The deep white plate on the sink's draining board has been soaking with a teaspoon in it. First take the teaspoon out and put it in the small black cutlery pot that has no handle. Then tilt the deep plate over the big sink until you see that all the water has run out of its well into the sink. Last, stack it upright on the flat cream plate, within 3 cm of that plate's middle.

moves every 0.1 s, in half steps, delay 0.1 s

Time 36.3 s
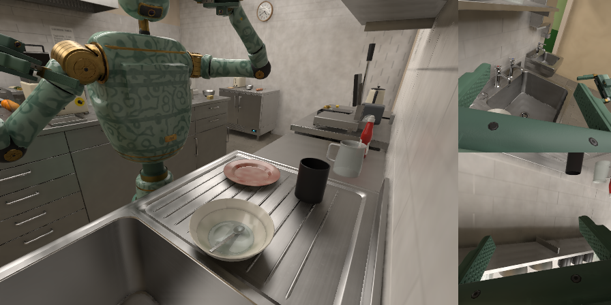C523 R409513361596528491500531595110e338564389 L482461422483511402402503518110e529509507

hold
R500504500 L500504500
R500514500e489508506 L500514500e503510505
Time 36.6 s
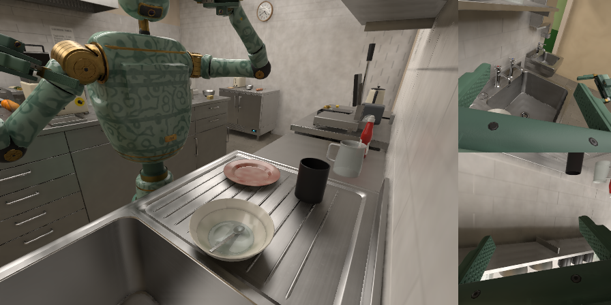C523 R409513361596528491500531595110e337564389 L482461422483511402402503518110e529509507

R500528500e483518507 L503528500e506520508
R501540501e486532506 L503540500e510532507
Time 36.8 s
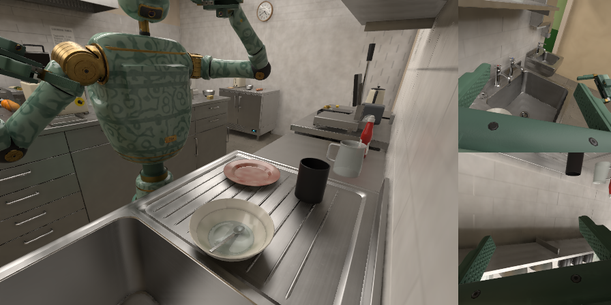C523 R409516361596528491500531595110e337565390 L482463422483511402402503518110e529510507

R503550500500500500500e491540513 L501552499e510540504
R501556499e493544520 L501556499e510546504
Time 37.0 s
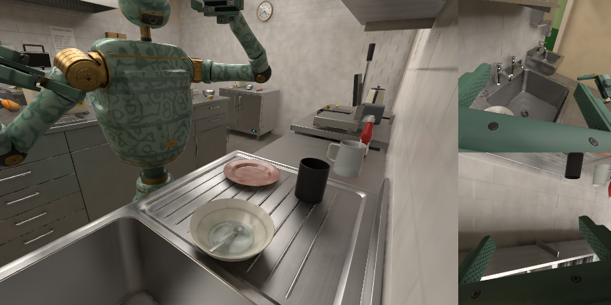C523 R409521361595528491500531595110e335568391 L483468422483511402402503518110e530513508

R499554499e488538522 L500552500e510544504
R499546499e483530517 L500546500e511540499
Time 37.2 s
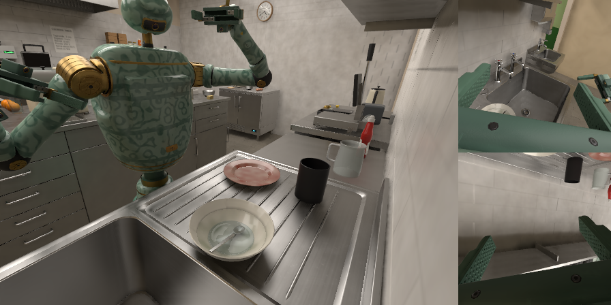C523 R409527360595528491500531595110e334573393 L483474421483511402402503518110e531518508

R500544500e481526515 L500544500501500501500e511538497
R500544500e485528514 L500544500e511538494
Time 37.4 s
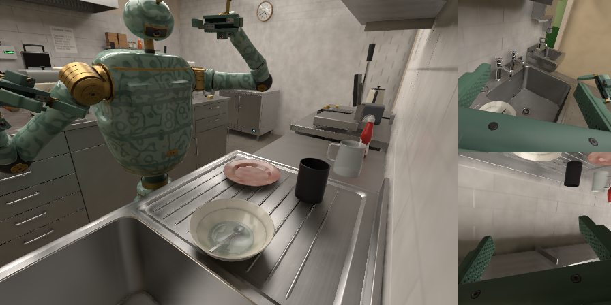C523 R409532360595528491500531595110e332576395 L483479422483511402402503518110e532522508

R500544500501500501500e491532510 L500542500e511538494
R503546497e499534504 L499540501e511536497
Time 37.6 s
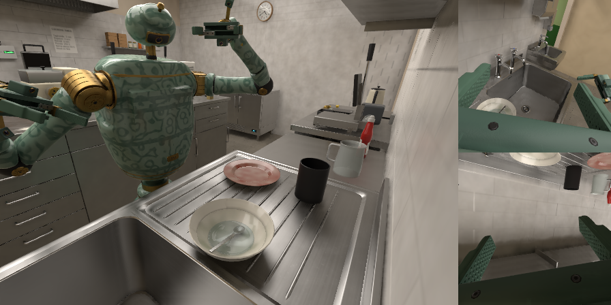C523 R410537360595529491500531595110e331580397 L483484421483512402402503518110e534526508

R508550494503500503500e503536500 L499542501e511536497
R509548492503500503500e504536496 L499540501e511534497
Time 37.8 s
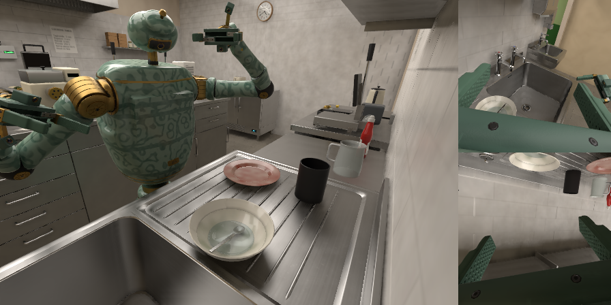C523 R410542360595529491500530595110e330583397 L483488422483512402402503518110e535530507

R509546492503500503500e505534491 L499536501e511532494
R507538495e505534486 L496528502499500499500e511524491
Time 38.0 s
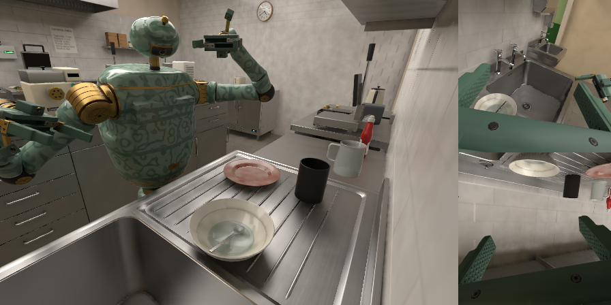C523 R411547359595531491499529596110e331587397 L483493422483512402402503518110e536534507

R504520498500500503500e504520487 L495514503
hold
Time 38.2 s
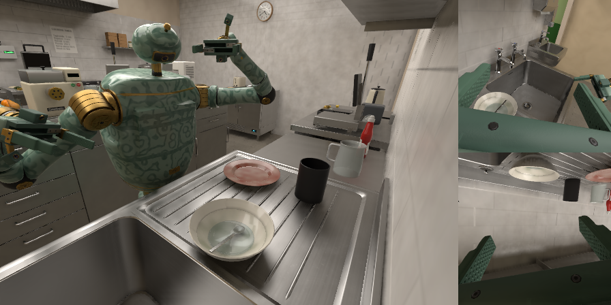C523 R412551358595531492499528596110e331591396 L483496422483511402402503517110e537537506

hold
R499502501
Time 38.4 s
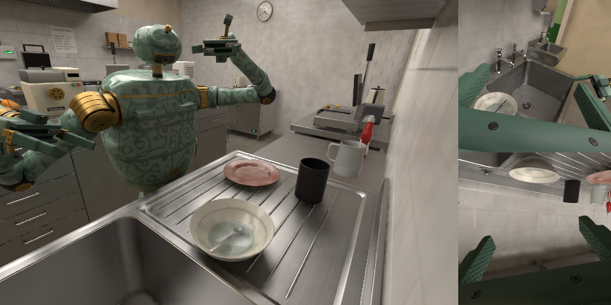C523 R412551358594532492499529596110e331592395 L482495422483511402402503517110e538537506

hold
hold
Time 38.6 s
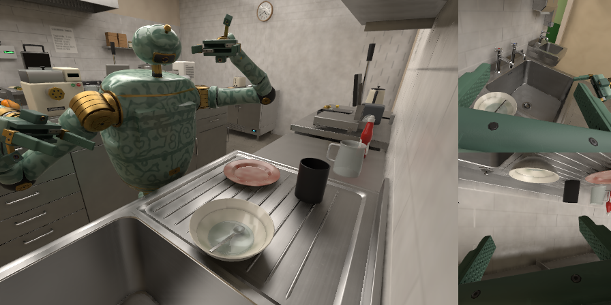C523 R412551358594532492499529596110e331592395 L482495422483511402402503517110e538537506

R523510489 L499500501
R550522475500498500500
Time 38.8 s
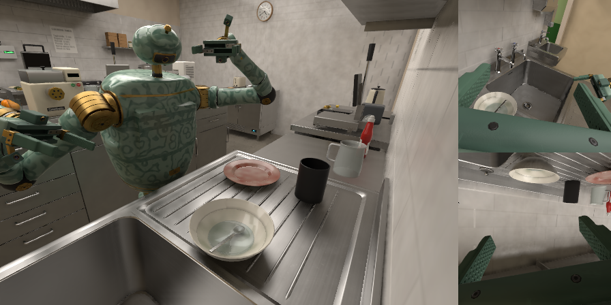C523 R412551358594532492499529596110e331592395 L482496422483511402402503518110e538537506

R575534465
R588540458
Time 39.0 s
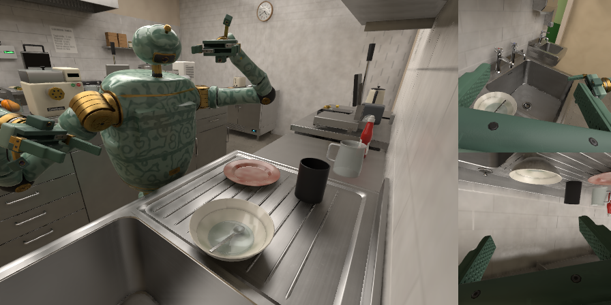C523 R419554355594532493498528596110e332591392 L482496422483511402402503517110e538537506

R594540455 L500500500
R594540452499500501500
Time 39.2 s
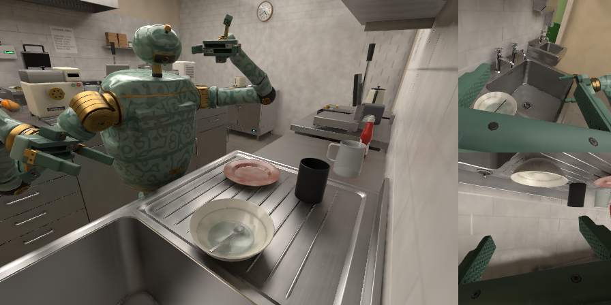C523 R431560349594532493497528596110e335590384 L482496422483511402402503517110e538537506

R594542452
R595542454499500501500
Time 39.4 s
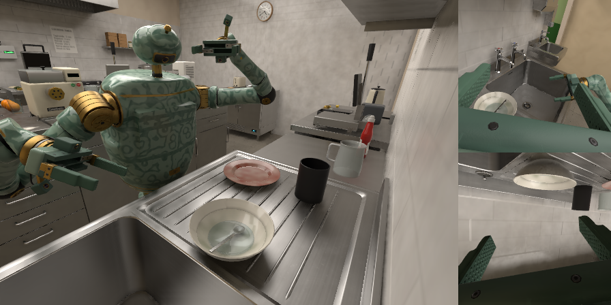C523 R439563345594533493497529596110e336589380 L482496422483511402402503517110e538537506

R595542456497498503500
R597542461496496507491
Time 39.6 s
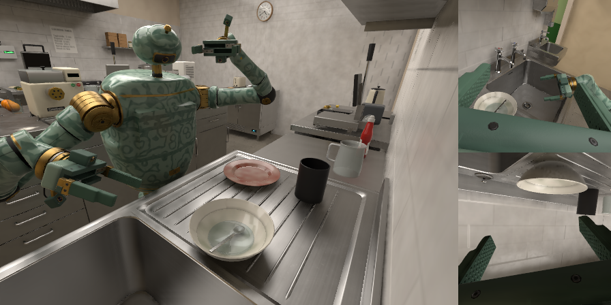C523 R449567340594534494496529596110e340586372 L482496422483511402402503517110e538537506

R599542468494492513500
R599540473491488516491
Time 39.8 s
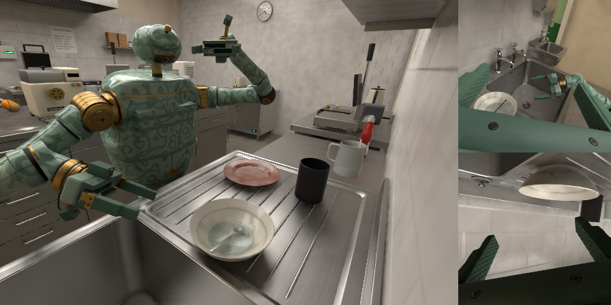C523 R460572336593537496493530595101e345582364 L482496422483511402402503517110e538537506

R587534481488484522500e577448426
R573528490486480525490e588476444
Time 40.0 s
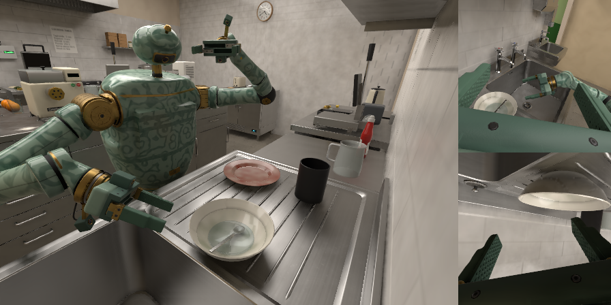C523 R470576333590543499485532594092e352575354 L482496422483511402402503517110e538537506

R560520502483478528500
R550516510485478529490
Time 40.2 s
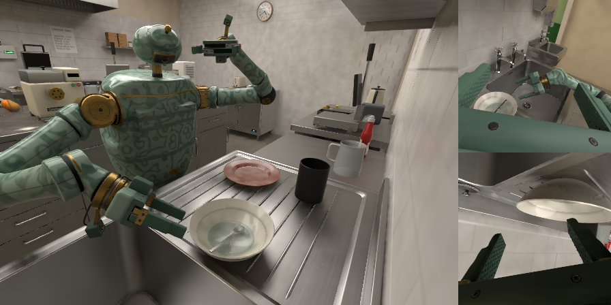C523 R477579333586551504475535590082e361573348 L482496422483511402402503517110e538537506

R536508516483478531500
R529504521483476531490
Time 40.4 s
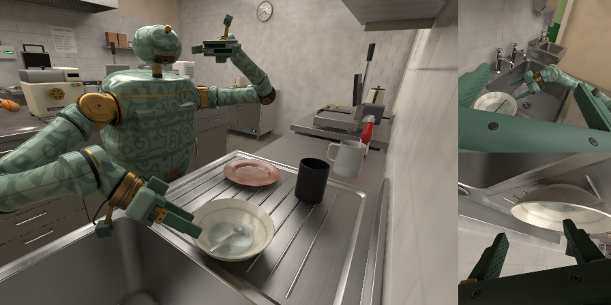C523 R482581334579561508464536586072e370571345 L482496422483511402402503517110e538537506

R523502523485476529500
R520502523486476531490
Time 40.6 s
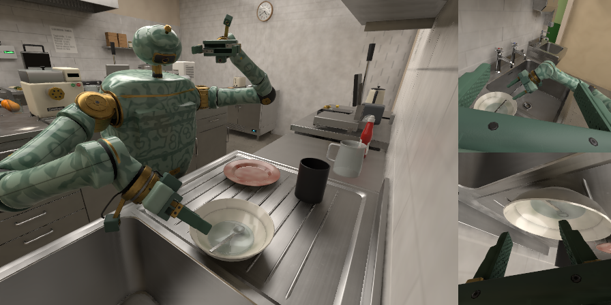C523 R485581336571569511452537580062e377569342 L482496422483511402402503517110e538537506

R518502524486478531500
R520500523485478529490
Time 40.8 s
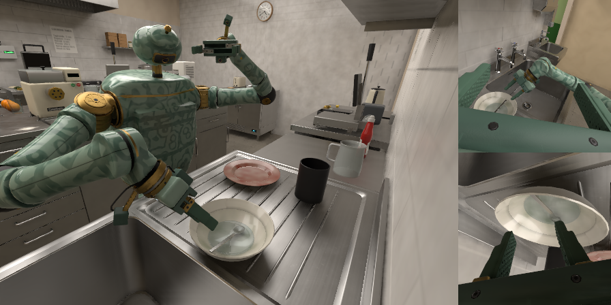C523 R487582338562577513442534574052e385566340 L482496422483511402402503517110e538537506

R518500522485478529500
R515498522485478529494
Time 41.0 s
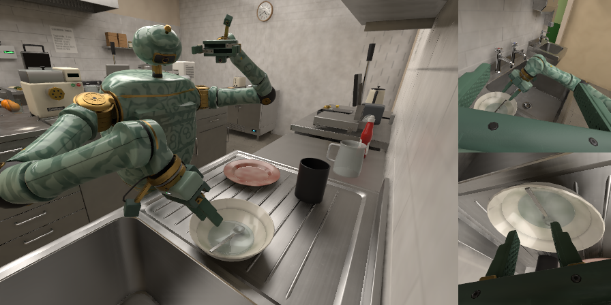C523 R489582341552584513432531567042e392563339 L482496422483511402402503517110e538537506

R514498520487480526500
R512498516488484522500
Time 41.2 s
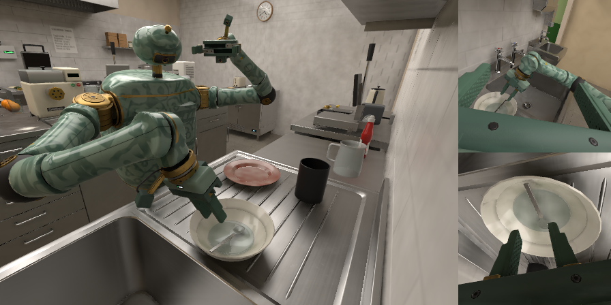C523 R491582343542590513424527559036e399559339 L482496422483511402402503517110e538537506

R508500509494490513500
hold
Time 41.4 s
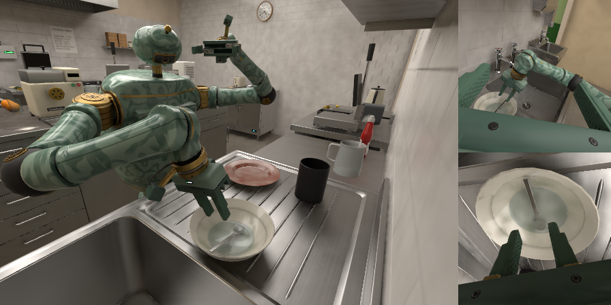C523 R492582345535593512419523554036e404555339 L482496422483511402402503517110e538537506

hold
hold
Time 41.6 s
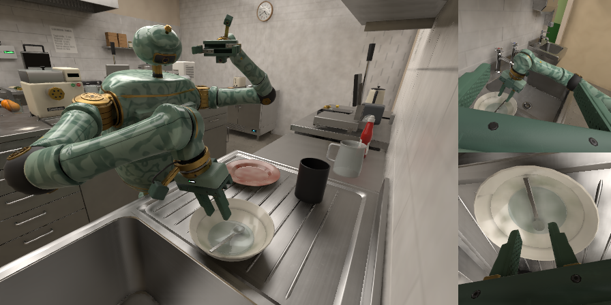C523 R492582345534593512419522554036e406555339 L482496422483511402402503517110e538537506

hold
R503526497500500500493
R507554493500500500489
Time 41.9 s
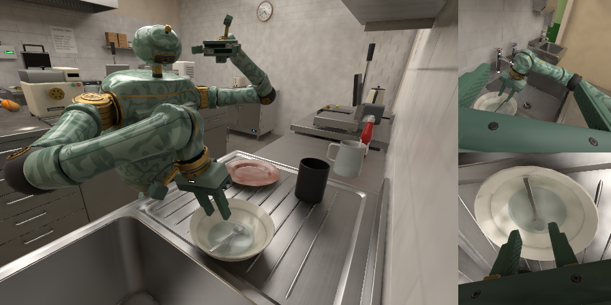C523 R492582345534593512419522554036e406555339 L482496422483511402402503518110e538537506

R511572488
R509572487
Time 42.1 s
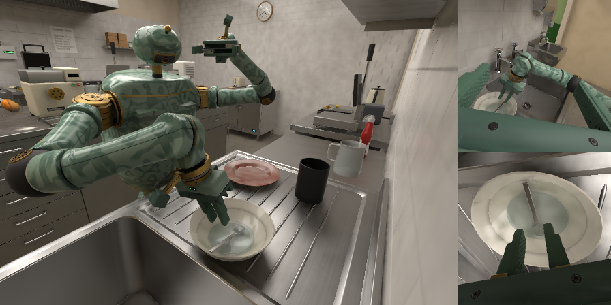C523 R493588344534593512419522554025e406557340 L482496422483511402402503517110e538537506

R508562488
R507544493
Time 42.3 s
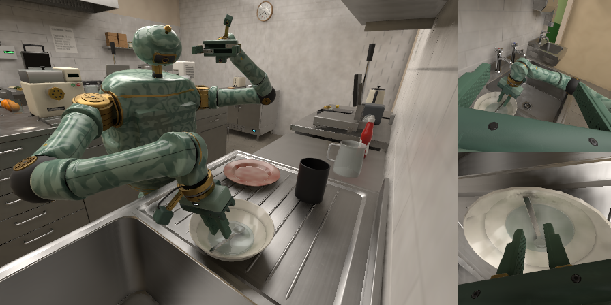C523 R494595343534593512419522554025e406561340 L482496422483511402402503517110e538537506

R503522497
hold
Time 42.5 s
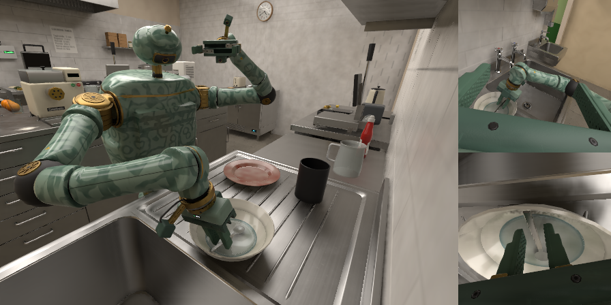C523 R495601342534593512419522554025e406563341 L482496422483511402402503517110e538537506

hold
R499500501500500500475
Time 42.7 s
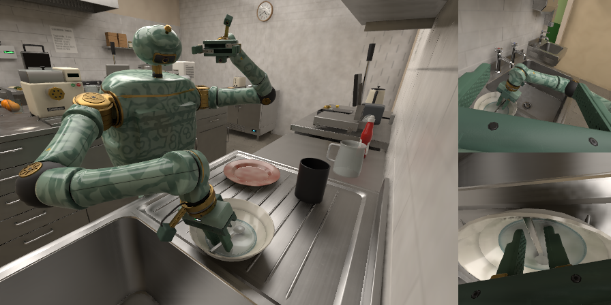C523 R495602341534593512419522554025e406563341 L482496422483511402402503517110e538537506

hold
hold
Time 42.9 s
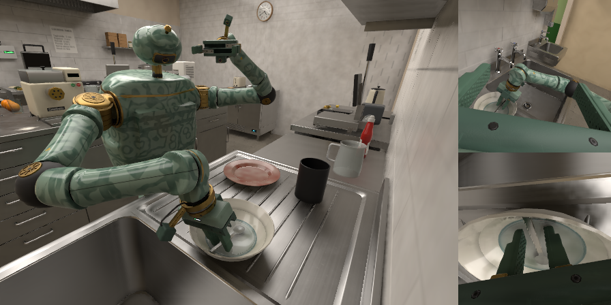C523 R495602341534593512419522554016e406563341 L482496422483511402402503518110e538537506

hold
hold
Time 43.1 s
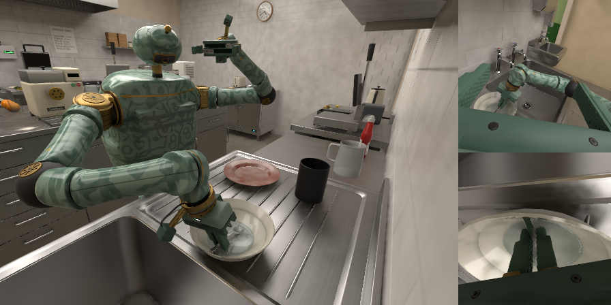C523 R495602341534593512419522554007e406564341 L482496422483511402402503518110e538537506

hold
hold
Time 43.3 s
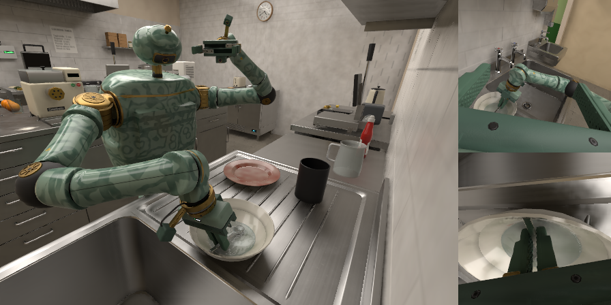C523 R495602341534593512419522554007e406564341 L482496422483511402402503518110e538537506

hold
R500494500497500500500
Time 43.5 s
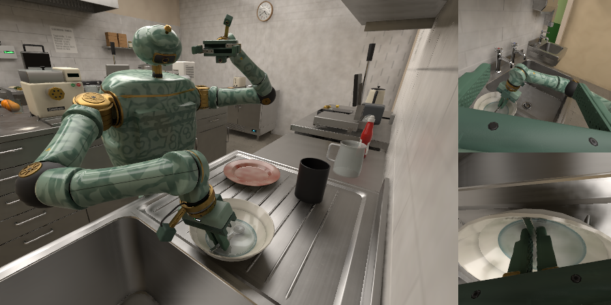C523 R495602342534593512419522554007e406564341 L482496422483511402402503518110e538537506

R501472501493494499500
R504446504489488498500
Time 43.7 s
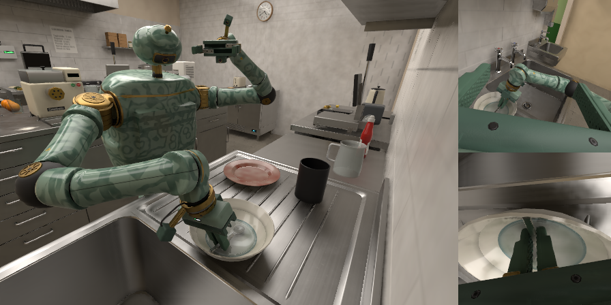C523 R495601341534593512419523554007e406563341 L482496422483511402402503518110e538537506

R509418505481482497500
R512402508476476497500e522448496
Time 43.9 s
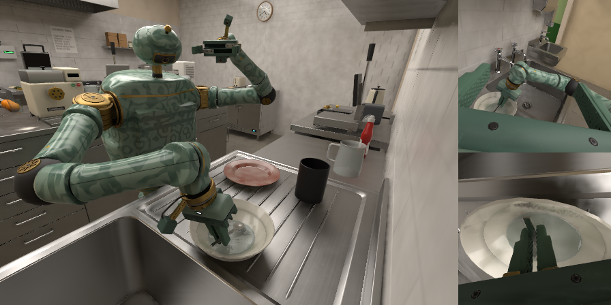C523 R496596342534594509417525549007e407560341 L482496422483511402402503517110e538537506

R519404515476474497500
R525416520474474496500
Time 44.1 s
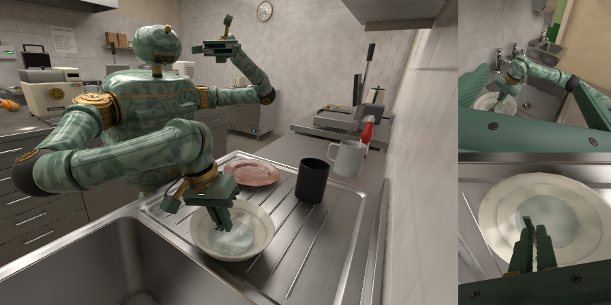C523 R497586342535594504413530539007e409555340 L482496422483511402402503518110e538537506

R535430526474474496500
R543446533474474496500
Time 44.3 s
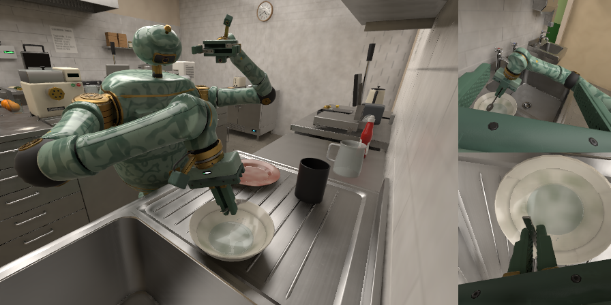C523 R500577344536593499410535528007e412549340 L482496422483511402402503517110e538537506

R549460538474474496500
R551466543473472494500
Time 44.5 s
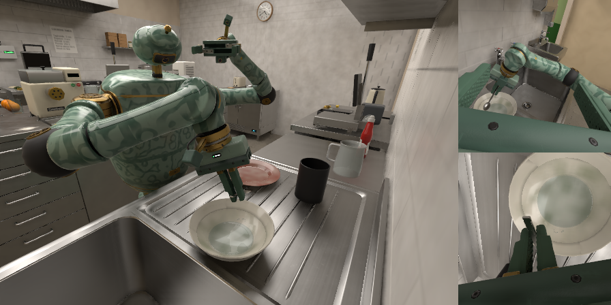C523 R504571348537593494409538516007e417545342 L482496422483511402402503517110e538537506

R553468545474472496500
R552468544474474496500
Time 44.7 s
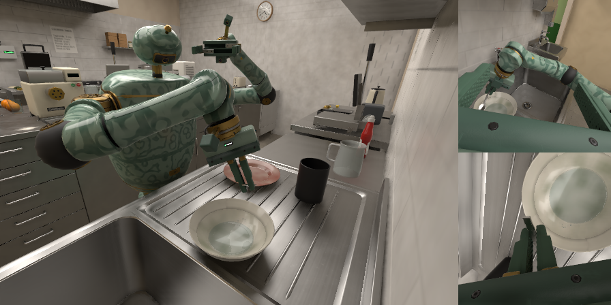C523 R510568352539591489408540503007e422542344 L482496422483511402402503517110e538537506

R553468545474474496500
R552468544473472494500
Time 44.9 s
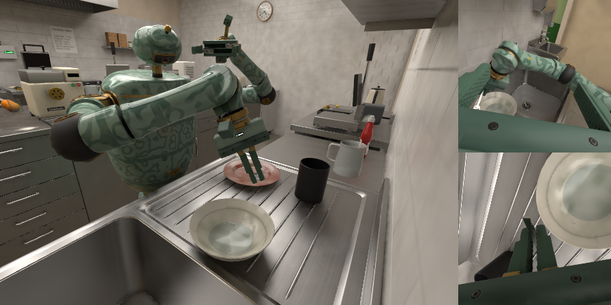C523 R516565357542589484409541490007e427538346 L482496422483511402402503517110e538537506

R553468545473472494500e546482533
R554468545474474496500e542474535
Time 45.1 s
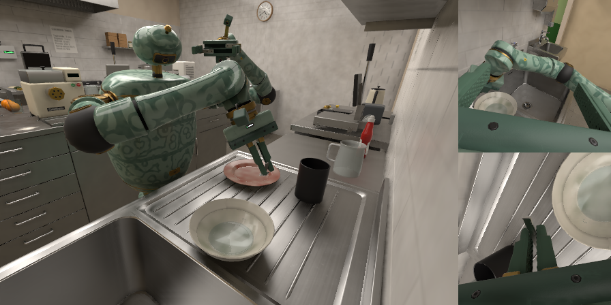C523 R521561361545587480411540477007e432535350 L482496422483511402402503517110e538537506

R553470545474474496500e536464535
R554470545474472496500
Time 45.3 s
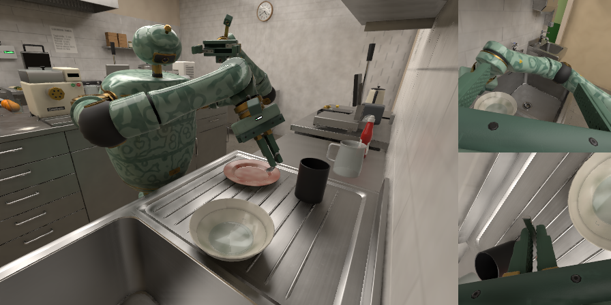C523 R527558366548584476415539465007e437533353 L482496422483511402402503517110e538537506

R554472545476472494500
R555474547476474494500
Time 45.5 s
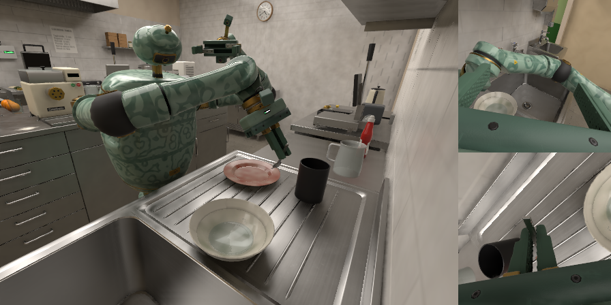C523 R533555370552581473419536453007e440529357 L482496422483511402402503517110e538537506

R555476547473474494500
R555478547473472494500e532474545
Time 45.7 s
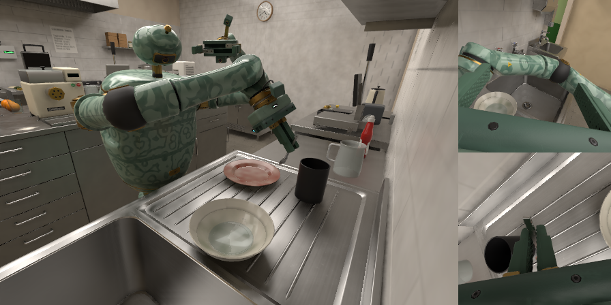C523 R539553375556578471425532442007e445527362 L482496422483511402402503517110e538537506

R555480547474472496500
R555484549474472496500
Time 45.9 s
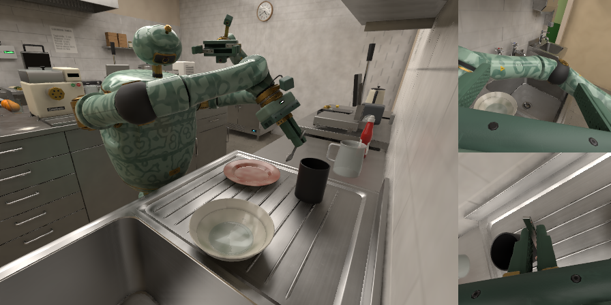C523 R545551380560574469432527432007e448525367 L482496422483511402402503517110e538537506

R555490549476474494500
R557496551474472493500
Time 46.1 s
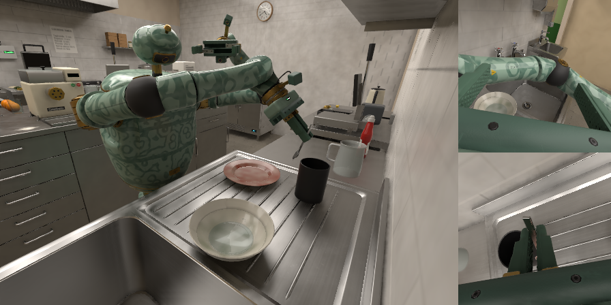C523 R551549385564571469439521423007e452523372 L482496422483511402402503517110e538537506

R557500551473472494500e528496552
R555502549474474496500e527502554
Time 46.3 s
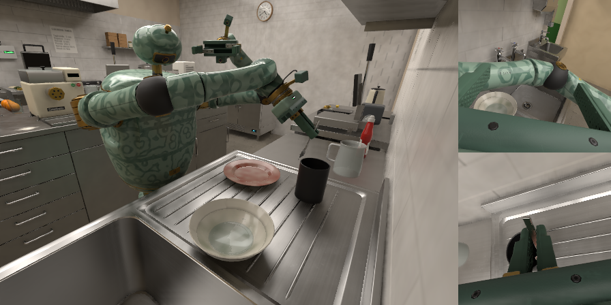C523 R557548390568566469448514416007e455524377 L482496422483511402402503517110e538537506

R548500543480478495500
R536502532484482497500
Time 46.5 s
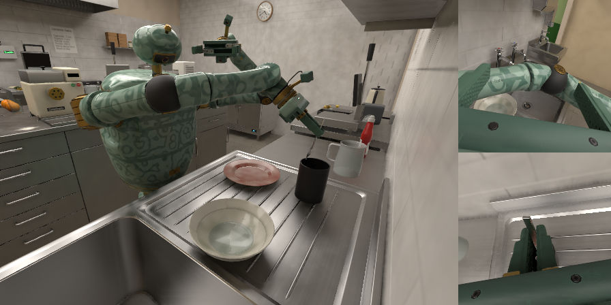C523 R563549395572563469456506410007e458523383 L482496422483511402402503517110e538537506

R519502517491490498500
hold
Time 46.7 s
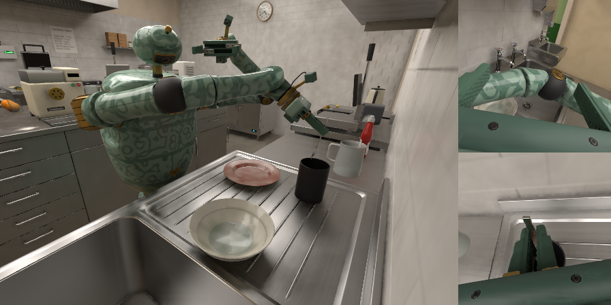C523 R568549399574560471463501407007e460524387 L482496422483511402402503517110e538537506

hold
hold
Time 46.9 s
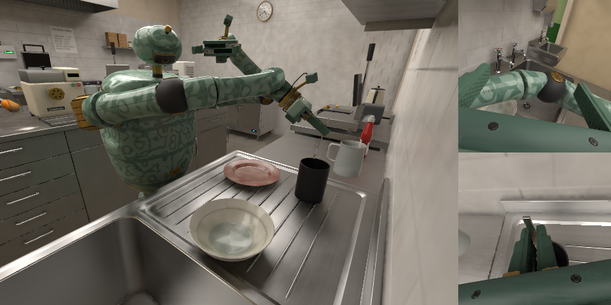C523 R569549400575559471464500407007e461525388 L482496422483511402402503517110e538537506

R500520500500500503500
R503544500502500504500
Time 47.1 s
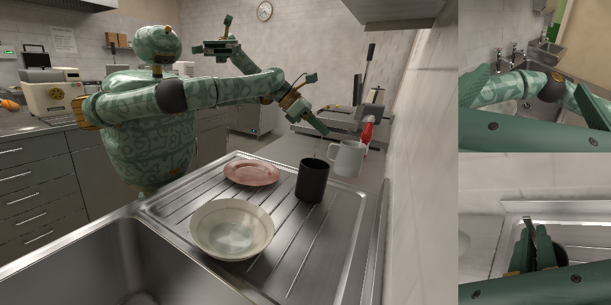C523 R568549400575559471464500407007e461525388 L482496422483511402402503518110e538537506

R507566498503500508500
R507580495503500511500
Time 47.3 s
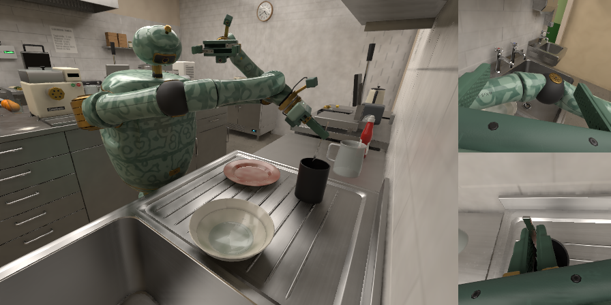C523 R569554400574561471464500407007e461527388 L482496422483511402402503518110e538537506

R505584497503500511500
R506582500505500510500
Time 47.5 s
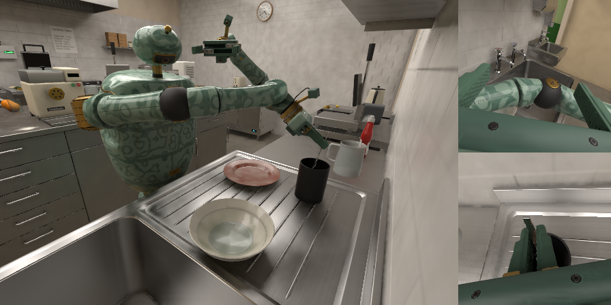C523 R570562399571564472464500407007e463531390 L482496422483511402402503517110e538537506

R504570498503500508500
R504558498502500507500
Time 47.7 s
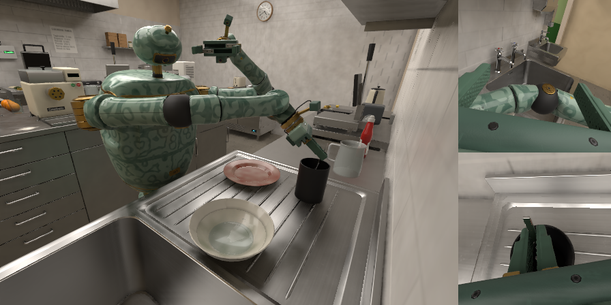C523 R571571399569567473464500407007e464536391 L482496422483511402402503517110e538537506

R501546499503500505500
R501536499502500504510
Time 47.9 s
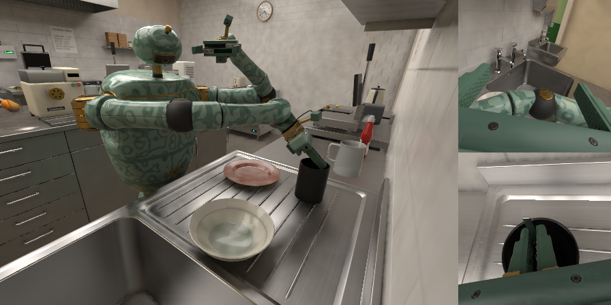C523 R571578399567569474464500407007e465539393 L482496422483511402402503517110e538537506

R500520500
hold
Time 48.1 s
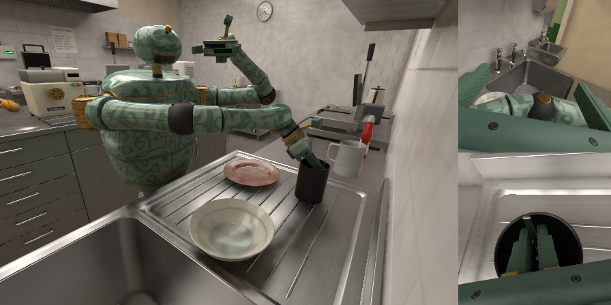C523 R571582398566571474464500407017e465541394 L482496422483511402402503517110e538537506

hold
hold
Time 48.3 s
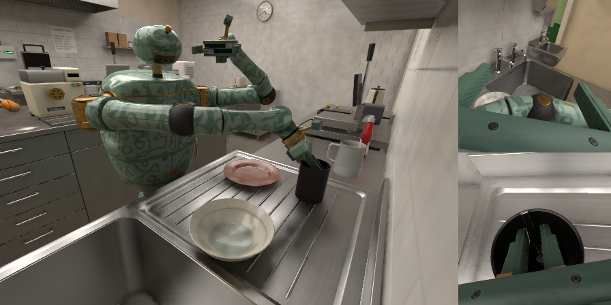C523 R571583398566571474464500407017e465542395 L482496422483511402402503517110e538537506

hold
hold
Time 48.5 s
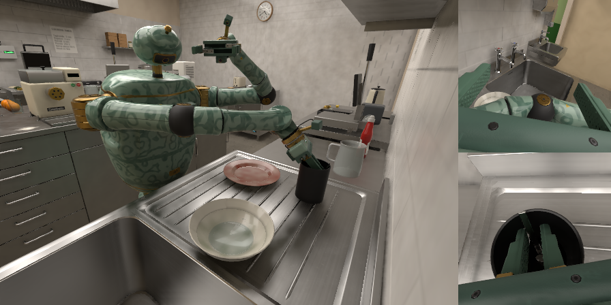C523 R571583398566571474464500407017e465542395 L482496422483511402402503518110e538537506

hold
hold
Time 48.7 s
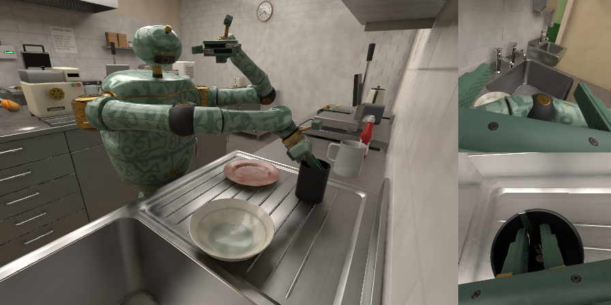C523 R571583398566571474464500407017e465542395 L482496422483511402402503518110e538537506

hold
R492472503
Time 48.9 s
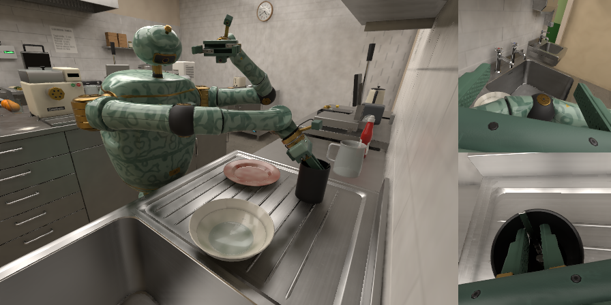C523 R571583398566571474464500407017e465542395 L482496422483511402402503518110e538537506

R485442505501500501500
R472420502503502500500
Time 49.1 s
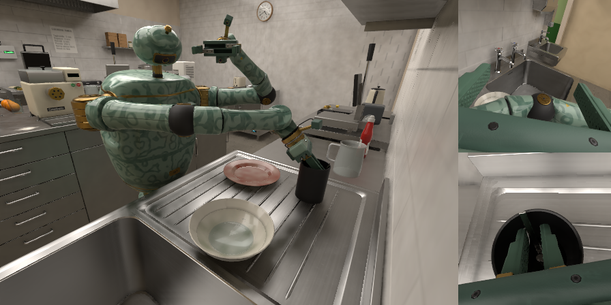C523 R571581399566571474464500407017e465540394 L482496422483511402402503518110e538537506

R457414497506506500500e479448454
R434436481516516501500e468460431
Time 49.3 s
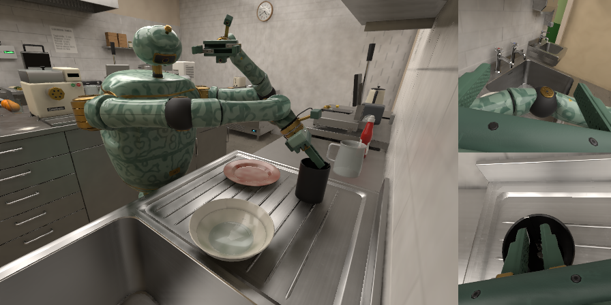C523 R568573399566571475464500407017e463535390 L482496422483511402402503518110e538537506

R414466464523524502503
R405494453526526501500
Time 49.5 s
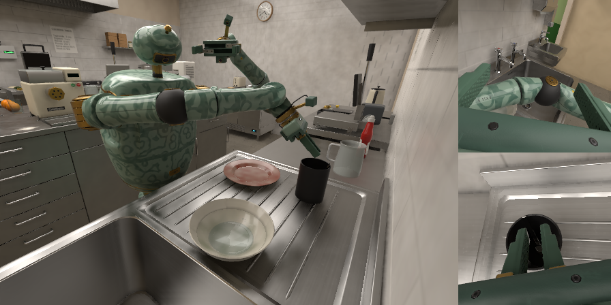C523 R562565398565572475459505409017e460530383 L482496422483511402402503518110e538537506

R402506450527528500500
R402514453528528501500
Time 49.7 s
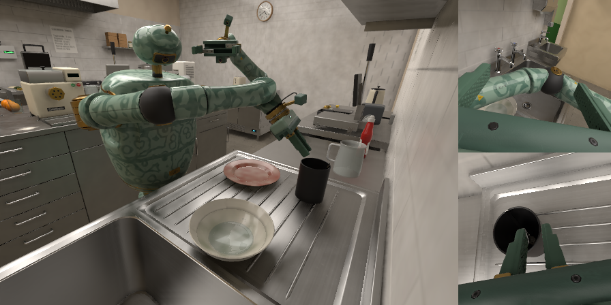C523 R552564393563574475451513414020e454528373 L482496422483511402402503518110e538537506

R402518453528528501505
R404520452528528501500
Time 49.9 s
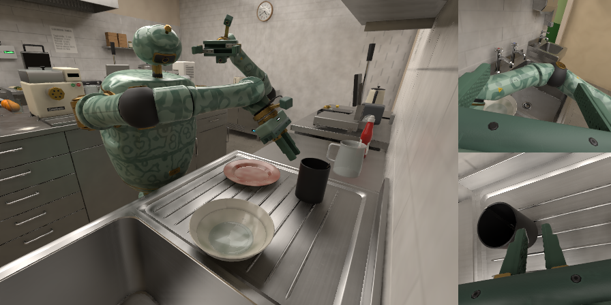C523 R542565388561576476443521421020e447528364 L482496422483511402402503518110e538537506

R404522452528528501500
R404522452528530501500
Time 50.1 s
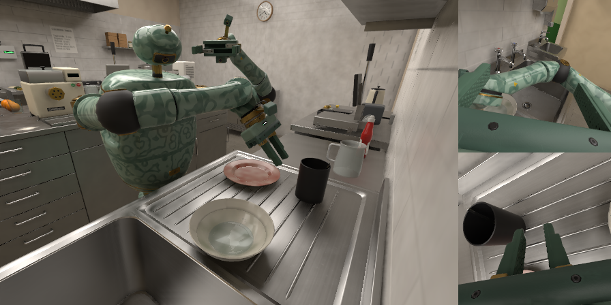C523 R532567383559578478435529429025e439530356 L482496422483511402402503518110e538537506

R404522452528530501505e420532445
R404522452528528501500
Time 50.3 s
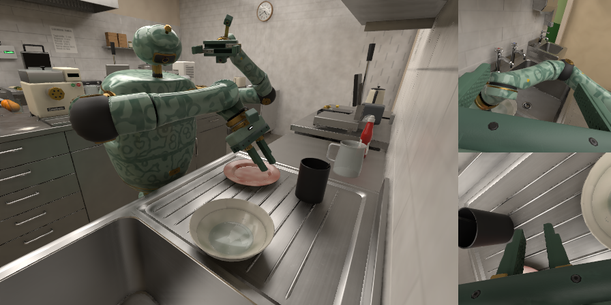C523 R522569378557580480429536440025e431532350 L482496422483511402402503518110e538537506

R404522452528528501503
R402520453528528501500
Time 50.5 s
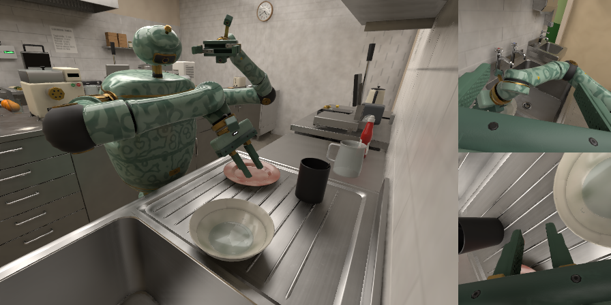C523 R512571373555581482423541451030e422536344 L482496422483511402402503518110e538537506

R404520454527528503500
R405520453527528503500
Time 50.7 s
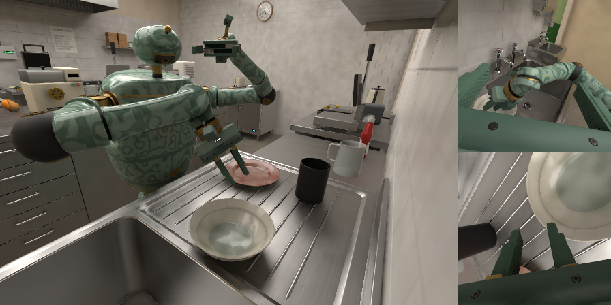C523 R502573368554583485419546463033e411538340 L482496422483511402402503518110e538537506

R405522453528528501505
R404522452528530501500
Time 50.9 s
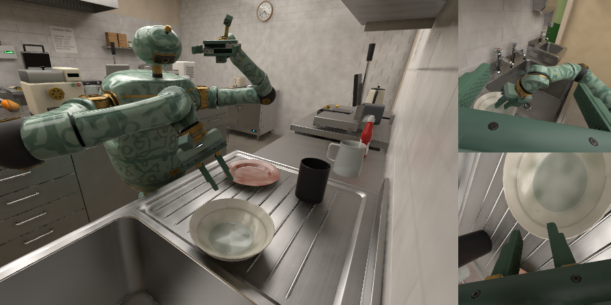C523 R492575363552584488416548476033e400541337 L482496422483511402402503518110e538537506

R407520454528528501500
R421516462524524500500
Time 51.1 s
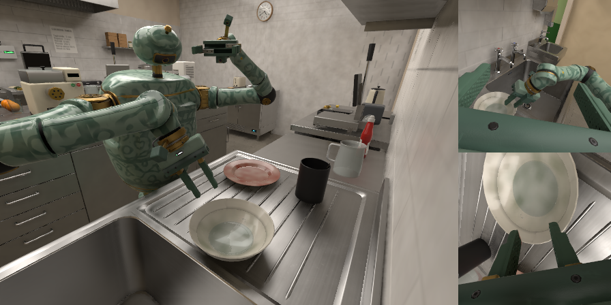C523 R482577358551585491414550490038e388543337 L482496422483511402402503518110e538537506

R439514469518518500500
R467508483510510501500
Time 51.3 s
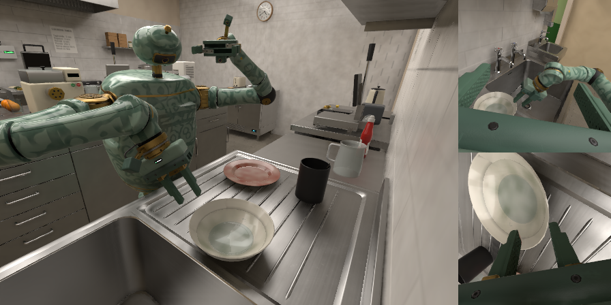C523 R473579354551586494414551503038e377545338 L482496422483511402402503518110e538537506

R488502495503504503503
hold
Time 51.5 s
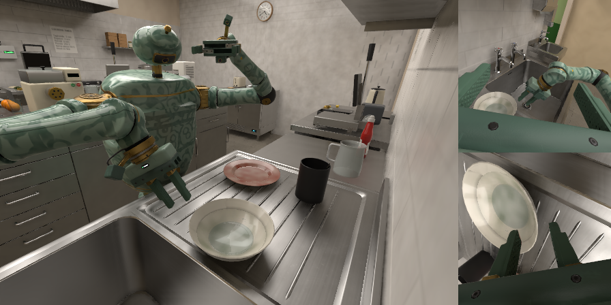C523 R469580352551586496414551508038e372545339 L482496422483511402402503518110e538537506

R500500500500500500500
hold
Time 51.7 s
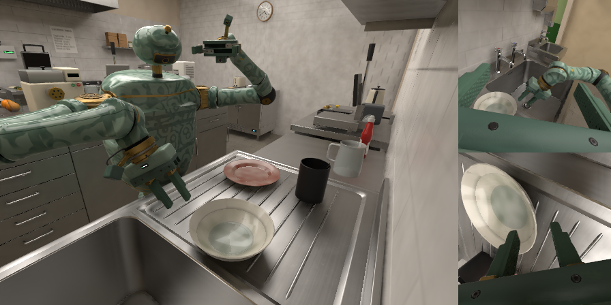C523 R469580352550587496414550509041e372545339 L482496422483511402402503518110e538537506

hold
hold
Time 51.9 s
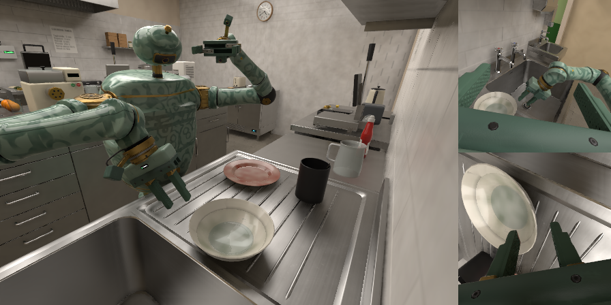C523 R469580352550586496414551509041e372545339 L482496422483511402402503518110e538537506

hold
hold
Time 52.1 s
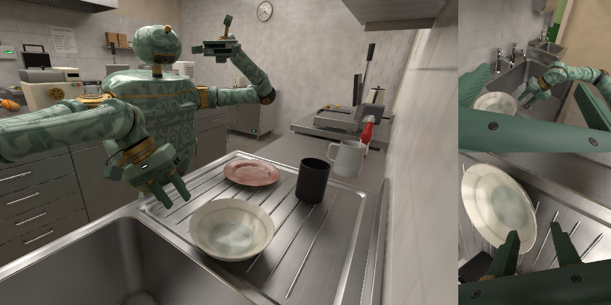C523 R469580352550586496414550509041e372545339 L482496422483511402402503518110e538537506

R511520499500500500490
R525542499500500500483
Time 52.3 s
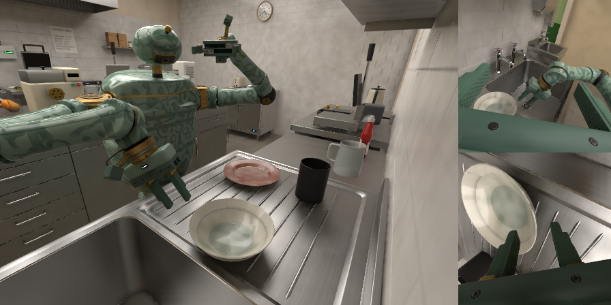C523 R469580352550586496414550509041e372545339 L482496422483511402402503518110e538537506

R537560498
R537564498
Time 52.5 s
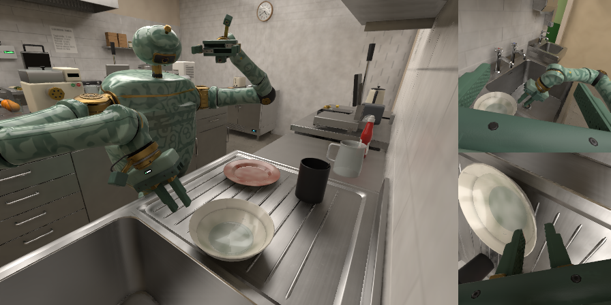C523 R472584351550586496414550509024e374547338 L482496422483511402402503517110e538537506

R531554498
R523540499
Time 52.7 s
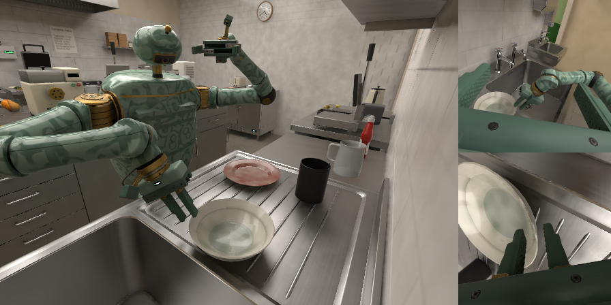C523 R476591351550587496414550509024e378549338 L482496422483511402402503517110e538537506

R514520499
hold
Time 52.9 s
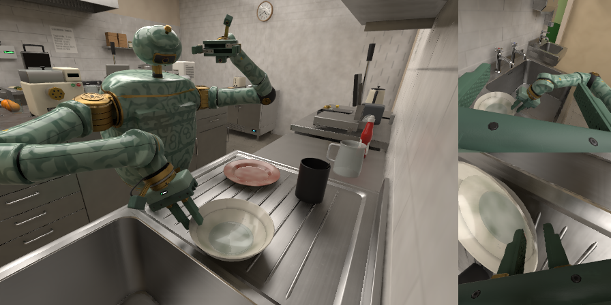C523 R478596351550587496414550509024e380551338 L482496422483511402402503517110e538537506

hold
R499498501500500500476
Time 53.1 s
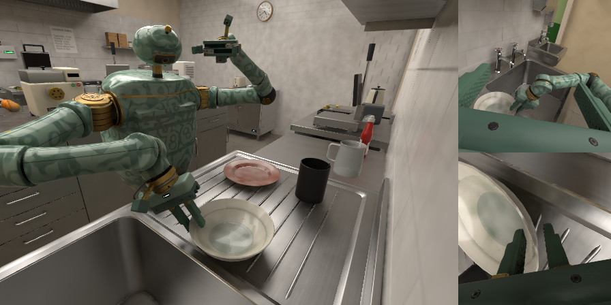C523 R479597351550587496414550509024e381552338 L482496422483511402402503517110e538537506

hold
hold
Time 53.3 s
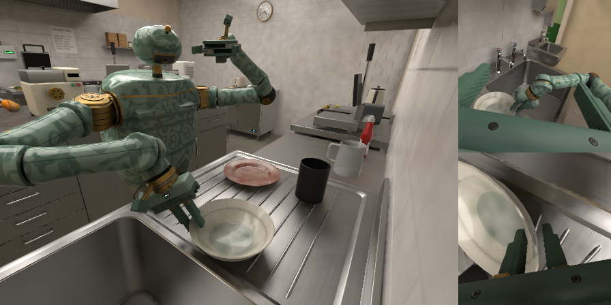C523 R479597351550586496414550509007e381552338 L482496422483511402402503518110e538537506

hold
hold
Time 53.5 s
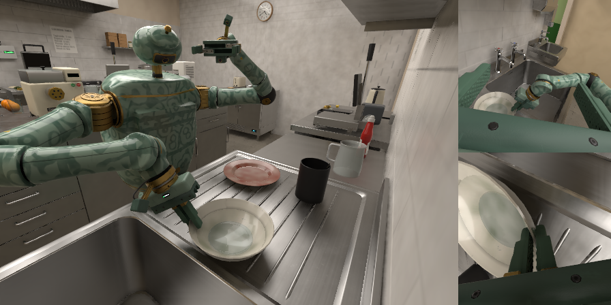C523 R479597351551586496414551509006e381552338 L482496422483511402402503518110e538537506

hold
R497476500
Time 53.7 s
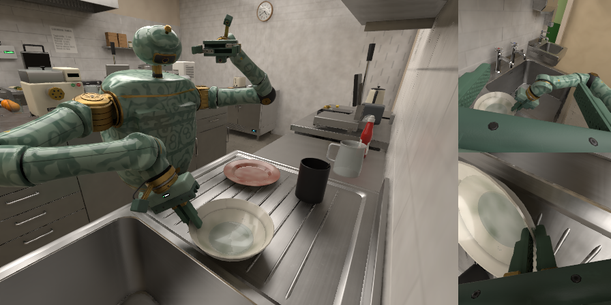C523 R479597351551586496414551509006e381552338 L482496422483511402402503518110e538537506

R496452499501500501500
R485436487501506496500
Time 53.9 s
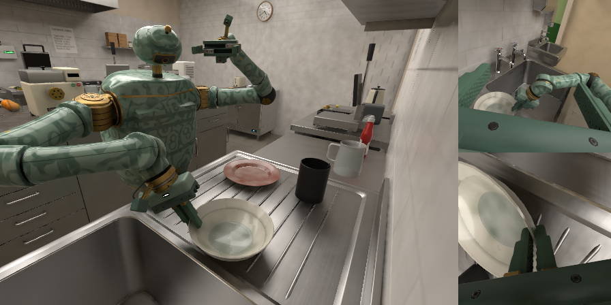C523 R479596351549587496414549509006e381551338 L482496422483511402402503518110e538537506

R466434472501512493500
R442456456501518496500
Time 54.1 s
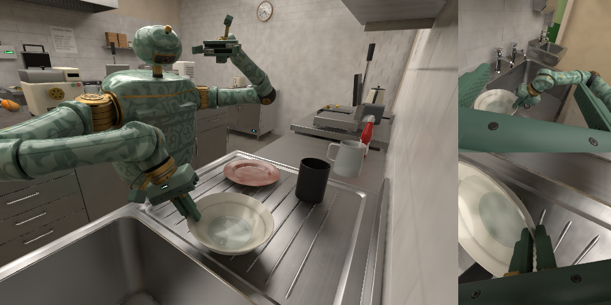C523 R478590350549587496413549511006e380549337 L483496422483511402402503517110e538537506

R429478447503522497500
R428490446511524494500
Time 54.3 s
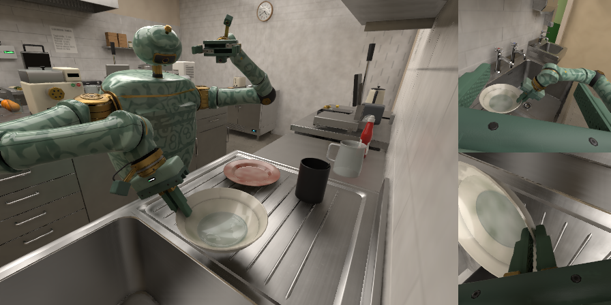C523 R472585346549587494415549516006e374547338 L482496422483511402402503518110e538537506

R437488454516522491500
R451486464519516490500
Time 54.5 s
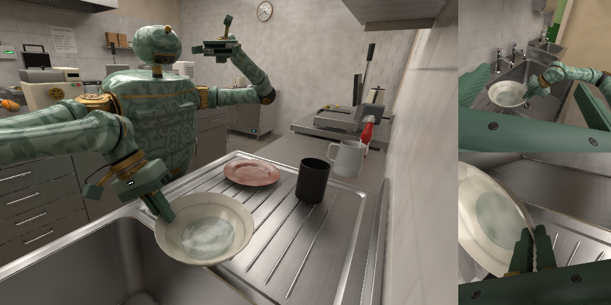C523 R464584340549587493417549526006e365546341 L482496422483511402402503518110e538537506

R468486476516512491500
R484490488508506494500
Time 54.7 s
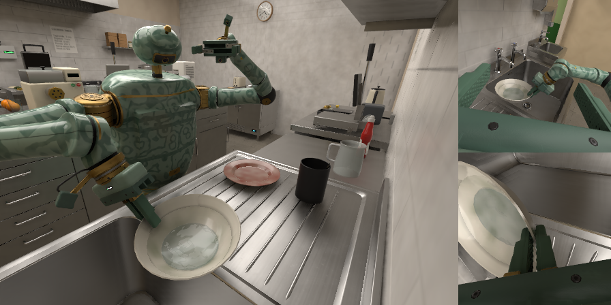C523 R458583336551586496420549534006e359545343 L482496422483511402402503518110e538537506

R496494496501502496500
hold
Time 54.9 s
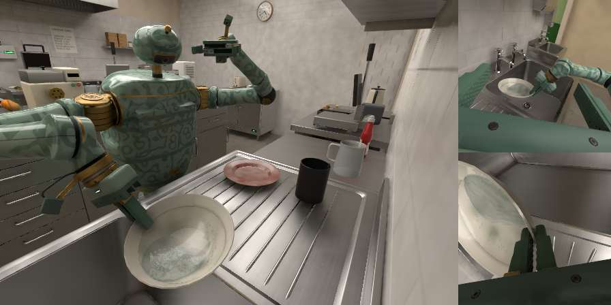C523 R456582334553585499422549539006e356544344 L482496422483511402402503518110e538537506

hold
R499494501498500496500
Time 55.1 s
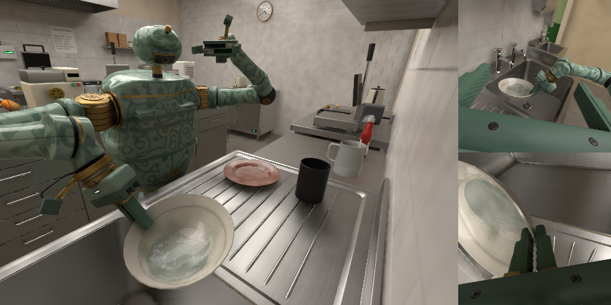C523 R456582334553585499422549539006e356544344 L482496422483511402402503518110e538537506

hold
hold
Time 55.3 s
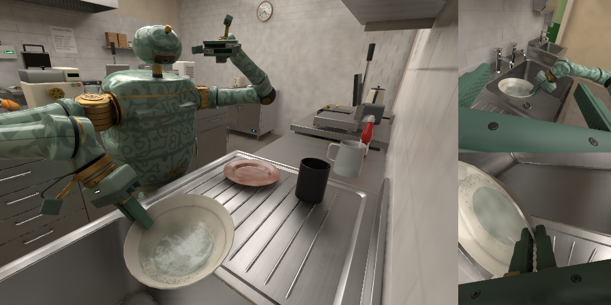C523 R456582334553585499422549539006e356544344 L482496422483511402402503518110e538537506

hold
R499496501498500496500
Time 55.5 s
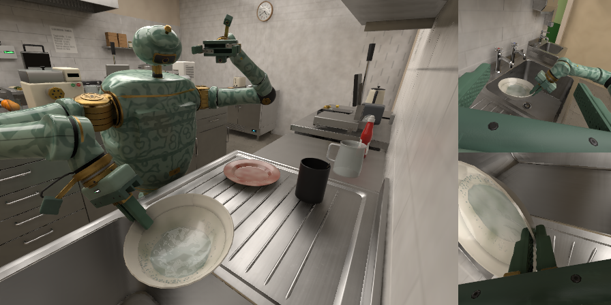C523 R456582334553585499422550539006e356544344 L482496422483511402402503518110e538537506

R499494501503500494500
R500490500509500492500
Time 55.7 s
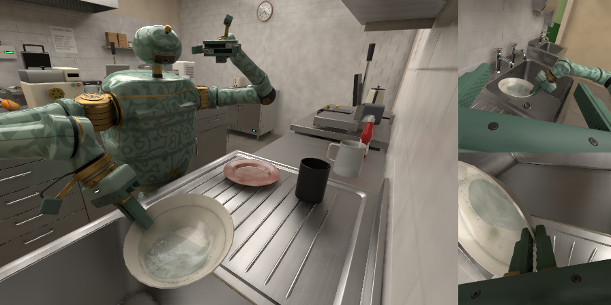C523 R456582334553585498422550539006e356544344 L482496422483511402402503518110e538537506

R499486499518502489500
R499482499525502487500
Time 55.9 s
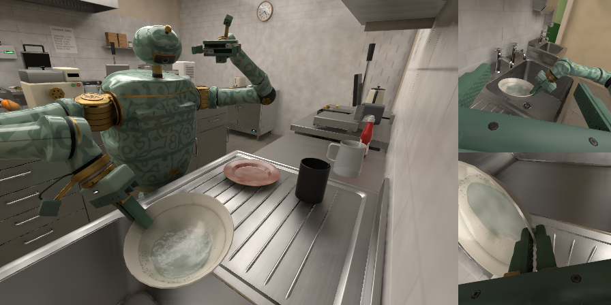C523 R456582334555584502423549540006e355544344 L482496422483511402402503518110e538537506

R497480497529502486500
R498480496529502486500
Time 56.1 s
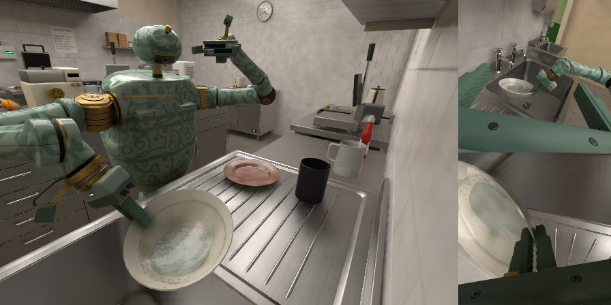C523 R456581334558581509425548545006e354544345 L482496422483511402402503518110e538537506

R498482496526502489500
R497482495523502489500
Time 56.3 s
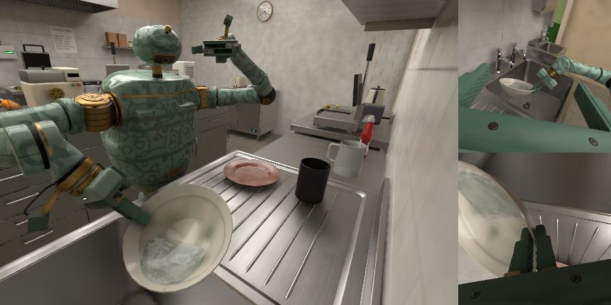C523 R456579334561577518427546551006e354544345 L482496422483511402402503518110e538537506

R497484495522500487500
R495484493522500487500
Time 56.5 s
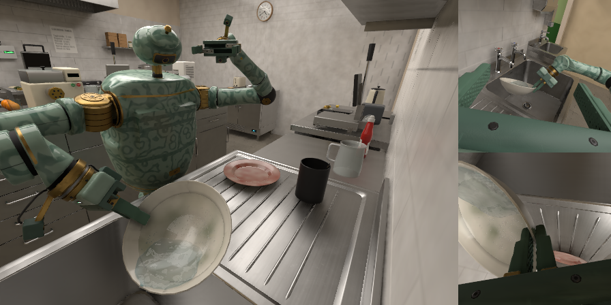C523 R456577333564573525429543555006e354544345 L482496422483511402402503518110e538537506

R497484492523502489500
R497486492523502489500
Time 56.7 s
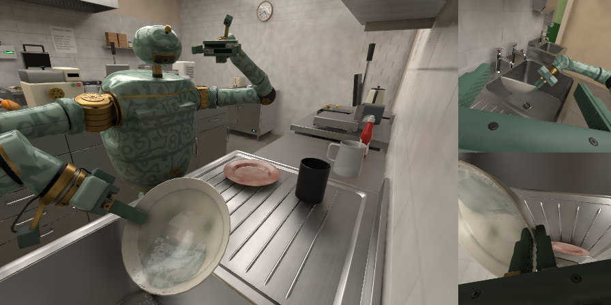C523 R456576333566568532430541558006e354544345 L482496422483511402402503518110e538537506

R495486490523500489500
R495486488523500489500
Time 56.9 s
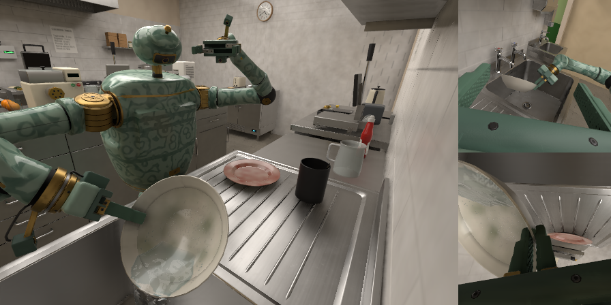C523 R455575332569562538432538562006e354545345 L482496422483511402402503518110e538537506

R495488488526502489500
R494490486528502487500
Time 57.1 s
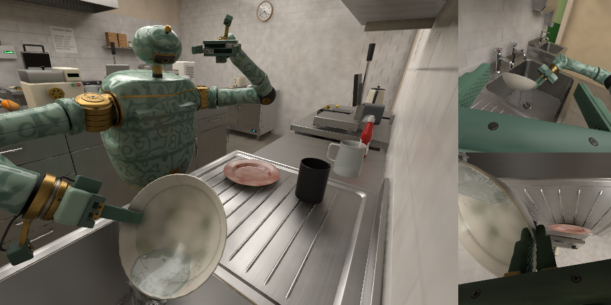C523 R455573330571556543433535565006e355545345 L482496422483511402402503518110e538537506

R493488483528500487500
R492488482528500487500
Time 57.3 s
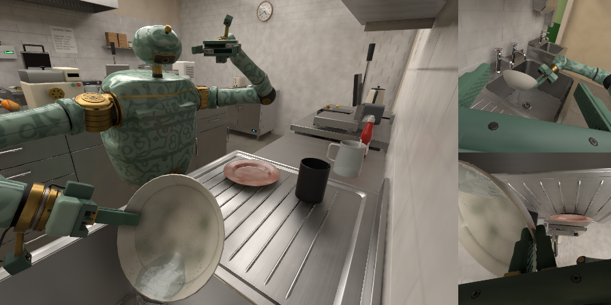C523 R454573329573548548434530569006e355546345 L482496422483511402402503518110e538537506

R493490483526500489500
R494492486522500490500
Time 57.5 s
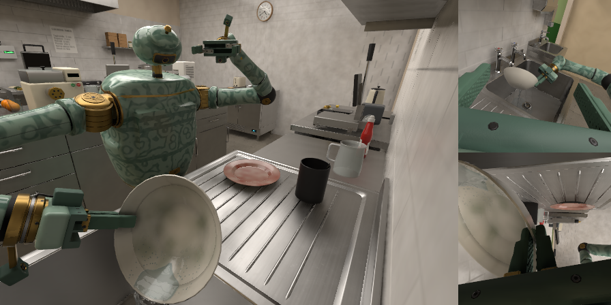C523 R454571327575540553435525572006e357547344 L482496422483511402402503517110e538537506

R495494490518500492500
hold
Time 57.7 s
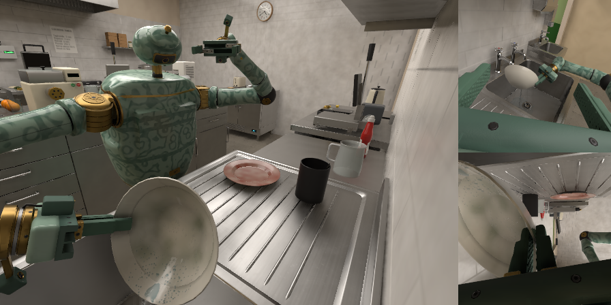C523 R453571325576532557436521574006e358548343 L482496422483511402402503517110e538537506

R499496499503500497500
hold
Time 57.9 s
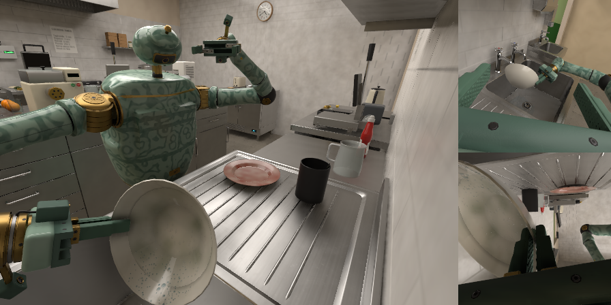C523 R453571324576529558436518575006e359549343 L482496422483511402402503517110e538537506

hold
hold
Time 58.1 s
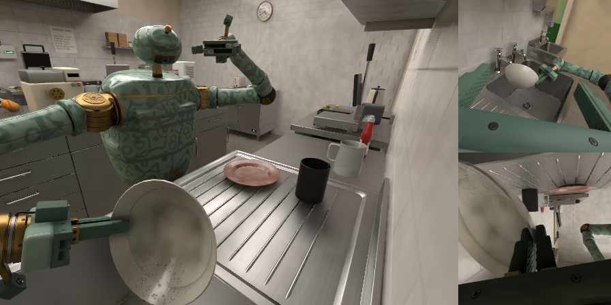C523 R453571324576529558436518575006e359549343 L482496422483511402402503517110e538537506

hold
R500496503
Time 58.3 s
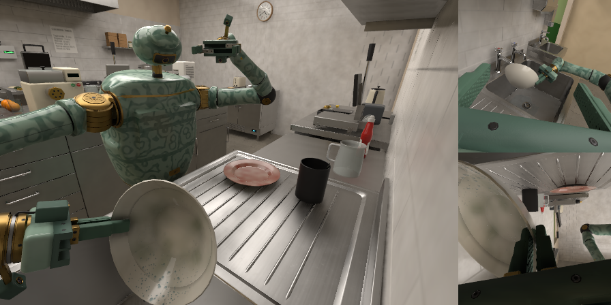C523 R453571324576529558436518575006e359549343 L482496422483511402402503518110e538537506

hold
hold
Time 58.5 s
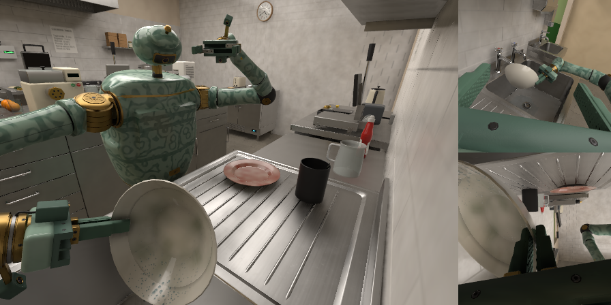C523 R453571324576529558436518575006e359549343 L482496422483511402402503518110e538537506

R499496501
hold
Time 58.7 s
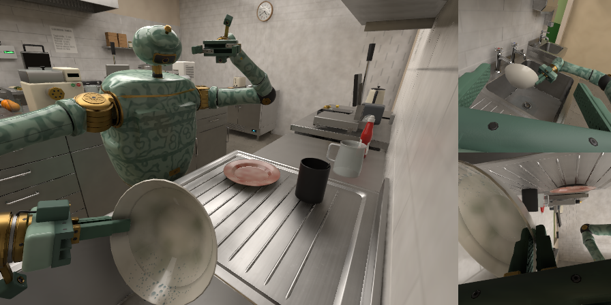C523 R453571324576529558436518575006e359549343 L482496422483511402402503518110e538537506

R500496503
R507498522494496497500
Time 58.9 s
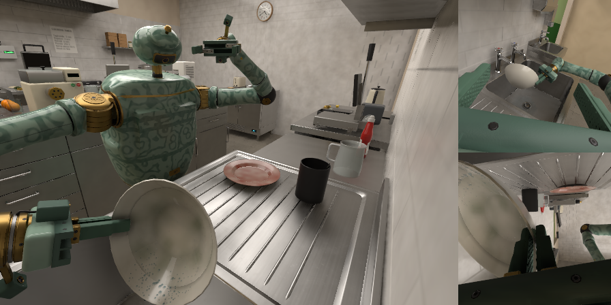C523 R453571324576529558436518575006e359549343 L482496422483511402402503518110e538537506

R515502546486492495500
R525504571477488496500
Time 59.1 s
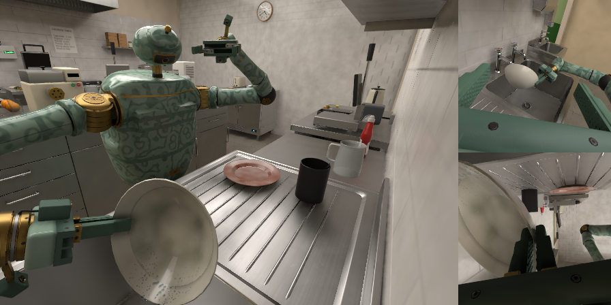C523 R453571326576530558435519574006e359549343 L482496422483511402402503518110e538537506

R533504589471484496500
R538504598467480495500e505492497
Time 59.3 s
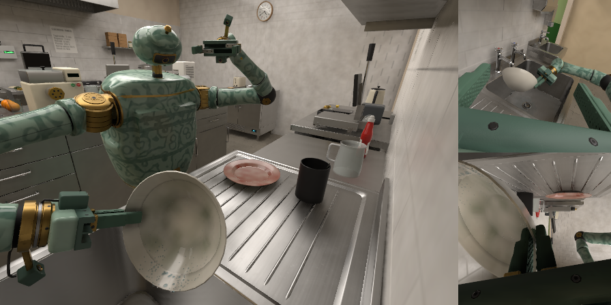C523 R456572333573535558433525570006e358548344 L482496422483511402402503518110e538537506

R538506598467480495500e512496495
R539506597467480495500e518496492
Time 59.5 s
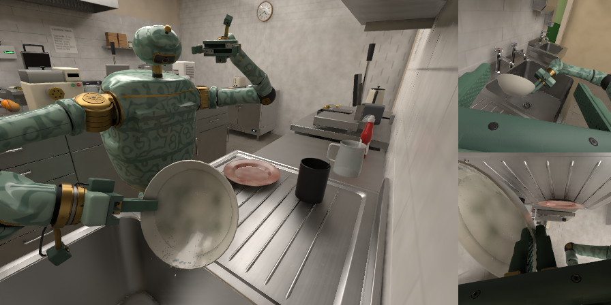C523 R460573343569542559428533561006e358547343 L482496422483511402402503518110e538537506

R538506596468480493500e525502490
R541504595468480493500
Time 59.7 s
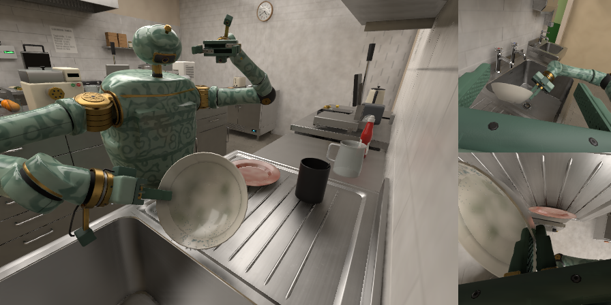C523 R465575353565549558424540552006e360547343 L482496422483511402402503518110e538537506

R541506595468480493500
R542506597467480495500
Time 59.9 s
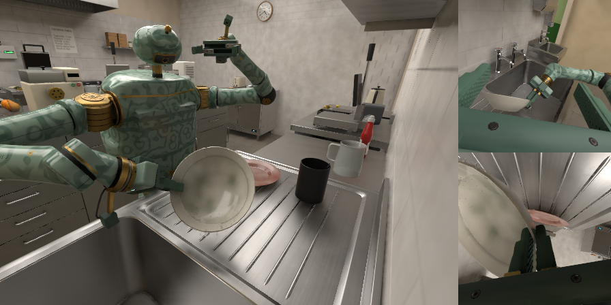C523 R469576363562555556421546541006e363547341 L482496422483511402402503518110e538537506

R544506595467480495500
R544504595468480493500
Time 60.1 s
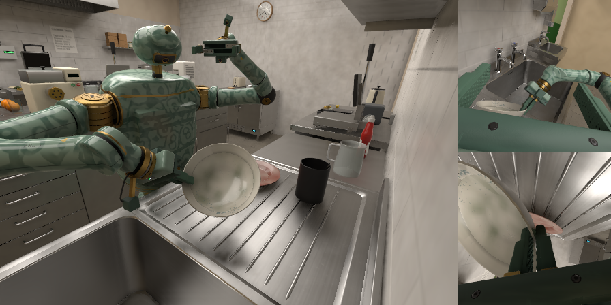C523 R474577373558562553419551530006e370548339 L482496422483511402402503517110e538537506

R545504594468480493500
R543506592468480493500e607484497
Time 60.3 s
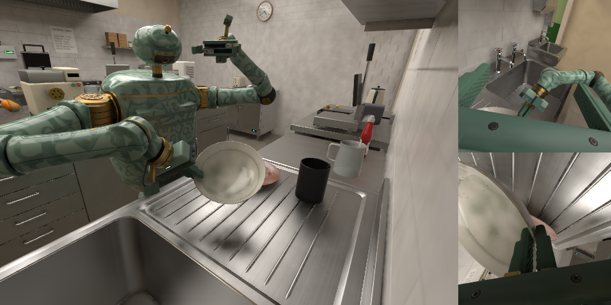C523 R479578383555568549418554518006e379548338 L482496422483511402402503517110e538537506

R545508594468480493500
R546512592469480496500
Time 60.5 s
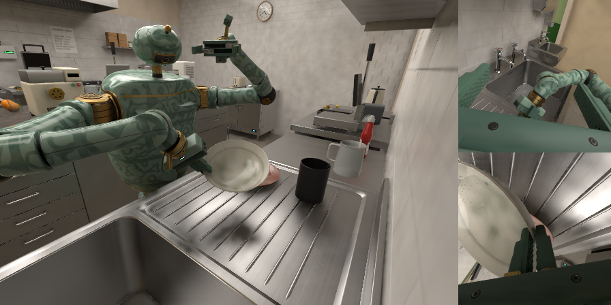C523 R483579392552573544417556505006e390547337 L482496422483511402402503517110e538537506

R546516592469480496500
R549520592468482493500
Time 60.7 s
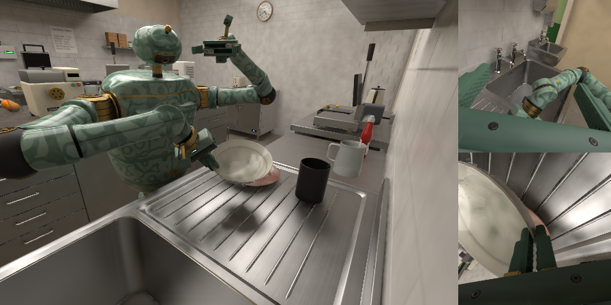C523 R488581402549578538417556493006e403544338 L482496422483511402402503517110e538537506

R546522590470482495500
R541520577474484496500
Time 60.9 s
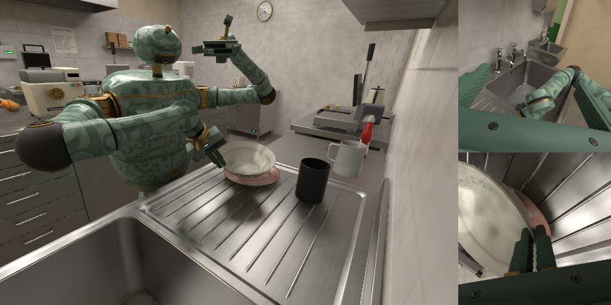C523 R494583411548582532418555481006e417542342 L482496422483511402402503517110e538537506

R533516562480486495500
R519508536488492495500
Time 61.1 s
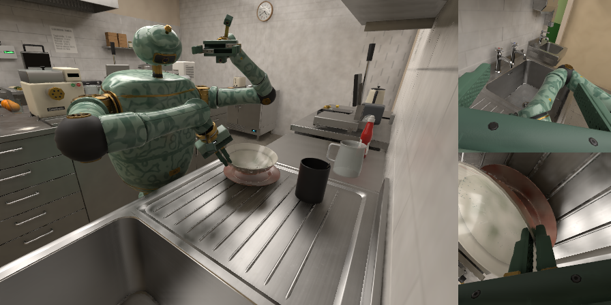C523 R498586420546585526420552470006e429539348 L482496422483511402402503517110e538537506

R506502514
hold
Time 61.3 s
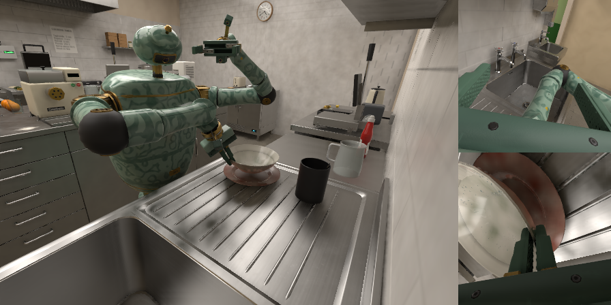C523 R500588425545586523421551465006e435538352 L482496422483511402402503517110e538537506

hold
hold
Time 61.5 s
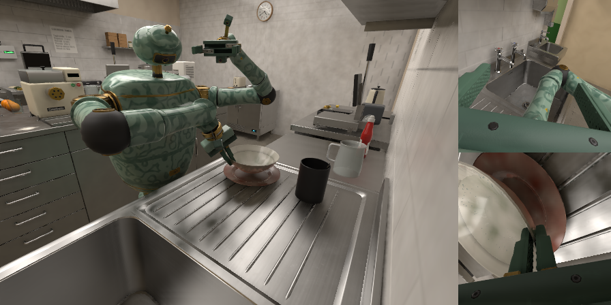C523 R501588425546586523422551465006e436538352 L482496422483511402402503518110e538537506

hold
R500496500
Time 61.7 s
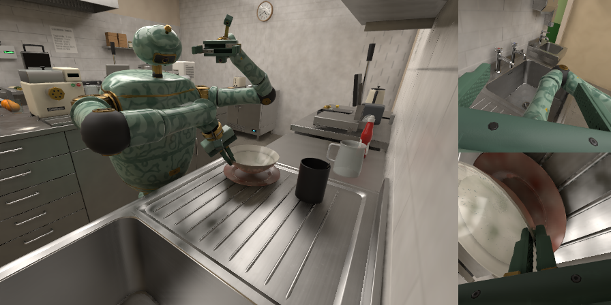C523 R501588425546586523422551465006e436538352 L482496422483511402402503517110e538537506

hold
R500496500
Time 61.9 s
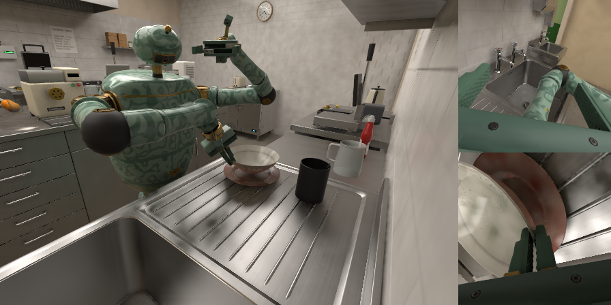C523 R501588424546586523422551465006e436538352 L482496422483511402402503518110e538537506

R500496500
hold
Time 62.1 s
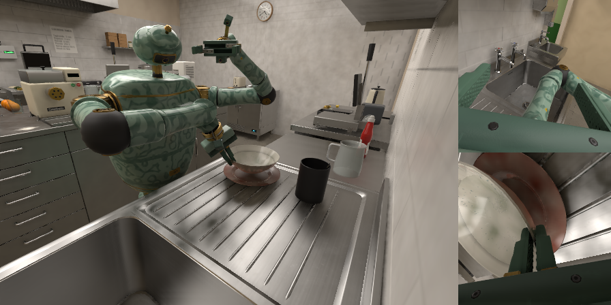C523 R501588424546586523422551465006e436538352 L482496422483511402402503517110e538537506

hold
hold
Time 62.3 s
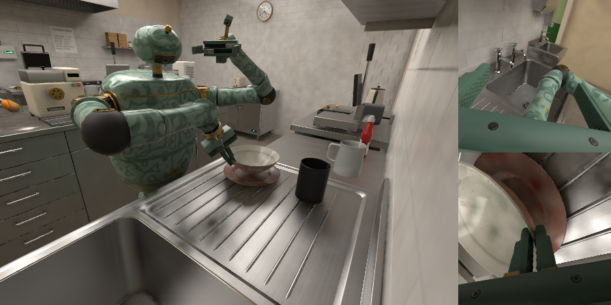C523 R501588424546586523422551465006e436538352 L482496422483511402402503518110e538537506

hold
hold
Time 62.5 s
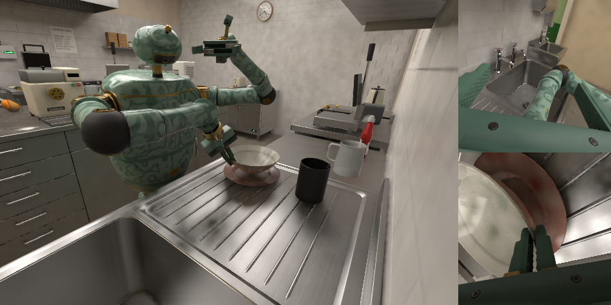C523 R501588424546586523422551465006e436538352 L482496422483511402402503518110e538537506

hold
hold
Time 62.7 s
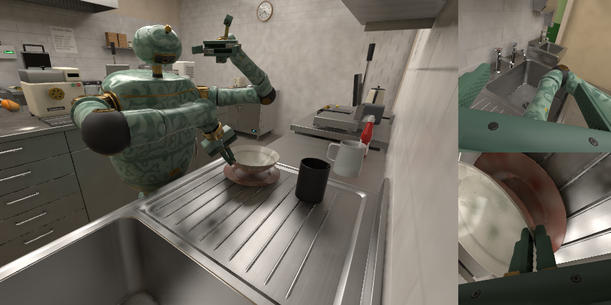C523 R501588424546586523422551465006e436538352 L482496422483511402402503518110e538537506

R503510503
R507526504
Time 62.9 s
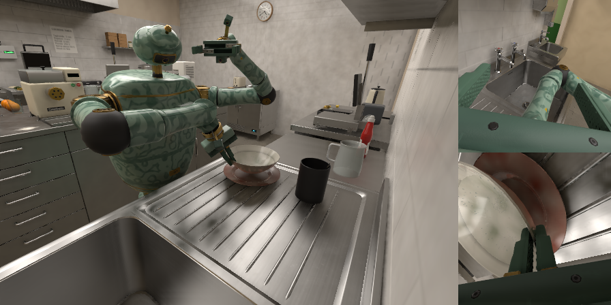C523 R501588424546586523422551465006e436538352 L482496422483511402402503518110e538537506

R509532502
R507526501503500497500
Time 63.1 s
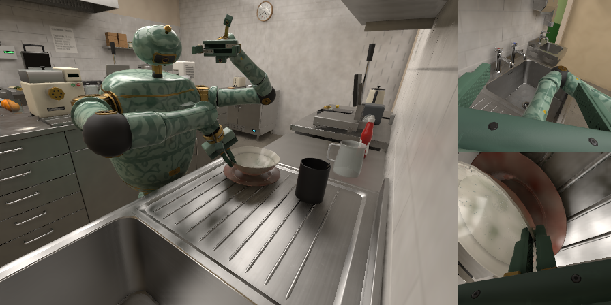C523 R502591425546586523421551465006e436540352 L482496422483511402402503518110e538537506

R501518501
R499510501
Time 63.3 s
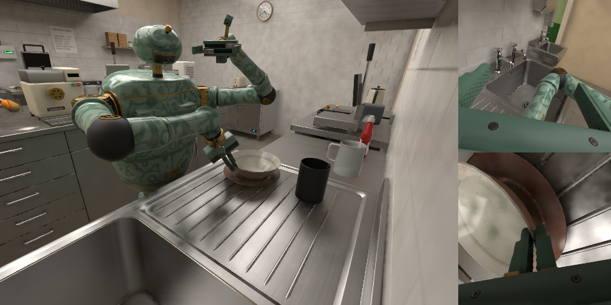C523 R503594425546586523421551465006e437542353 L482496422483511402402503517110e538537506

R497504500
hold
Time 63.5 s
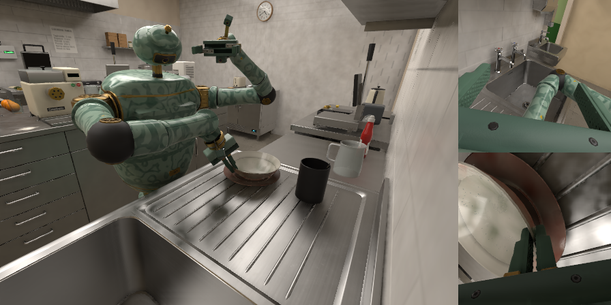C523 R503595425547585523422552465006e436543352 L482496422483511402402503518110e538537506

hold
hold
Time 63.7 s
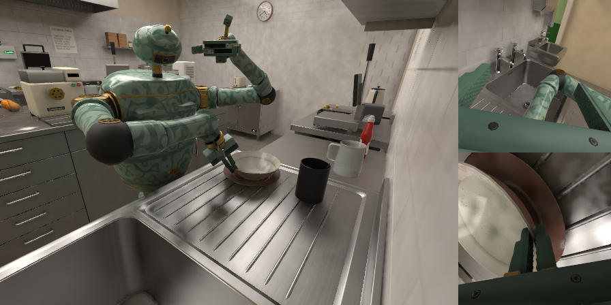C523 R503595425547585523422553465006e436544352 L482496422483511402402503518110e538537506

R499504501499500504515
hold
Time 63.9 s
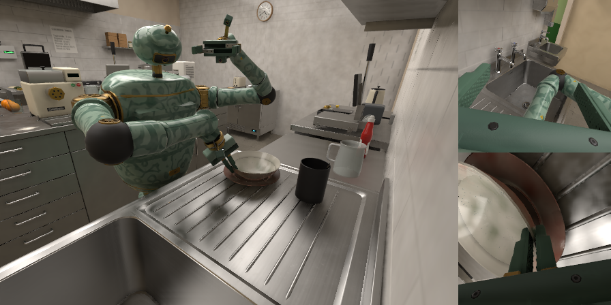C523 R503595425547585524422553465006e436544352 L482496422483511402402503518110e538537506

hold
hold
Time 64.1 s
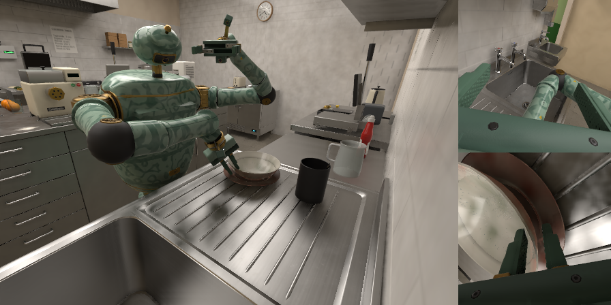C523 R503596425546586523422551465021e437543353 L482496422483511402402503517110e538537506

R494490497
R485474492
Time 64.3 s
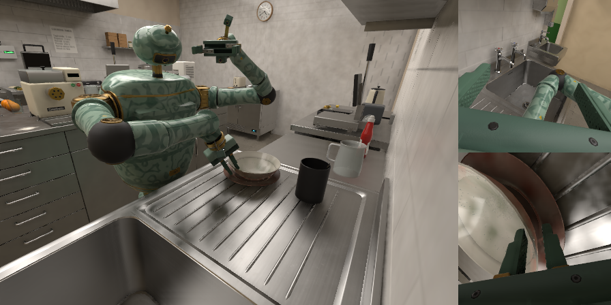C523 R503596425546586523421551465021e437543353 L482496422483511402402503517110e538537506

R475452489500500500508
R469436486
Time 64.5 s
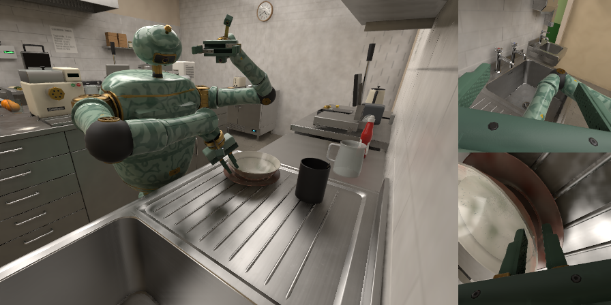C523 R502594424546586523421551465021e436542352 L482496422483511402402503518110e538537506

R471426485500500500535
R475416489
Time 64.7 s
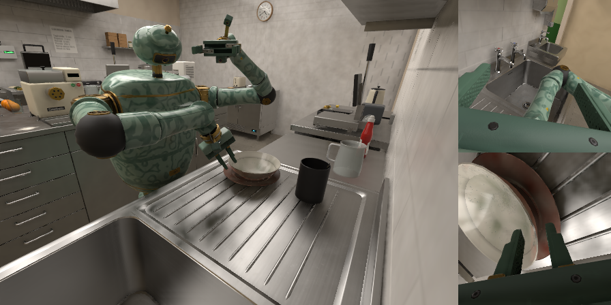C523 R498587423546586523422551465029e433538350 L482496422483511402402503518110e538537506

R481422491500500500514
R485436492
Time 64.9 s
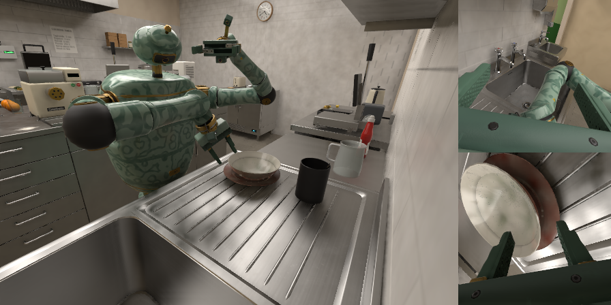C523 R496578421546586523422552465056e430533349 L482496422483511402402503518110e538537506

R490456496
hold
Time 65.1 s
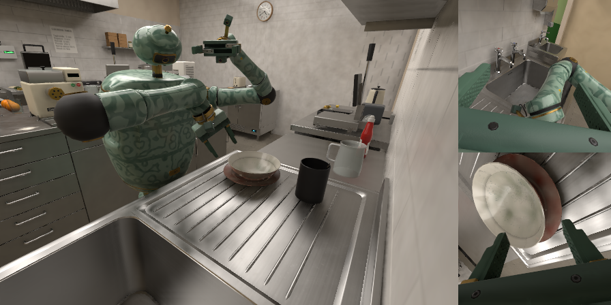C523 R494571420546586523422552465070e428529348 L482496422483511402402503518110e538537506

hold
R500500500
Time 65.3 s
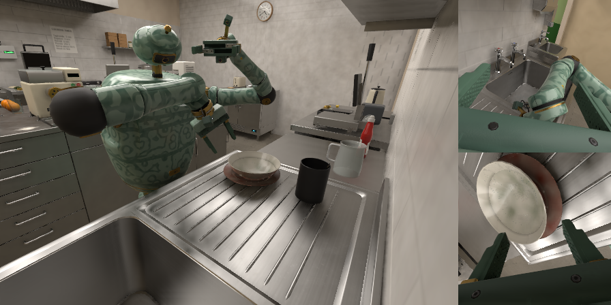C523 R493569420546586523422552465070e427528348 L482496422483511402402503518110e538537506

hold
hold
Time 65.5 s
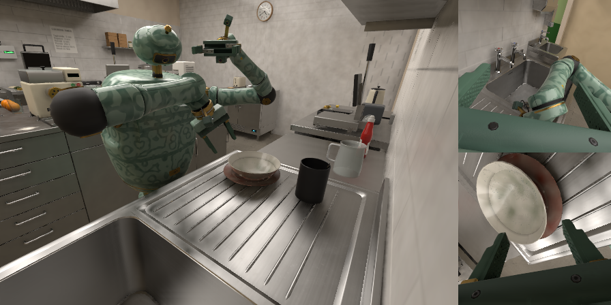C523 R494569420546586524422551465070e427528348 L482496422483511402402503518110e538537506

hold
hold
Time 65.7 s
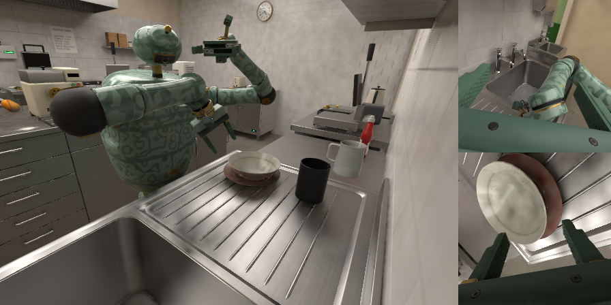C523 R494569420546586524422551465070e427528348 L482496422483511402402503518110e538537506

hold
hold
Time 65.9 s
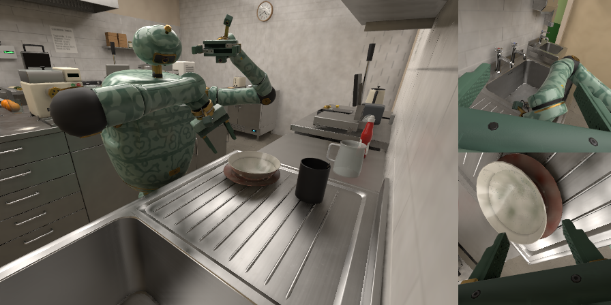C523 R494569420546586524422551465070e427528348 L482496422483511402402503518110e538537506

hold
hold
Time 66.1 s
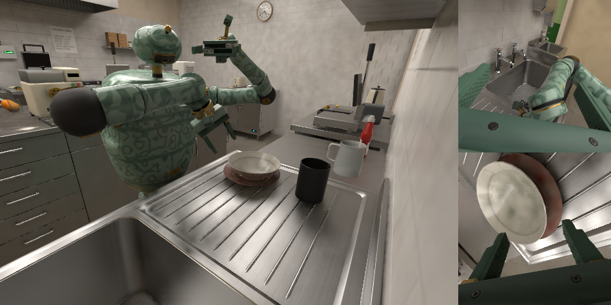C523 R494569420546586523422551465070e427528348 L482496422483511402402503518110e538537506

hold
hold
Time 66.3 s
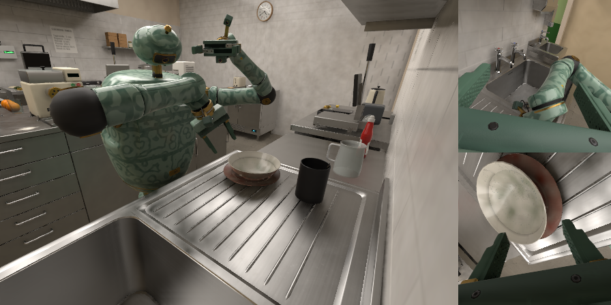C523 R494569420546586523422551465070e427528348 L482496422483511402402503518110e538537506

hold
hold
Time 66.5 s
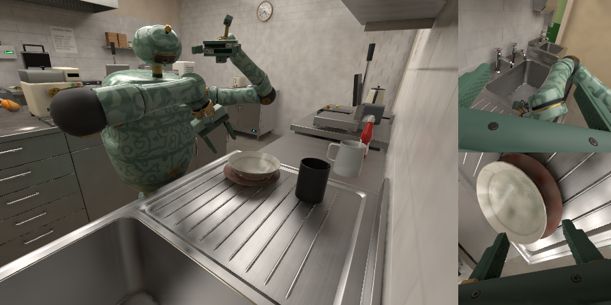C523 R494569420546586523422551465070e427528348 L482496422483511402402503518110e538537506

hold
hold
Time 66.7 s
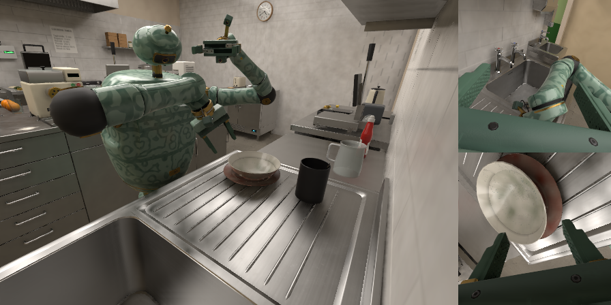C523 R494569420546586523422551465070e427528348 L482496422483511402402503518110e538537506

done
